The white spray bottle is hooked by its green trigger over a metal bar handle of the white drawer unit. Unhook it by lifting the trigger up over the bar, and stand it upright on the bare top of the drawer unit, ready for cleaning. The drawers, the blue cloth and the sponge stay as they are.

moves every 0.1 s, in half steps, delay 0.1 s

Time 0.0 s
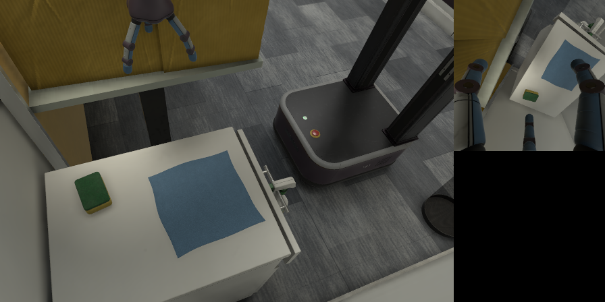C557 R468615393500600500535500406142t500418647i571541647m429541647e490554405

hold
R510500498t500506500i495497500m505497500
R525500494499500504500t500512500i490494500m510494500
R550500489498500506500t500511500i490494500m510494500
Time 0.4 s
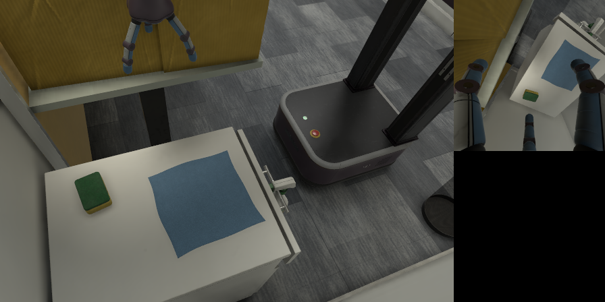C557 R468615393500600500535500406142t500420647i570540647m430540647e490554405

R571500485495500509500t500509499i491495499m509495499
R592498481497500510500t500506500i491495500m509495500
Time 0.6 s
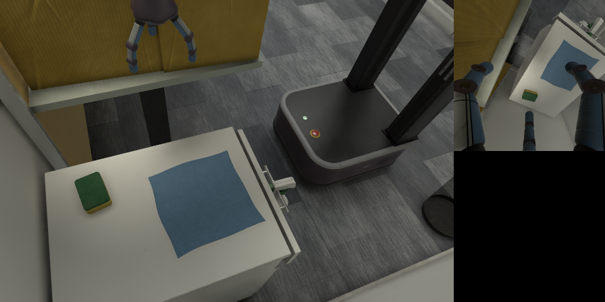C557 R470615392499600500535500406126t500429647i562535647m438535647e493554405

R610498475494500513500t500505500i490495500m510495500
R625498472496500515500t500506500i490494500m510494500
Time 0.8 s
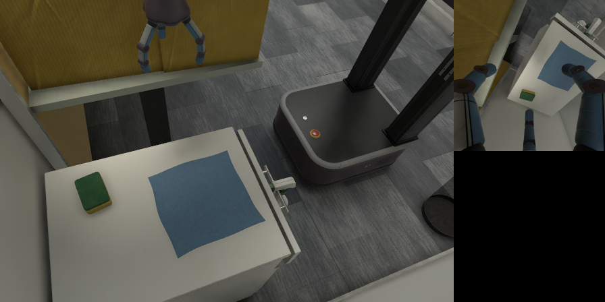C557 R477615391496600498535500406116t500433647i557533647m443533647e501554404

R632496470495500516500t500507500i490494500m510494500
R636496471495500516500t500508500i491495500m509495500
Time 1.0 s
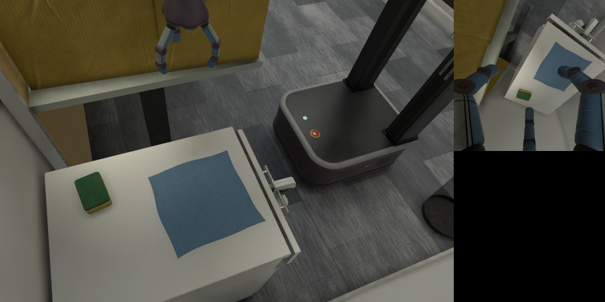C557 R488615388491600497535500406101t500437647i549528647m451528647e518554403

R635494470493500515500t500508500i496498500m504498500
R635494472493500515500t500508500i497498500m503498500
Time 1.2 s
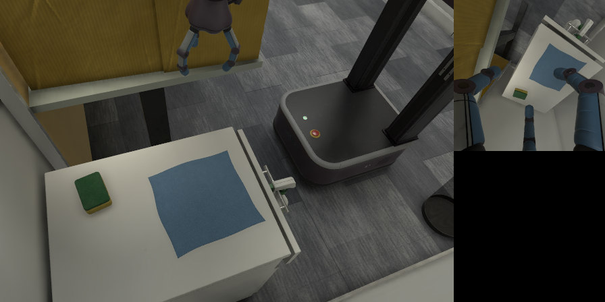C557 R496615386488599496535501406092t500441647i545526647m455526647e524554403

R633494471493500515500t500508500
R635494472493500515500t500499500i494496499m506496499
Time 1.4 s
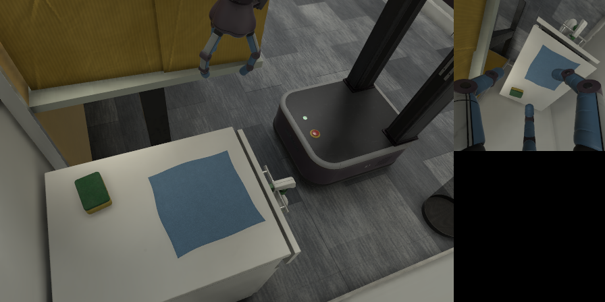C557 R506614384484598494535500406087t500446647i543525647m457525647e536554403

R635492470492500517500t500509499i484490497m517490497
R636490471493500518500t500502500i498499500m502499500
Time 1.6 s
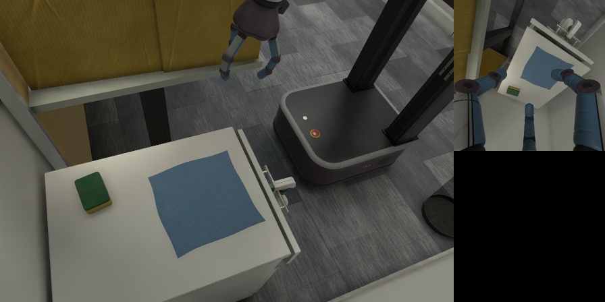C557 R519614381478597492535500406080t500448647i540523646m460523646e554554403

R636490471495500516500t500503500i505503501m495503501
R636488471495500516500
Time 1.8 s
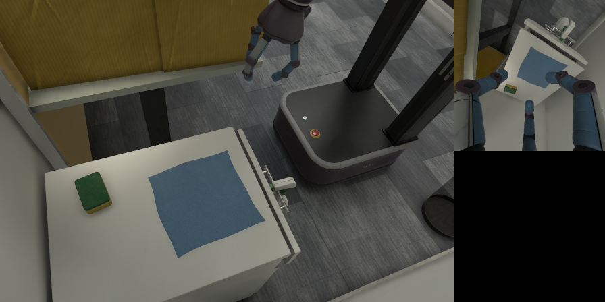C557 R527613379475596491535500406065t500453646i533519645m467519645e560554402

R636488471493500515500i505503500
R636488471493500515500
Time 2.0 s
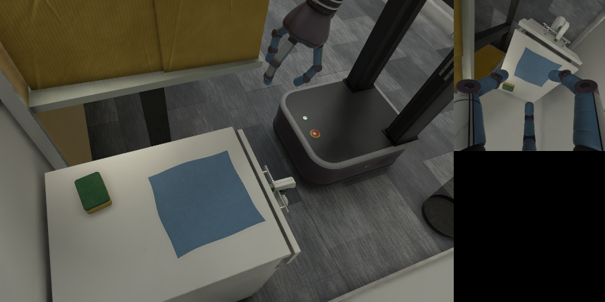C557 R537612377470595490535501406077t500452647i540523647m460523647e572554402

R636486471493498515500
R636486471493498515500
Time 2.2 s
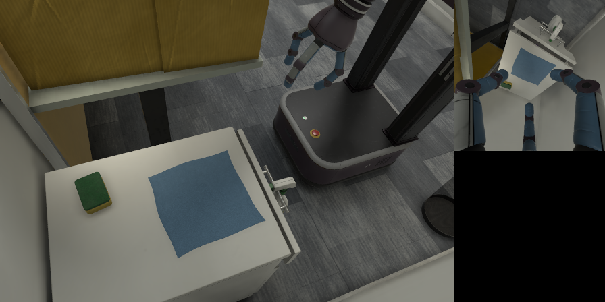C557 R548611375466593488534500406080t500452647i542524647m459524647e584554402

R636486471493498515500
R631486474494500513500
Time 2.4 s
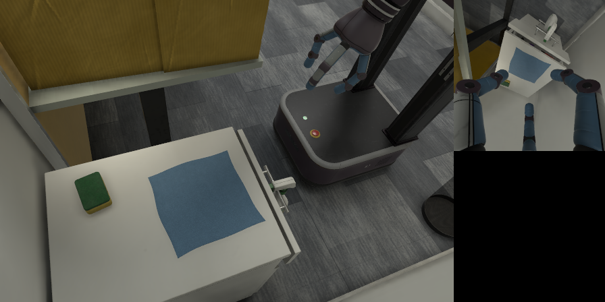C557 R558610372462592486535500406080t500452647i542524646m458524647e595554402

R618486477494500513500
R597488481494500511500
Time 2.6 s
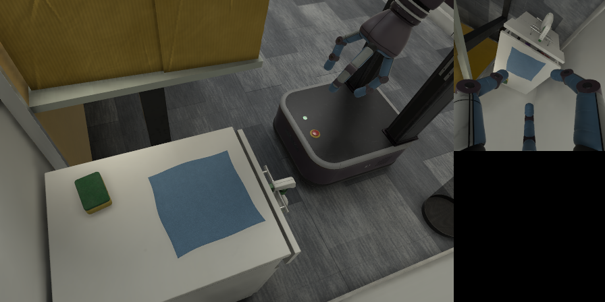C557 R571609370458589485535500406080t500452647i542524646m458524647e611554402

R579490484495500509500
R554494490
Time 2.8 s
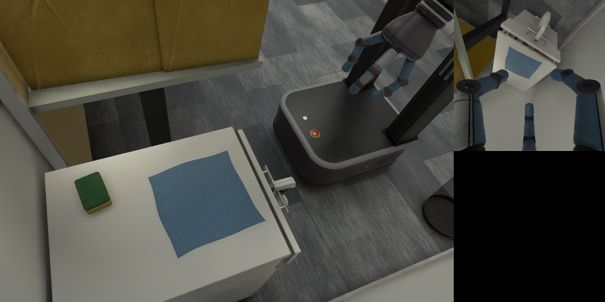C557 R579608368455588483535500406080t500452647i542524646m458524647e618554402

R531496494
hold
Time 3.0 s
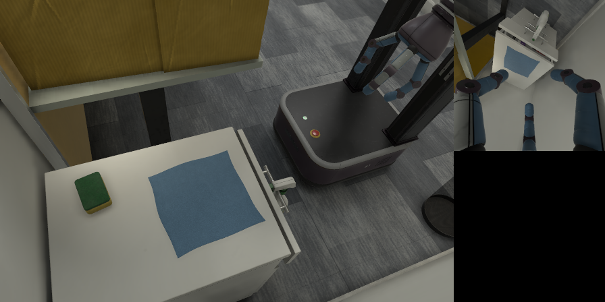C557 R583607367453587483535500406080t500452647i542524646m458524647e621554402

hold
hold
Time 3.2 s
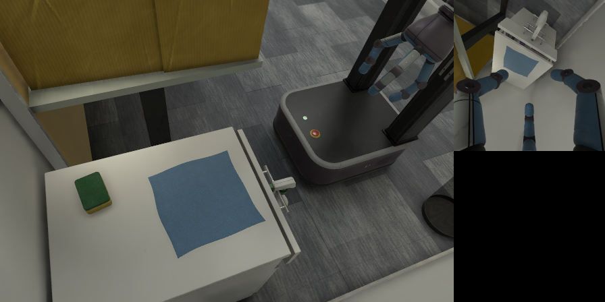C557 R584607367453587483535500406080t500452647i542524646m458524647e621554402

R501500498
R501506498
R500514500e501514498
R500528500e500528500
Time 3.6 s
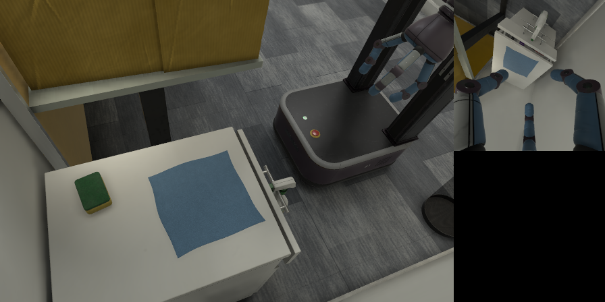C557 R584608367453587483535500406080t500452647i542524646m458524647e621555401

R500540500e500542500
R500554500e498550499
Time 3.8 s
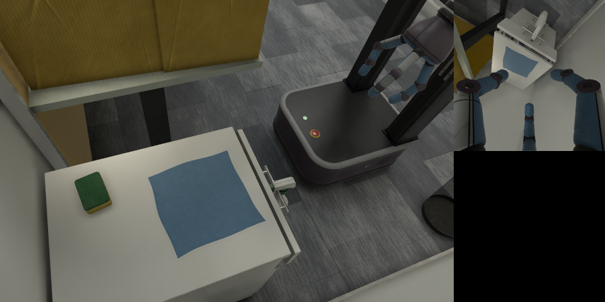C557 R584610367453587483535500406080t500452647i542524646m458524647e621557401

R500566500e497558497
R500574500e494562498
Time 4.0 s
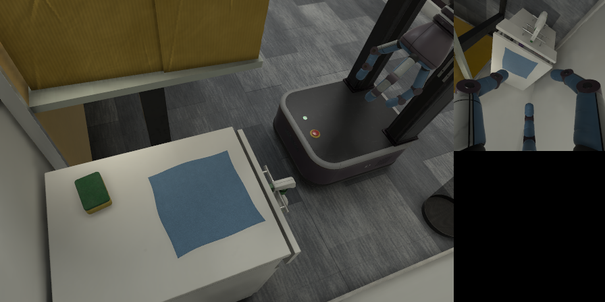C557 R584612367453587483535500406080t500452647i542524646m458524647e621559401

R500574500e494562498
R500574500e497562497
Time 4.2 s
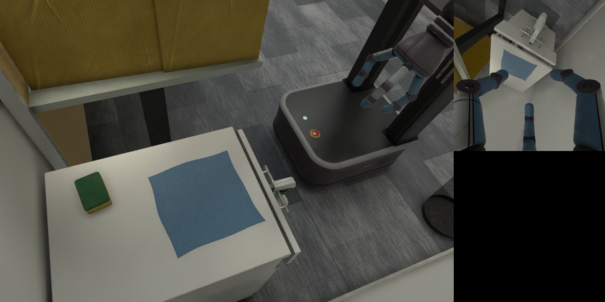C557 R584618367454587483535500406080t500452647i542524646m458524647e621564401

R500572500e498562499
R500574500e498562499
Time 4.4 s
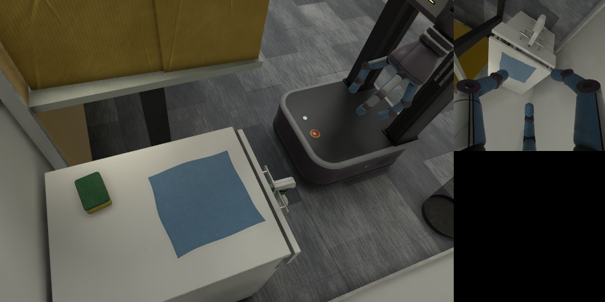C557 R584623367455587483535500406080t500452647i542524646m458524647e621569401

R500572500e498562499
R500572500e498562499
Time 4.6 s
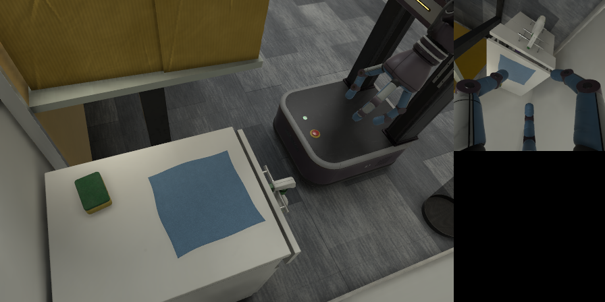C557 R584629367455588483535500406080t500452647i542524646m458524647e620577401

R500572500e500562500
R500570500e500562500
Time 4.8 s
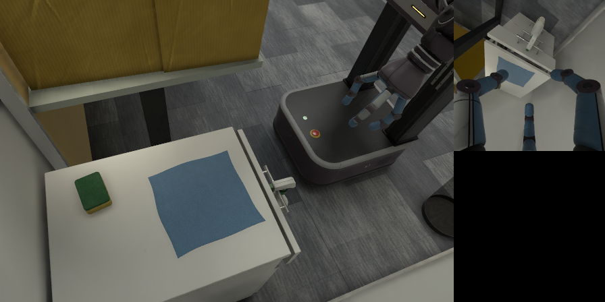C557 R584634367455588483535500406080t500452647i542524646m458524647e620582401

R500570500e500562500
R500572500e498562499
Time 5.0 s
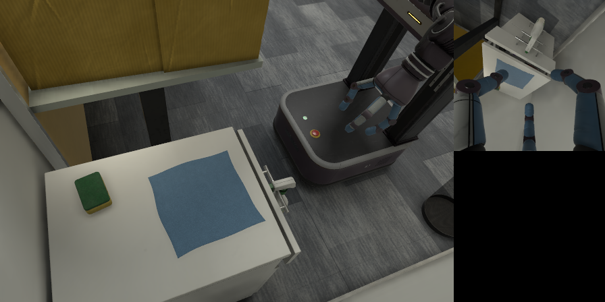C557 R584639367455588483535500406080t500452647i542524646m458524647e620587401

R500570500e500562500
R500572500e498562499
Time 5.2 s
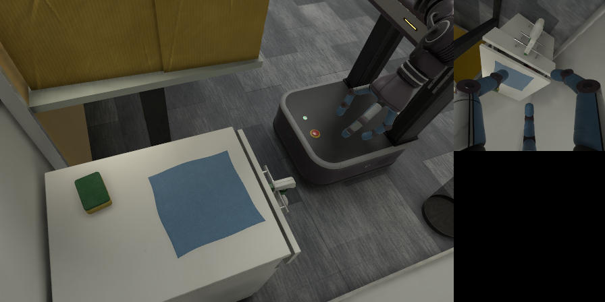C557 R584643367455587483535500406080t500452647i542524646m458524647e621589401

R500570500e500562500
R500570500e500562500
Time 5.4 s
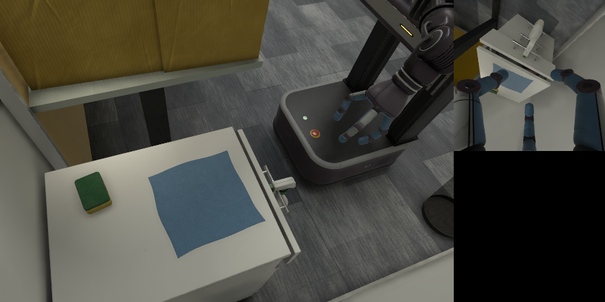C557 R584649367455587483535500406080t500452647i542524646m458524647e621597401

R500572500e498562499
R500572500e498562499
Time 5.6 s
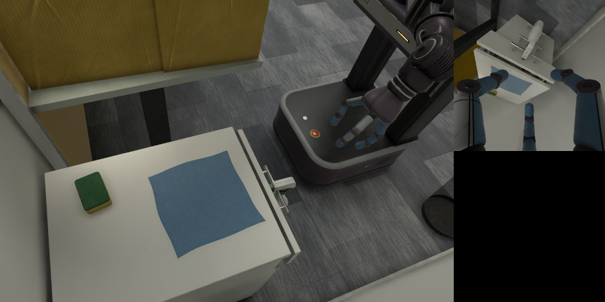C557 R584653367454587483535500406080t500452647i542524646m458524647e621599401

R500568500e500562500
R500560500e506562502
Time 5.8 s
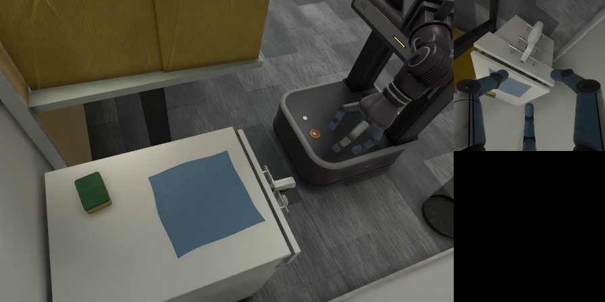C557 R584659367455587483535500406080t500452647i542524646m458524647e620607401

R500546500e506550502
R500532500e503534503
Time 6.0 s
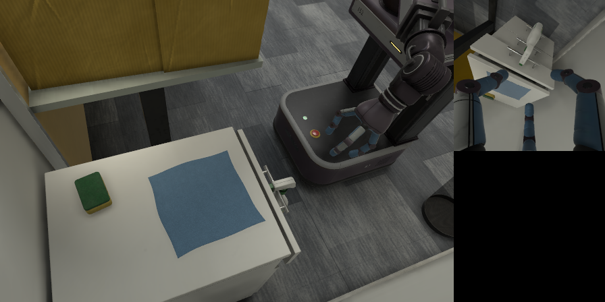C557 R584664367454587483535500406080t500452647i542524646m458524647e621611401

hold
hold
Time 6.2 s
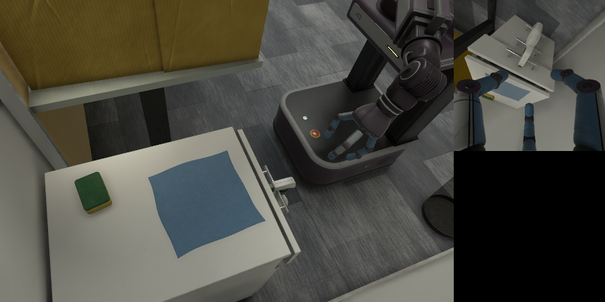C557 R584666367453587483535500406080t500452647i542524646m458524647e621613401

hold
hold
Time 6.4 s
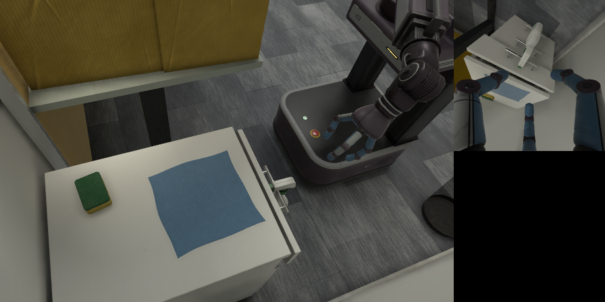C557 R584667367453587482535500406080t500452647i542524646m458524647e621613401

hold
R500508500e500508500
R500522500e500522500
R500538500e500538500
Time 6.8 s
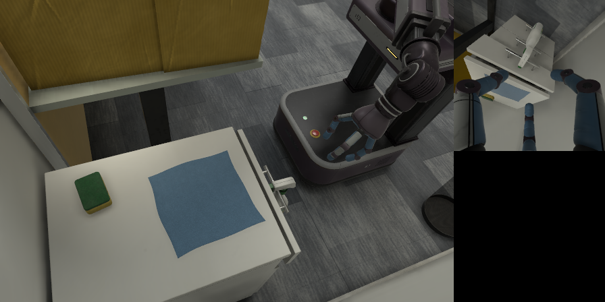C557 R584667367453587483535500406080t500452647i542524646m458524647e621613401

R500554500e498550499
R500568500e496558499
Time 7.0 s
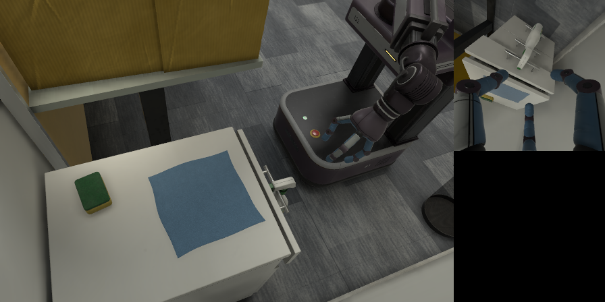C557 R584670367453587483535500406080t500452647i542524646m458524647e621616401

R500574500e494562498
R500576500e494562498
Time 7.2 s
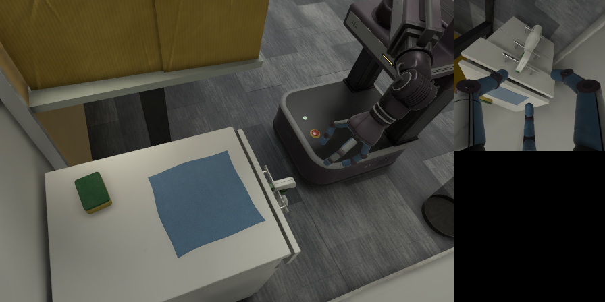C557 R584675367454587483535500406080t500452647i542524646m458524647e621620401

R500572500e498562499
R500572500e498562499
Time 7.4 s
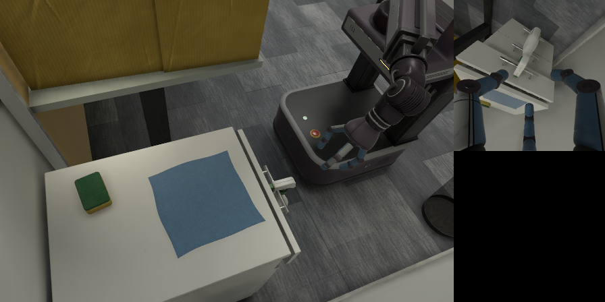C557 R584681367455588483535500406080t500452647i542524646m458524647e620628401

R500570500e500562500
R500572500e498562499
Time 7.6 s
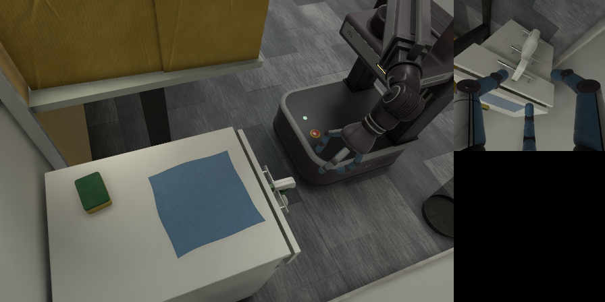C557 R584686367455587483535500406080t500452647i542524646m458524647e620633401

R500574500e498562499
R500572500e498562499
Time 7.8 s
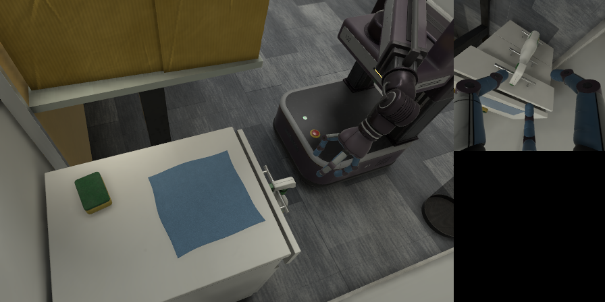C557 R584690367455587483535500406080t500452647i542524646m458524647e620635401

R500570500e500562500
R500572500e500562500
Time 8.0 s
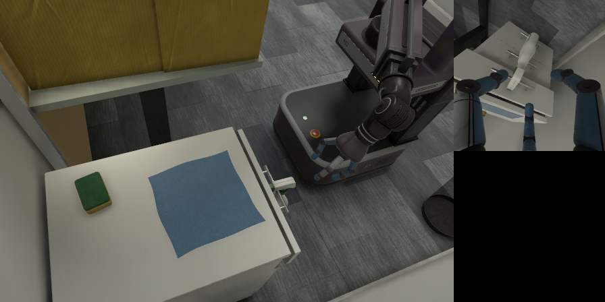C557 R584697367455588483535500406080t500452647i542524646m458524647e620643401

R500570500e500562500
R500566500e502562501
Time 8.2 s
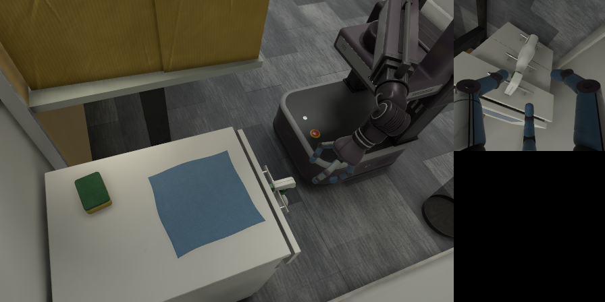C557 R584700367455587483535500406080t500452647i542524646m458524647e620645401

R500554500e506558502
R500538500e506542502
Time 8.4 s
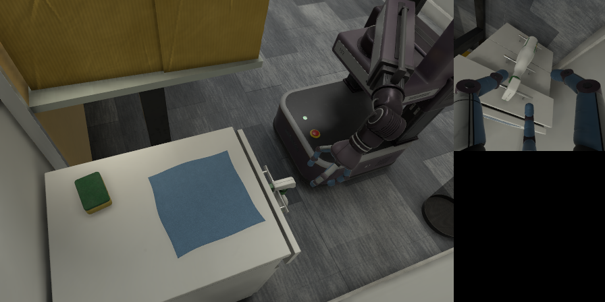C557 R584705367454587483535500406080t500452647i542524646m458524647e621650401

hold
hold
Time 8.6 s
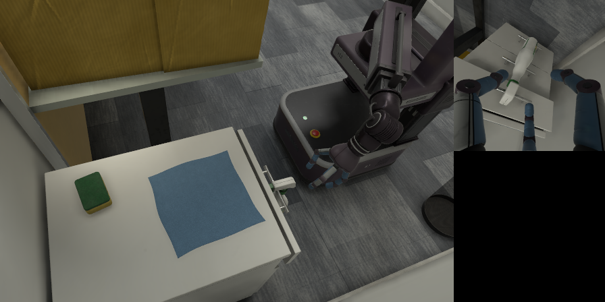C557 R584708367453587483535500406080t500452647i542524646m458524647e621654401

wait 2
R487500500t500505500i496498500m504498500
R473500499
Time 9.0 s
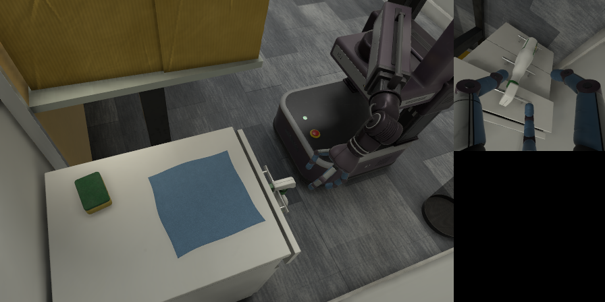C557 R584709367453587483535500406080t500452647i542524646m458524647e621655401

R452500492t500505500i496498500m504498500
R439500487t500505500i496498500m505497500
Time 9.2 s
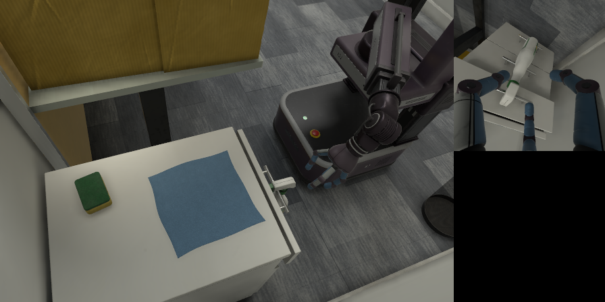C557 R582709367453587483535500406073t500456647i539522646m461522647e619655401

R425500478t500505500i496498500
R419500473t500505500i496498500m505497500
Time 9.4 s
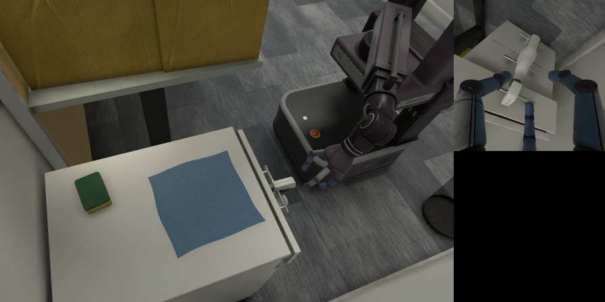C557 R579709366453587483535500406070t500458647i538522646m463522647e617655400

R417500472t500505500i496498500m505497500
R423500474t500505500i496498500m505497500
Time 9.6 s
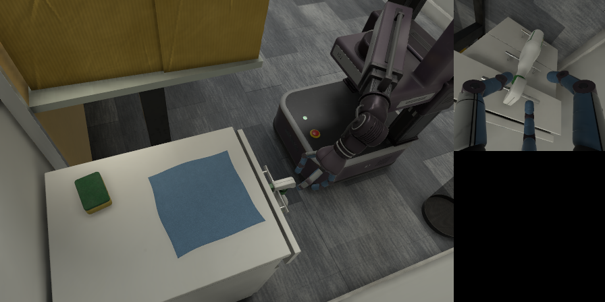C557 R573709364453587482535500406064t500461647i535521647m465520647e611655398

R436500477t500505500i496497500m505497500
R448500481t500505500i496497500m505497500
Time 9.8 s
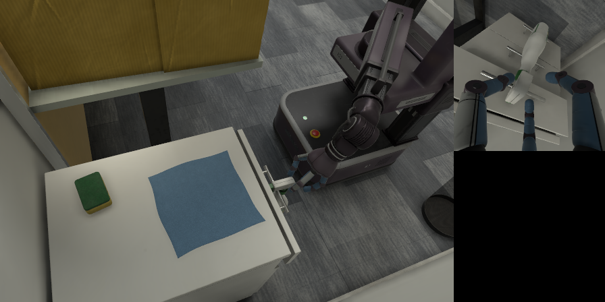C557 R566709362454587483535500406058t500465647i533519647m468518647e606655395

R466498488t500505500i496497500m505497500
Rt500505500i496498500m505497500
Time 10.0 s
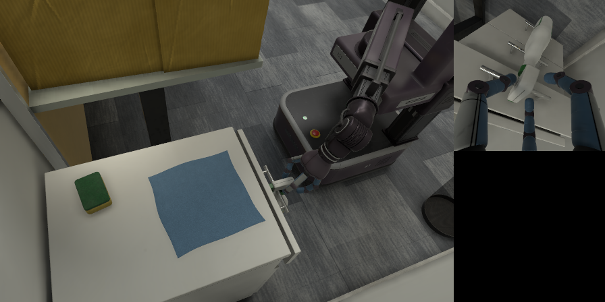C557 R562709360454587483535500406052t500468647i531518647m471517647e602655393

Rt500505500i496498500m505497500
Rt500501500i496498500m505497500
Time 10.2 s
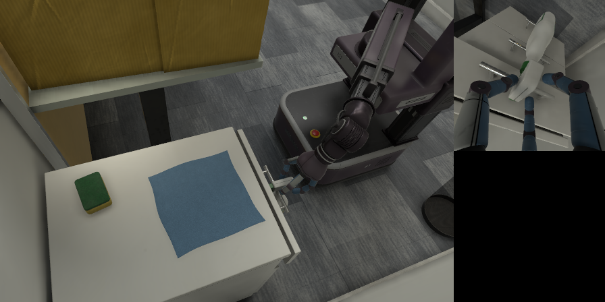C557 R559709360453587483535500406044t500471647i528516646m475515647e600655393

Rt500499500i496498500m505497500
Ri496498500m505497499
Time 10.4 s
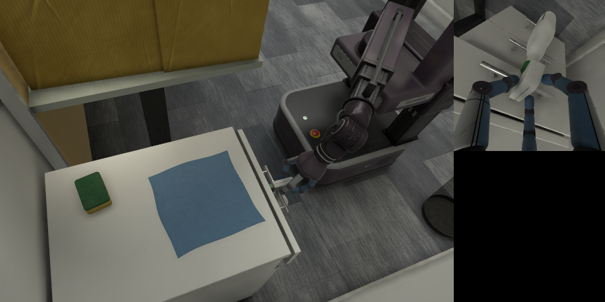C557 R559709360453587483535500406041t500472647i526515646m477513647e600655393

Ri496498500m505497499
Ri496498500m505497500
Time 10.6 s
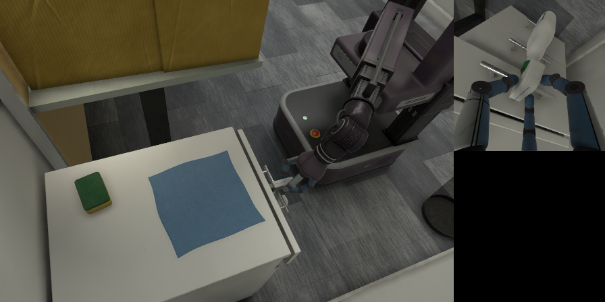C557 R559709360453587482535500406037t500470647i524514646m481511647e600655393

Ri496498500
R500500500i496498500m504498500
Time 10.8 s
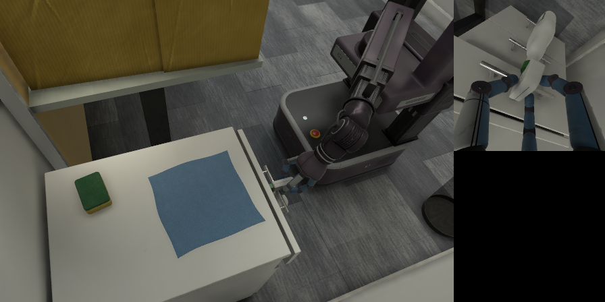C557 R559709360453587482535500406034t500470647i522513647m483510646e600655393

Ri496497500m505497500
Ri496497500m505497500
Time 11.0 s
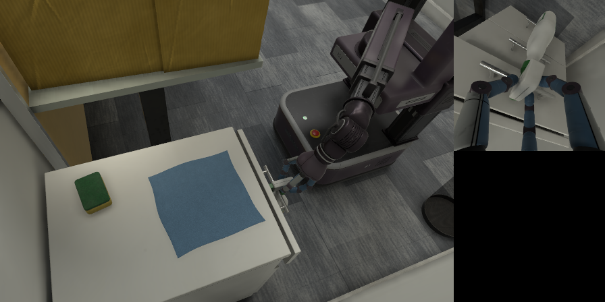C557 R559709360453587482535500406031t500470647i519511647m485509647e600655393

Ri496497500m505497500
R500500500i496498500m506496499
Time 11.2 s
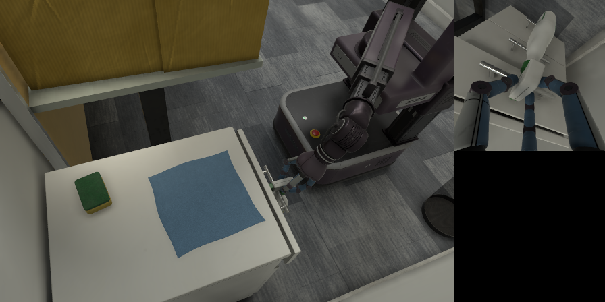C557 R559709360453587482535500406027t500470647i517509647m487508648e600655392

Ri495498500m506496499
Ri495497500m506495499
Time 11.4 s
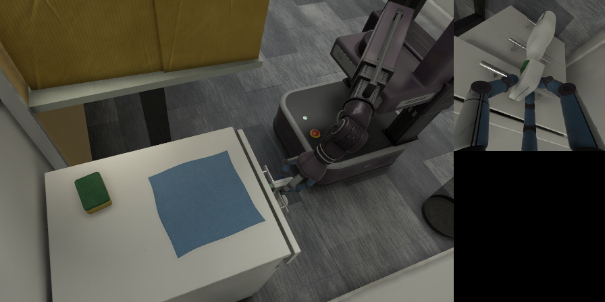C557 R559709360453587482535500406025t500470647i516509647m488508648e600655392

Ri495497500m506495499
Rt500505498i496497497m506495496
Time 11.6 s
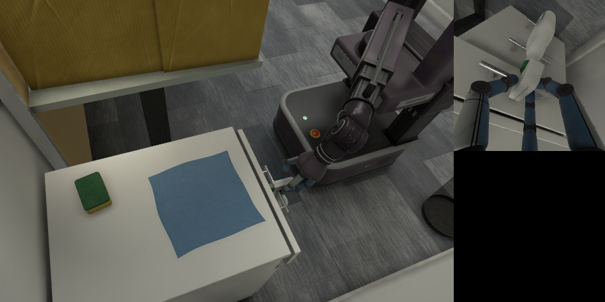C557 R559709359453587482535500406022t500470647i513508647m490507648e600655392

Rt500515495i486491491m516489488
Rt500523490i478486483m524484479
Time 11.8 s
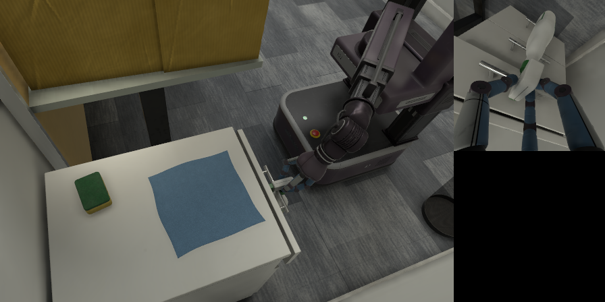C557 R559709359453587482535500406019t500470647i510507646m493507648e600655392

Rt500525489i478485483m524482479
Rm522482481
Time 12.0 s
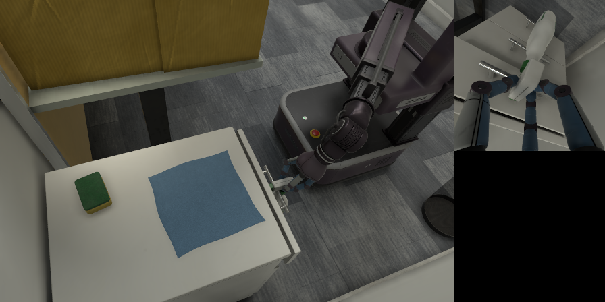C557 R559709360453587483535500406014t500472646i507506644m496506645e600655392

Rm521482481
Ri481485484
R502494501m520481481
R502482501e503482500
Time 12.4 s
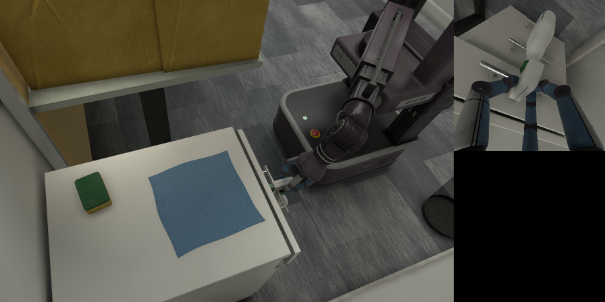C557 R559709360453587483535500406014t500472646i507506644m496506645e600655392

R502462501e503466500
R502444501e503450500
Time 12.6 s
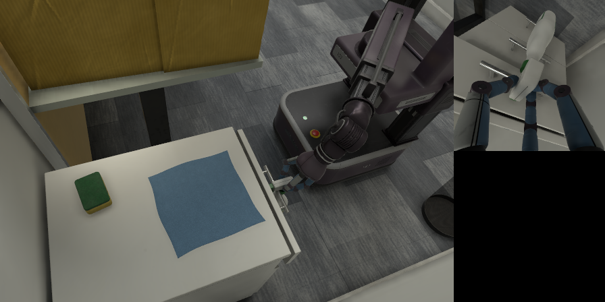C557 R559708360453587483535500406014t500472646i508506644m497506645e600655392

R500436500i481485485m519480482e503440500
R502436501e506440499
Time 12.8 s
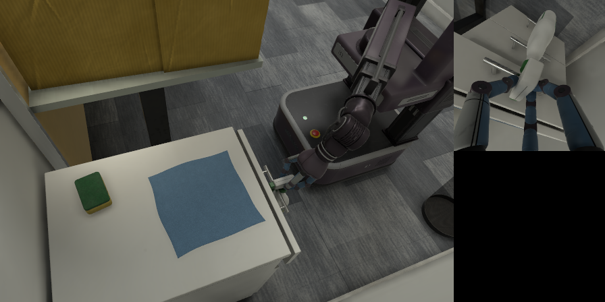C557 R559705360453587482535500406014t500472646i508506644m497506645e600651393

R502452501e501456498
Ri481485485m518480482e501476498
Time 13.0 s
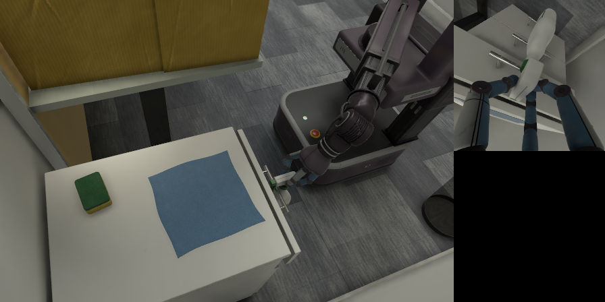C557 R559700360453587482535500406014t500472646i508505644m497506645e600646393

R502488501
R500496500502500501500
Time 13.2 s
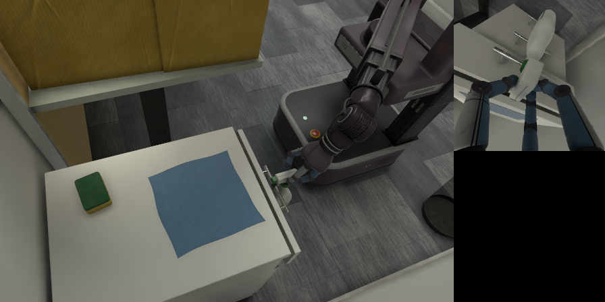C557 R559696360453587482535500406013t500472646i508505644m497505645e600643393

Ri482485485m517479482
hold
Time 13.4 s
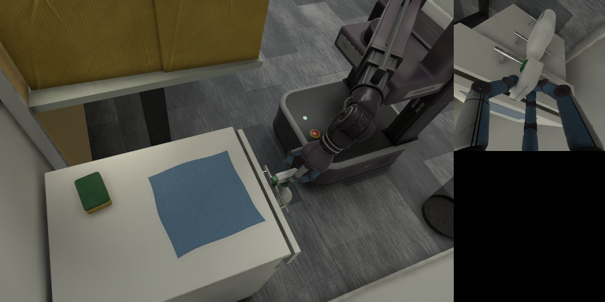C557 R559696360453587482535500406013t500472646i508505644m497505645e600643393

hold
R512498504
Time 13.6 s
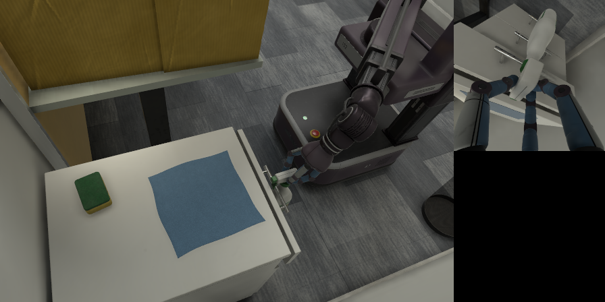C557 R559696360453587483535500406013t500471647i508505644m497505645e600643392

R524498509t500525488i483485486m516479483
R540498514
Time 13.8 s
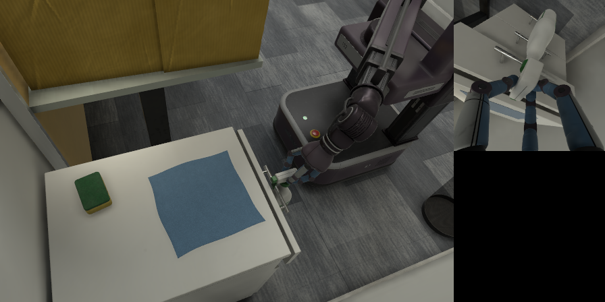C557 R560696360453587483535500406013t500471647i508505644m497505645e601643393

R549498519
R556498522
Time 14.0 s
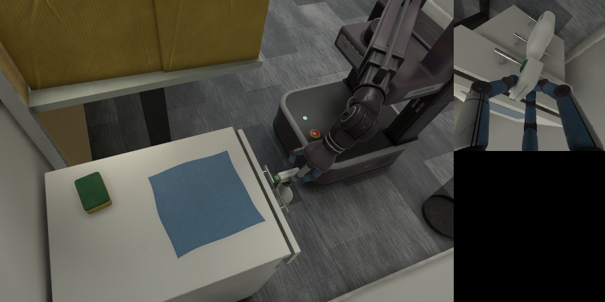C557 R563696361453586483535500406014t500471647i508505644m497505645e604643394

R559498522m515478483
R553500520
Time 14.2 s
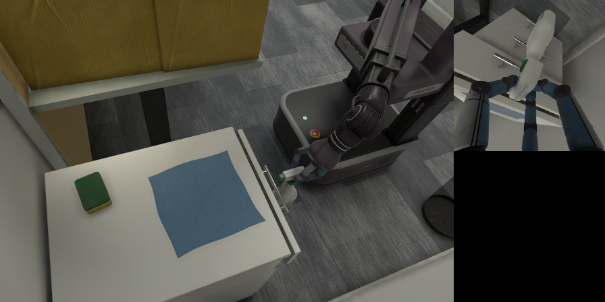C557 R566696362453586483535500406014t500471647i508505644m497505645e606643395

R543500517
R528500513t500526488i484485487m514478484
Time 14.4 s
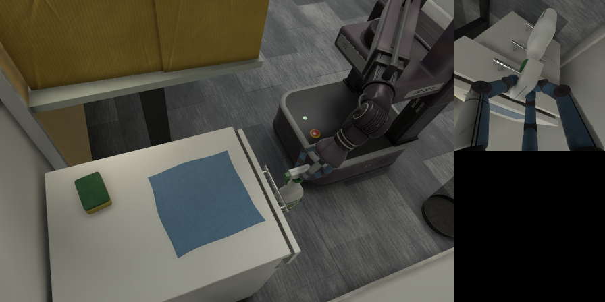C557 R571696364453586483535500406013t500471647i508505644m496505645e611643398

R515498507
hold
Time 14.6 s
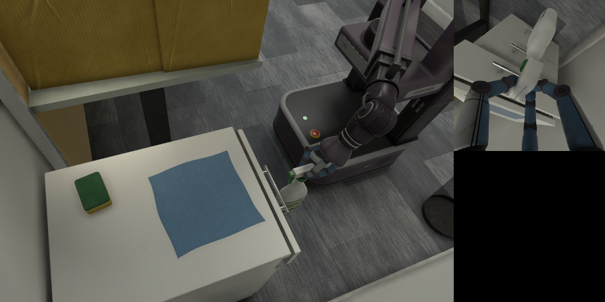C557 R574696365453587483535500406013t500471647i508505644m496505645e613643399

hold
Ri485485488
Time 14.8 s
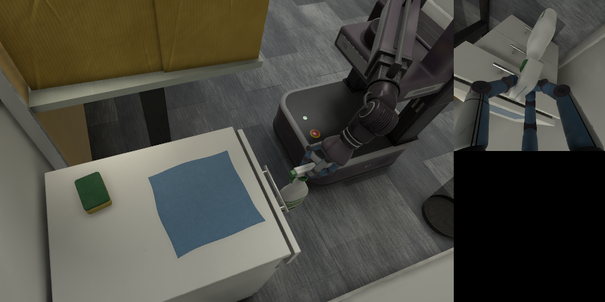C557 R574696365453587483535500406013t500471647i508505644m496505645e613643399

hold
Ri486485488m513478485
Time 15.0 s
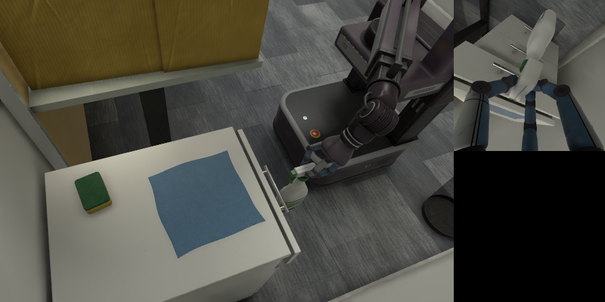C557 R574696365453586483535500406013t500471647i508505644m496505645e613643399

R502492501
R502482501
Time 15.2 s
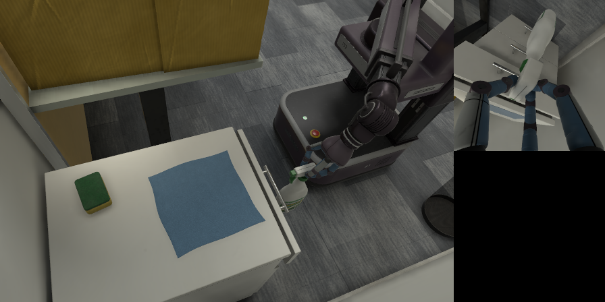C557 R574696365453587483535500406013t500471647i508505645m496505645e613643399

R502470501e502474501
R502460501t500527487m512477485e502464501
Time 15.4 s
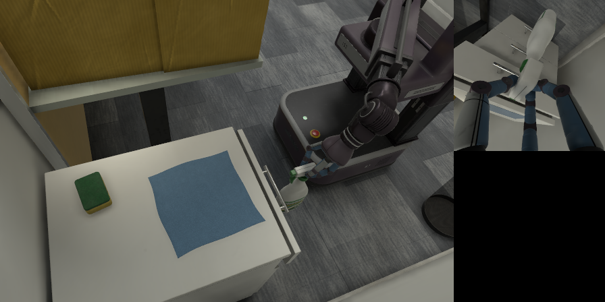C557 R574695365453587483535500406013t500471647i508505645m496505646e613641399

R500450500e502454501
R500440500e502446501
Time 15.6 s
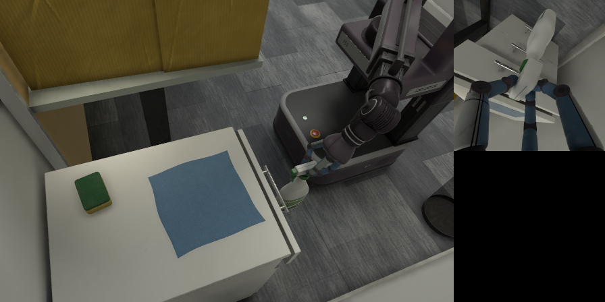C557 R574693365453587483535500406013t500471647i508505645m496505646e613640399

R500430500e506440502
R502420501e509438505
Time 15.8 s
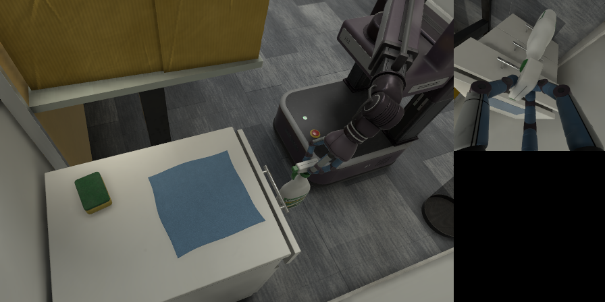C557 R574689365453587483535500406013t500471647i508505645m496504646e613636399

R502422501i487485489e509438505
R502422501e507438503
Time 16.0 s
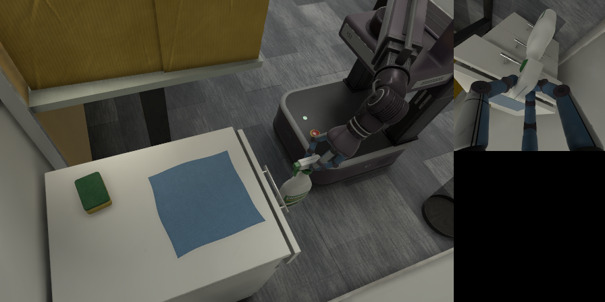C557 R574682365452586482535500406013t500471647i508505645m496504646e613628399

R502426501e503438503
R502424501e503438503
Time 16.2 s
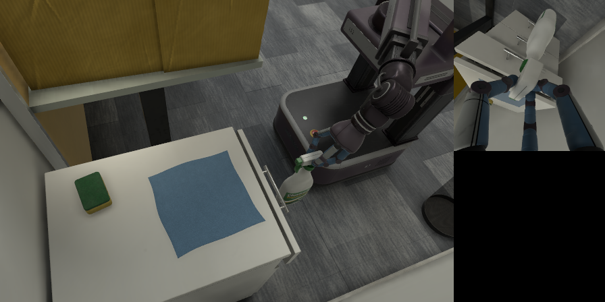C557 R574678365451586482535500406013t500471647i508504645m496504646e614626399

R502424501e503438503
R500424500i488484489m512478486e502438501
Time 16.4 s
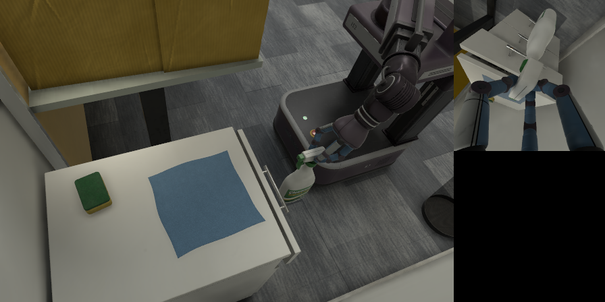C557 R574672365451585482535500406013t500471647i508504645m496504646e614618399

R500424500e502438501
R500424500e502438501
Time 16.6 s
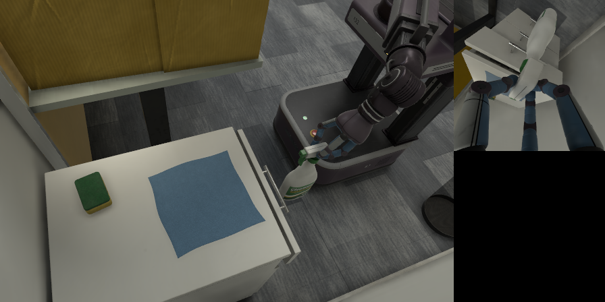C557 R574668365451585482535500406013t500471647i508504645m496504646e614616399

R502424501e502438501
R502424501e503438503
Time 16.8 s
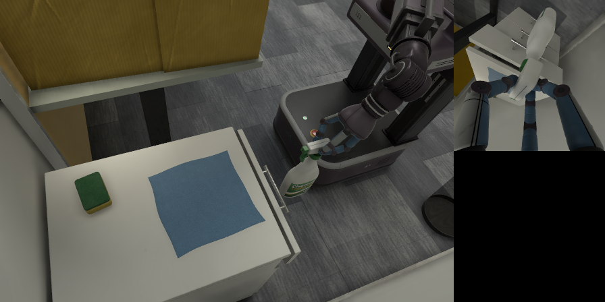C557 R574663365451585482535500406013t500471647i508504645m496504646e614611399

R502424501e503438503
R502424501e502438501
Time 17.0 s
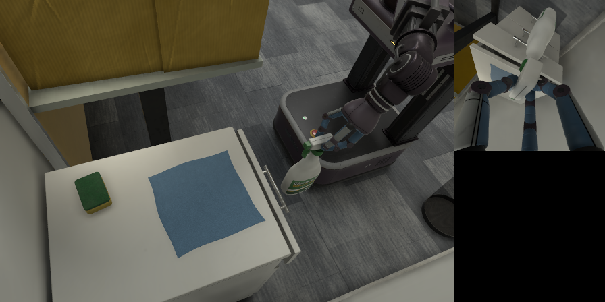C557 R574657365451585482535500406013t500471647i508504645m496504646e614603399

R502424501e502438501
R502424501e502438501
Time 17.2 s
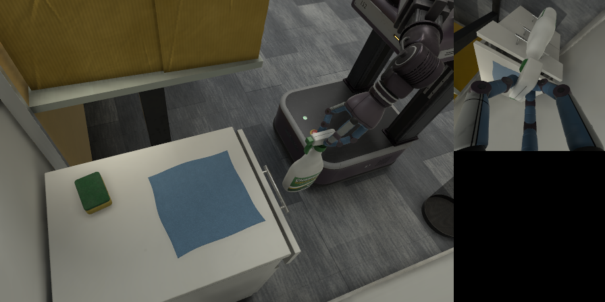C557 R574652365451585482535500406013t500471647i508504645m496504646e614598399

R502426501e500438500
R502424501t500528486i489484489m511479486e502438501
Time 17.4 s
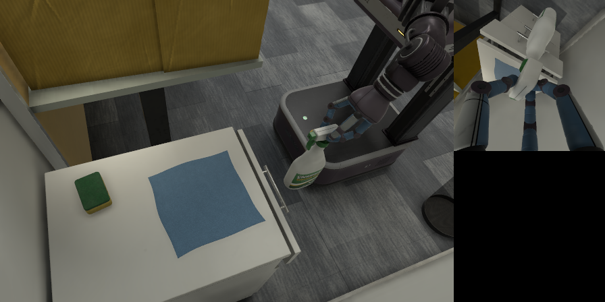C557 R574648365451585482535500406013t500471647i508504645m496504646e614596399

R500424500e502438501
R500424500e502438501
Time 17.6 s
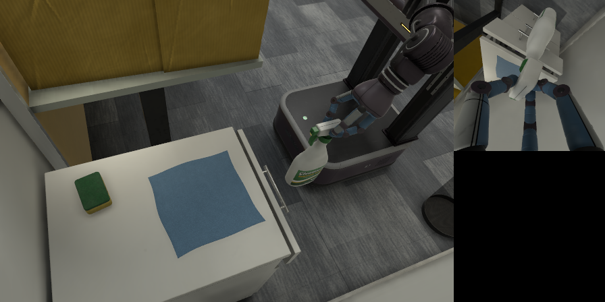C557 R574643365451585482535500406013t500471647i508504645m496504646e614591399

R500426500e500438500
R502426501e500438500
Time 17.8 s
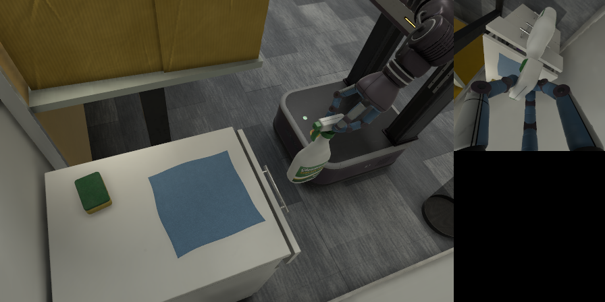C557 R574637365451585482535500406014t500471647i508504645m496504646e614583399

R502426501e502438501
R502426501e502438501
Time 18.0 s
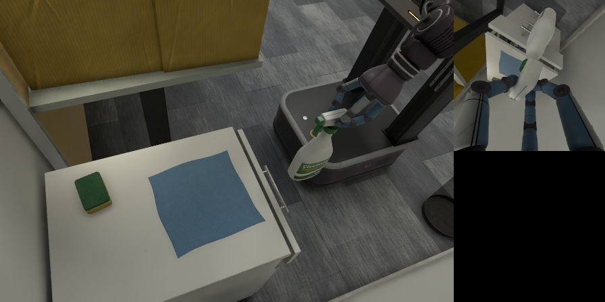C557 R574633365451585482535500406014t500471647i508504645m496504646e614581399

R502430501e500438500
R502436501e496438499
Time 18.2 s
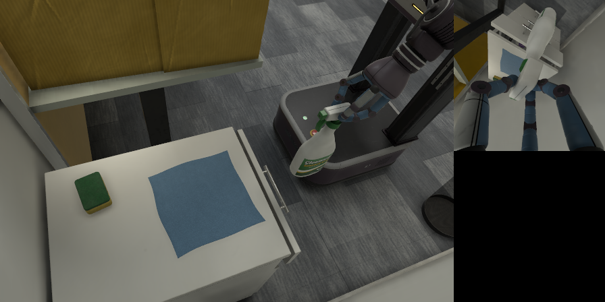C557 R574628365451585482535500406014t500471647i508504645m496504646e614576399

R502446501e496446499
R502460501i489483490m510479487e494460498
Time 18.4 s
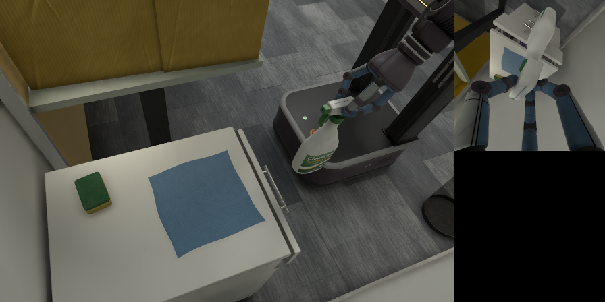C557 R574622365452586482535500406014t500471647i508504645m496504646e613568399

R502474501
hold
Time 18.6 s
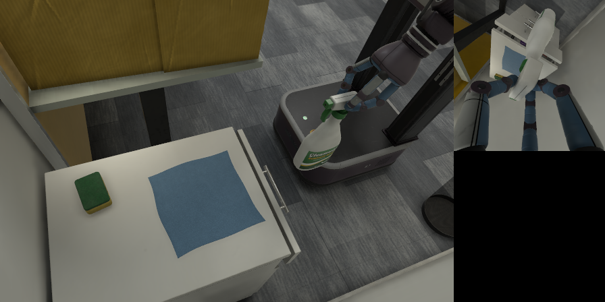C557 R574620365453586483535500406014t500471647i508504645m496504646e613566399

hold
hold
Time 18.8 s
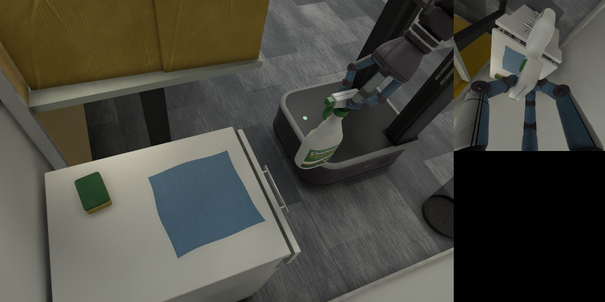C557 R574618365453587483535500406014t500471647i508504645m496504646e613565399

hold
R487498494
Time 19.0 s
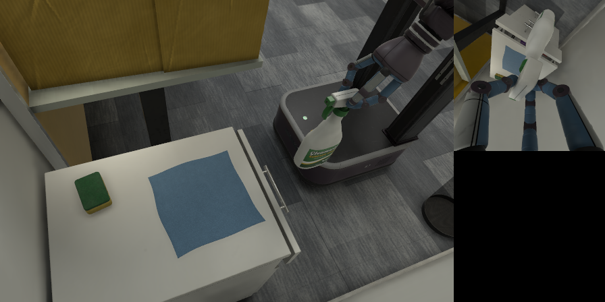C557 R574618365453587483535500406014t500471647i508504645m496504646e613565399

R472498487
R451498478
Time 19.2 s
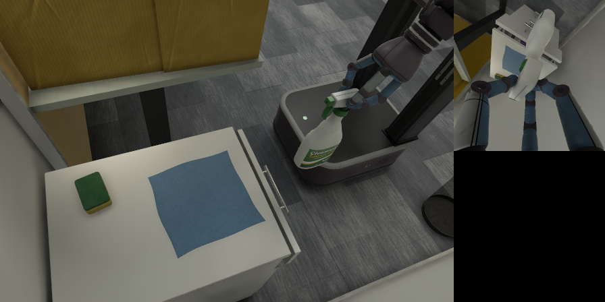C557 R573618365453587483535500406014t500471647i508504645m496504646e612565398

R436500471
R416498464
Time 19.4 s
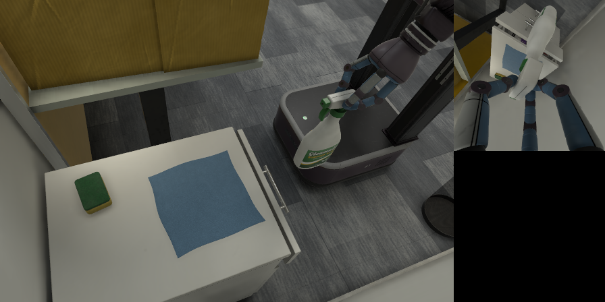C557 R571618363453587483535500406014t500471647i508504645m496504646e610565397

R403498458
R388498451
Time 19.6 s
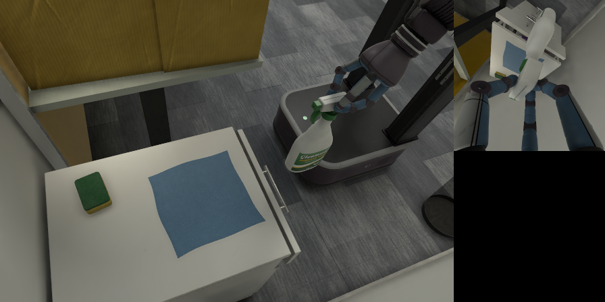C557 R565618361453587483535500406014t500471647i508504645m496504646e605565394

R379498446
R373498444
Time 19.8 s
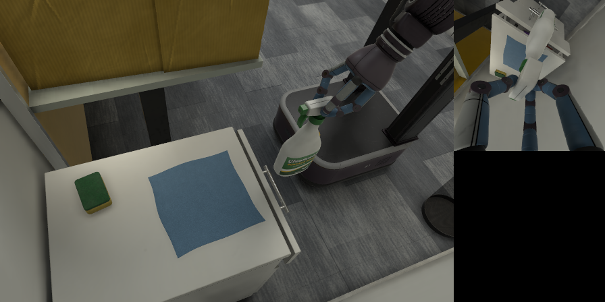C557 R557618357453587483535500406014t500471647i508504645m496504646e597565390

R370498444
R371498443
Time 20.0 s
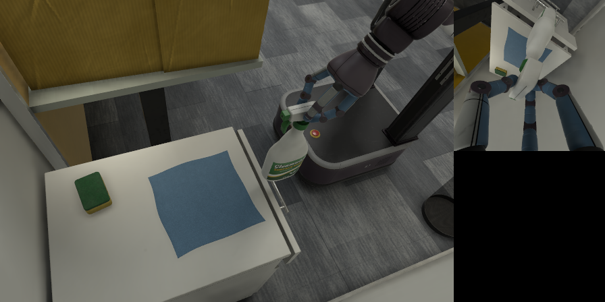C557 R544618352453587483535500406014t500471647i508504645m496504646e584565382

R371498443
R371498443
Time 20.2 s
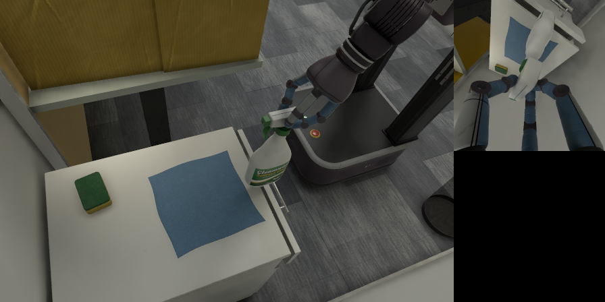C557 R534618347453587483535500406014t500471647i508504645m496504646e575565377

R371498443
R370498444
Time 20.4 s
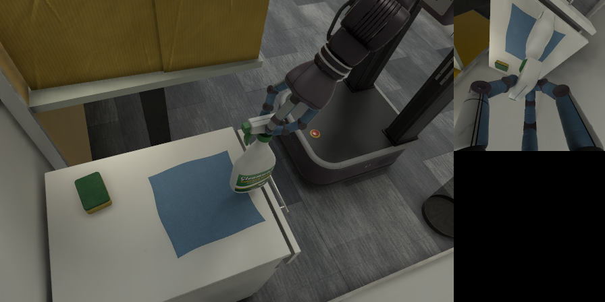C557 R527618344453587483535500406014t500471647i508504645m496504646e570565375

R369498443
R369498443
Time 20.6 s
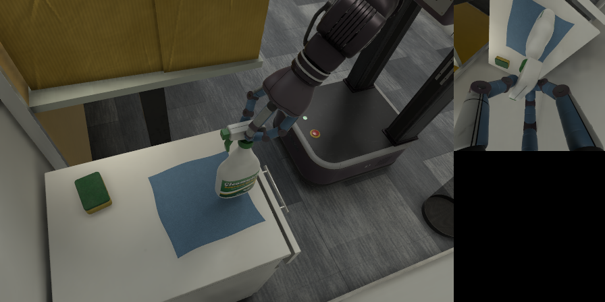C557 R517618339453587483535500406014t500471647i508504645m496504646e561565370

R370498442
R371498443
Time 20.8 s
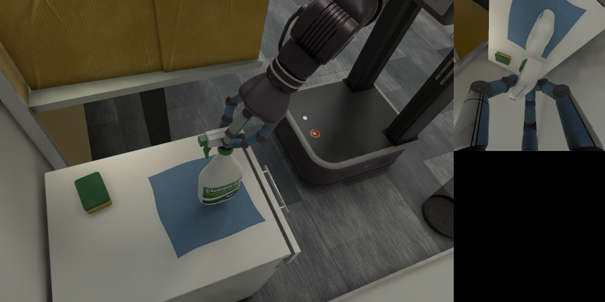C557 R504618334453587483535500406014t500471647i508504645m496504646e546565362

R371498443
R370496444
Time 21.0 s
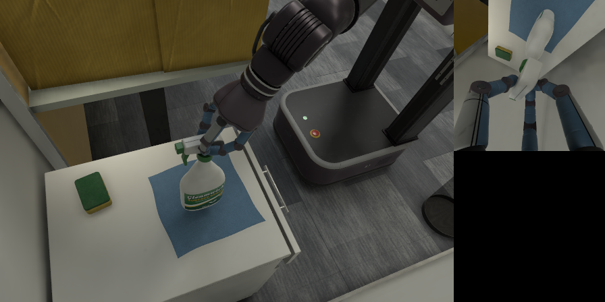C557 R496618330453587483535500406014t500471647i508504645m496504646e541565360

R370496444
R370496444
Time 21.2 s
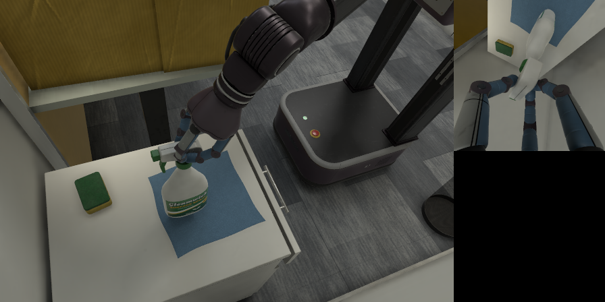C557 R486618326453587483535500406014t500470647i508504645m496504646e531565355

R371498443
R377498445
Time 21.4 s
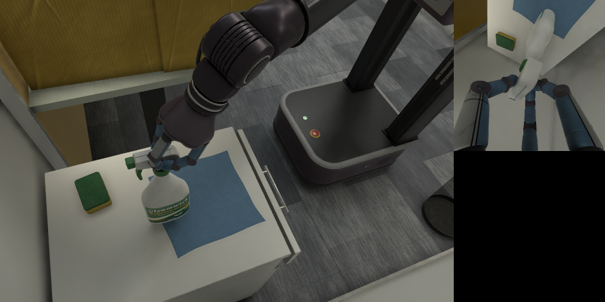C557 R476618321453587483535500406014t500470647i508504645m496504646e522565350

R385498449
R397496456
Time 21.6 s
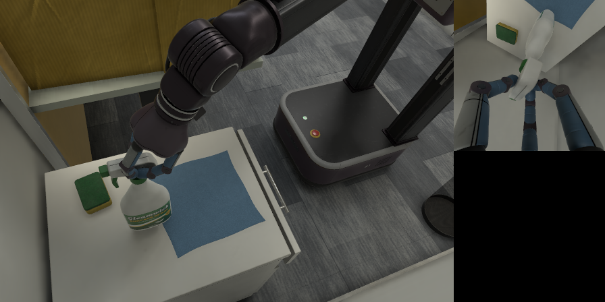C557 R466618317453587483535500406014t500471647i508504645m496504646e512565345

R410496461
R428496468
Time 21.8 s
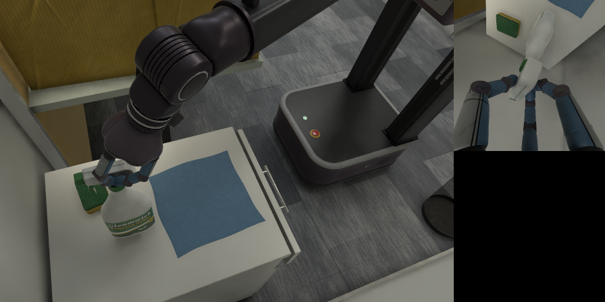C557 R457618313453587483535500406014t500470647i508504645m496504646e503565341

R443496475
R464496487
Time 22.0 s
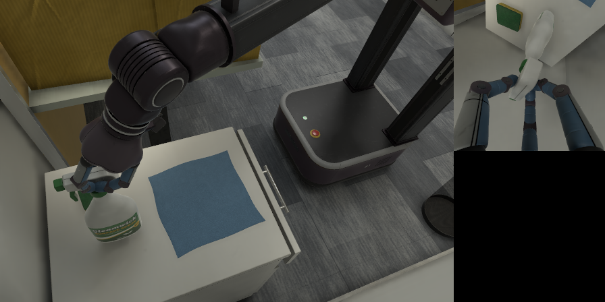C557 R451618310453587483535500406014t500470647i508504645m496504646e497565338

R482496493
hold
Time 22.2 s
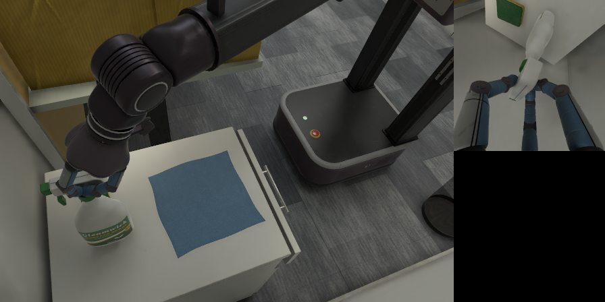C557 R446618308453587483535500406014t500470647i508504645m496504646e493565336

hold
R502498501500502500500
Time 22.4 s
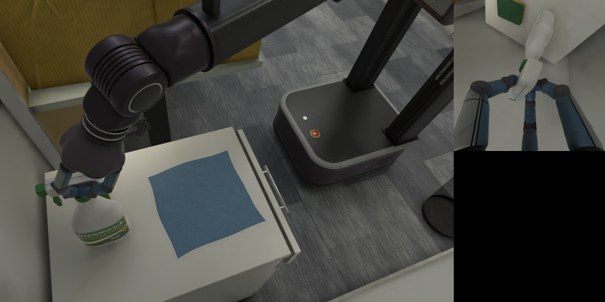C557 R446618308453587483535500406014t500471647i508504645m496504646e493565336

hold
hold
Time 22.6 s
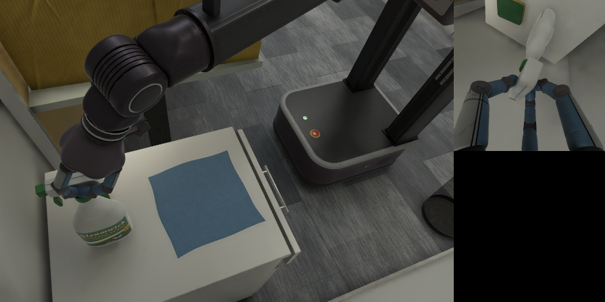C557 R446618308453587483535500406014t500470647i508504645m496504646e493565336

Ri489483488m510480488
R502502501e503508503
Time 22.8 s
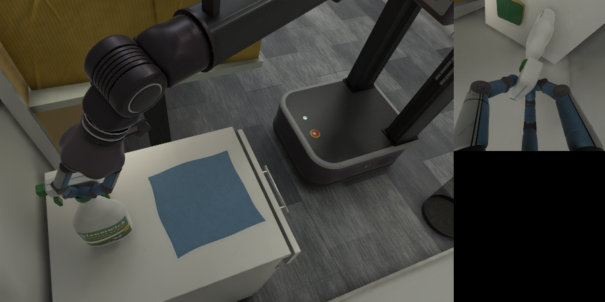C557 R446618308453587483534500406014t500470647i508504645m496504646e493565336

R502514501e503522503
R502534501e502534501
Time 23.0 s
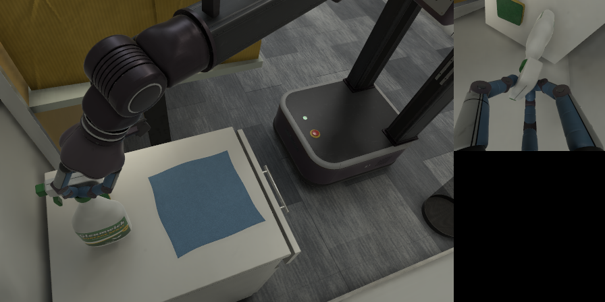C557 R446619308453587483534500406014t500470647i508504645m496504646e493565336

R502550501e500550500
R502558501e502560501
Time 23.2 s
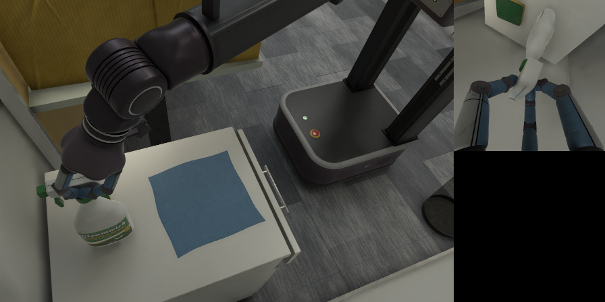C557 R446620308453587483534500406014t500470647i508504645m496504646e493567336

R502552501e504558501
R502534501e502540501
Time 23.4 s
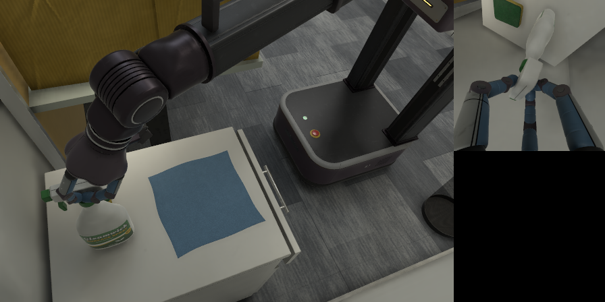C557 R446625308453587483534500406014t500470647i508504645m496504646e493571336

Re502522501
hold
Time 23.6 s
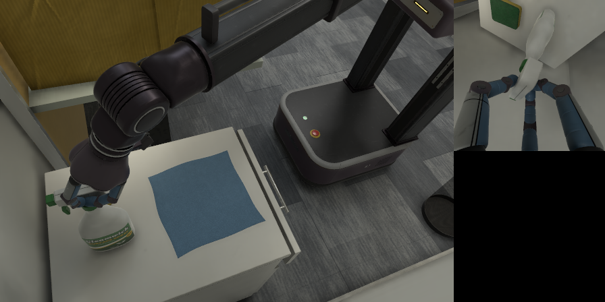C557 R445629308453586483534500406013t500470646i508504645m496504646e493576336

hold
hold
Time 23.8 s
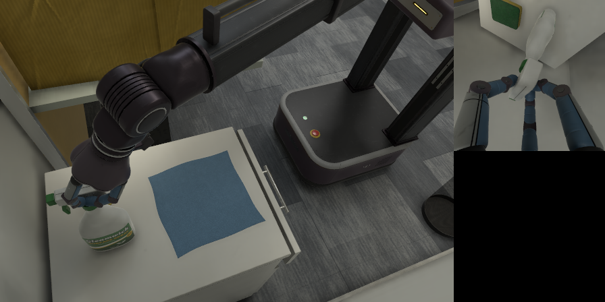C557 R446629308452586483534500406013t500470646i508504644m496504646e493576336

R503506500t500525489i491487492m509483490
Rt500511496i496494497m505494496
Rt500499500i501500500m499500500
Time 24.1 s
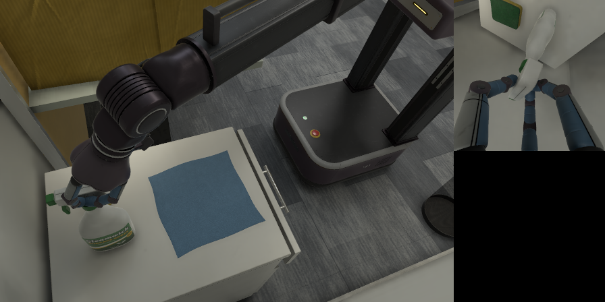C557 R446629308452586483534500406013t500470646i507504644m496504646e493576336

Rt500499500i501500500m499500500
Rt500499500i502501500m499501500
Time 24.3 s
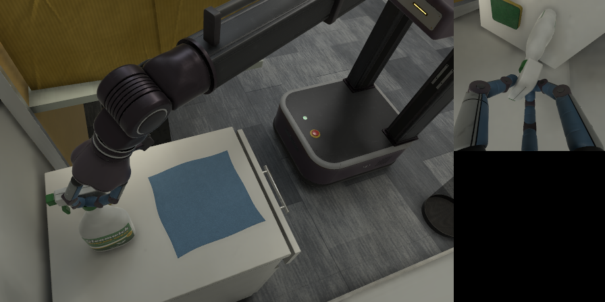C557 R446629308452586483534501406015t500469646i507504644m495504646e493576336

Rt500499500i502501500m499501500
Rt500497499i505502500m496502499
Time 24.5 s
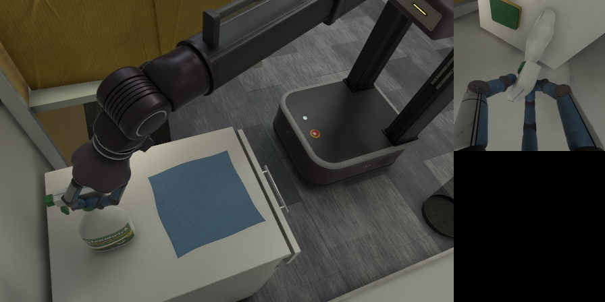C557 R446630308453586483534500406018t500467647i509505645m493505647e493576336

Rt500490499i517509501m485507499
Rt500483499i522513501m476512500
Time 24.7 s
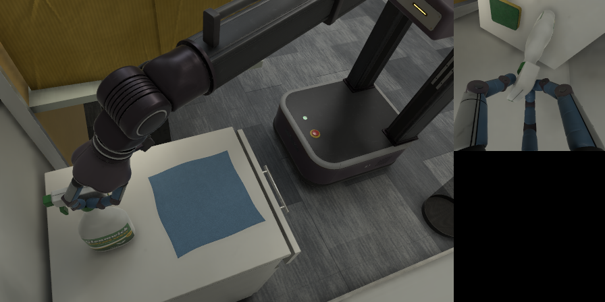C557 R446629308453587483534500406021t500466647i510506645m493506646e493576336

Rt500482500i523514502m473514501
Rt500484501i520512501m477513501
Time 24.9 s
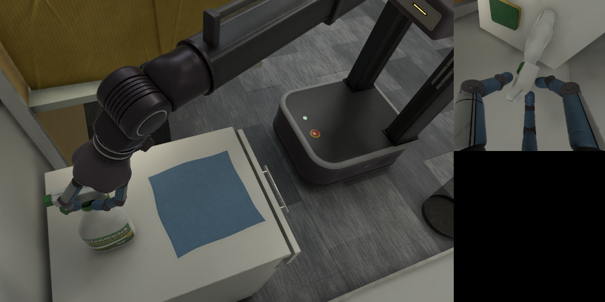C557 R446629308453587483534500406052t500454646i525514646m477513646e493576336

Rt500492501
Rt500499500
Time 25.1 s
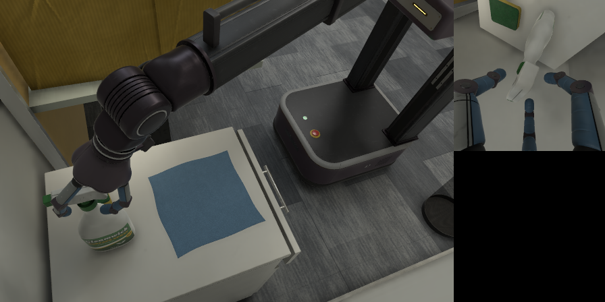C557 R446629308453587483534500406072t500446646i534520647m466519647e493576336

Rt500503500
Rt500504500m498501500
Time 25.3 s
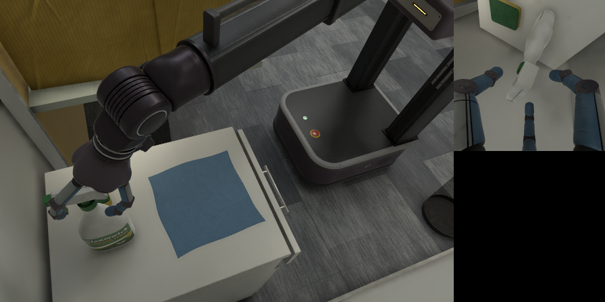C557 R446629308453587483534500406084t500443647i540523646m460523647e493576336

Rt500504500
Rt500504500
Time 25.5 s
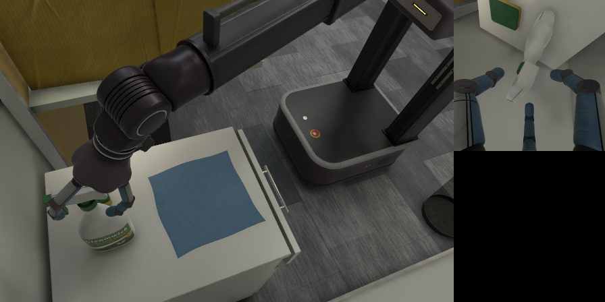C557 R446629308453587483534500406083t500446647i541524646m459524647e493576336

Rt500505500
hold
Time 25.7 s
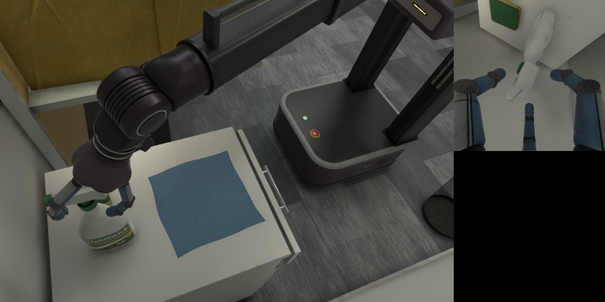C557 R446629308453587483534500406082t500449647i541524646m459524647e493576336

hold
hold
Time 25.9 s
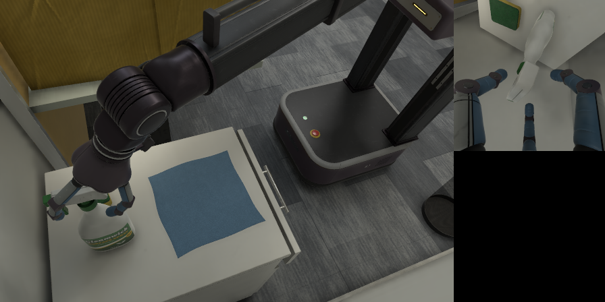C557 R446629308453587483534500406080t500452647i541524646m458524647e493576336

R510500503
R524500509
R543500517
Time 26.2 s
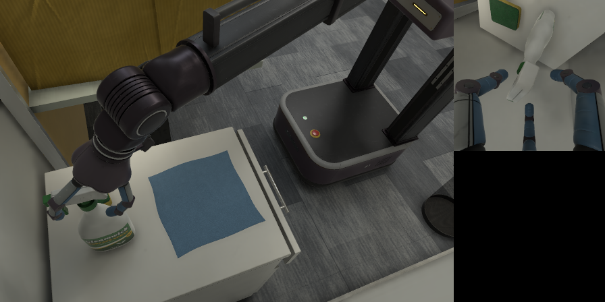C557 R446629308453587483534500406080t500452647i541524646m458524647e493576336

R559500522
R577500529
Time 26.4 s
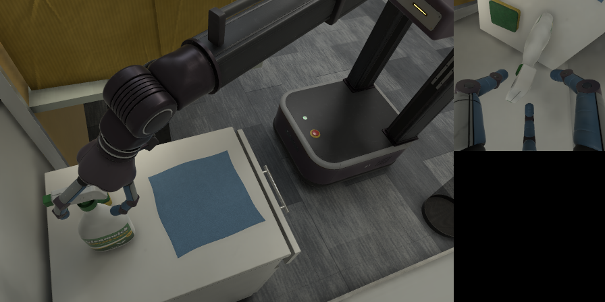C557 R449629309453587483534500406080t500452647i541524646m458524647e496576337

R591500534
R601500537
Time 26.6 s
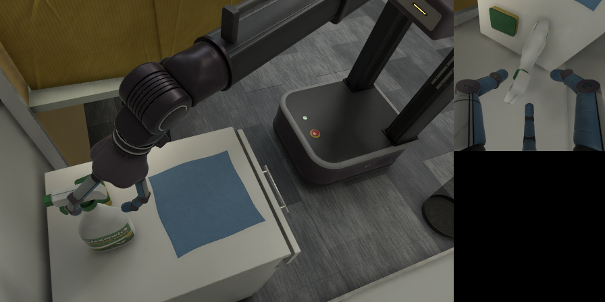C557 R454629311453587483534500406080t500452647i541524646m458524647e501576339

R605500538
R599500536
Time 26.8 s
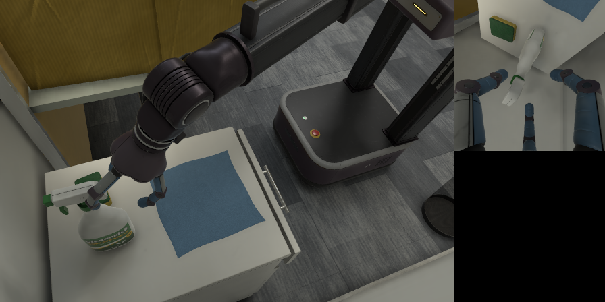C557 R461629314453587483534500406080t500452647i541524646m458524647e508576342

R589500536498500499500
R574500529
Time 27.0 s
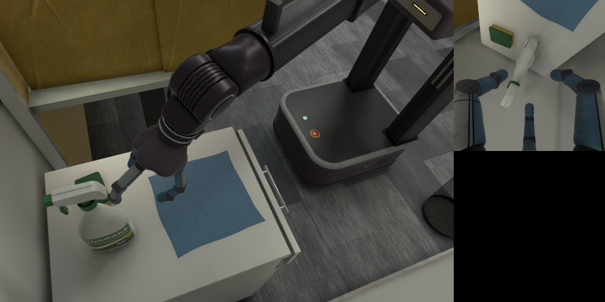C557 R470629317453587483534500406080t500452647i541524646m458524647e516576345

R559500522
R540500514
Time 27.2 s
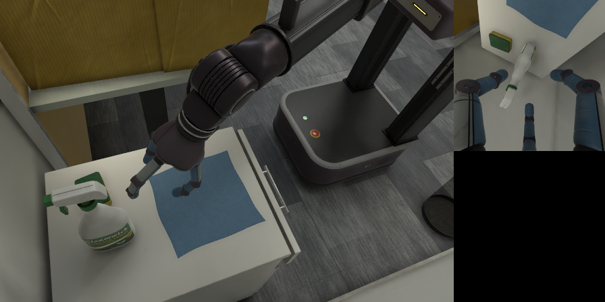C557 R476629319453586483534500406080t500452647i541524646m458524647e522576349

hold
hold
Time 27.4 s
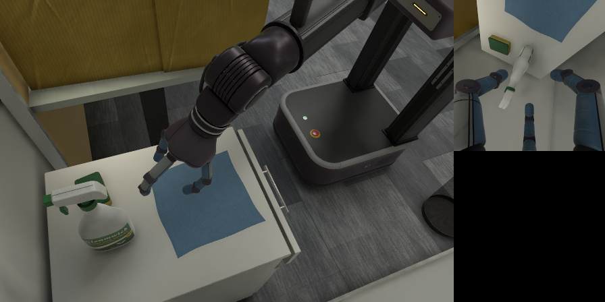C557 R481629321453587482534499406080t500452647i541524646m458524647e526576350

hold
hold
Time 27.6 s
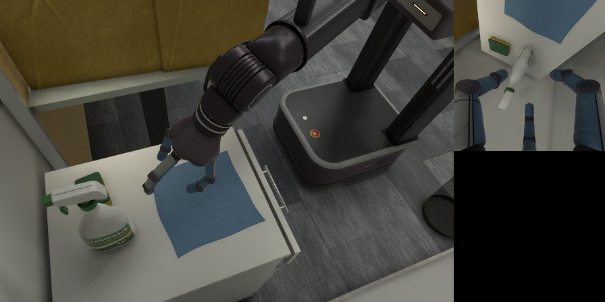C557 R481629321453587482534499406080t500452647i541524646m458524647e527576351

hold
hold
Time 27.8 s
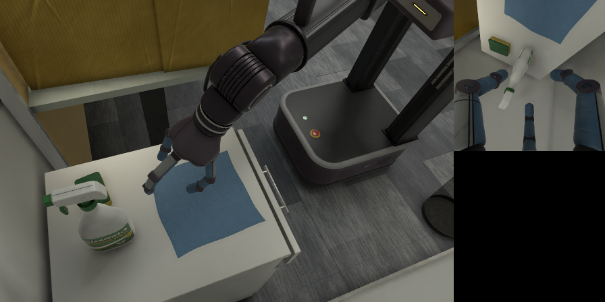C557 R481629321453587482534499406080t500452647i541524646m458524647e527576351

hold
R500500500
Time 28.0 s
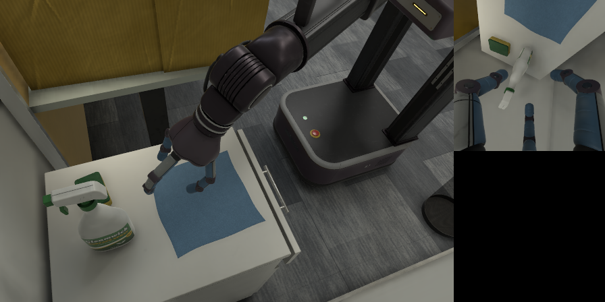C557 R481629321453587482534499406080t500452647i541524646m458524647e527576351

hold
hold
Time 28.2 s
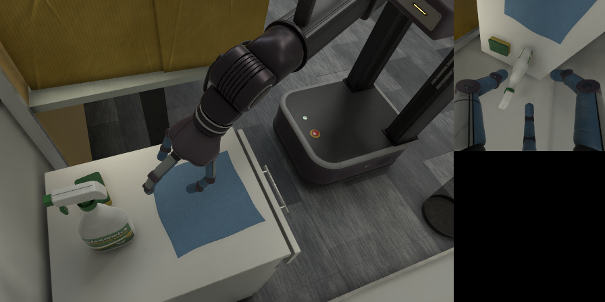C557 R481629321453587482534499406080t500452647i541524646m458524647e527576351

done
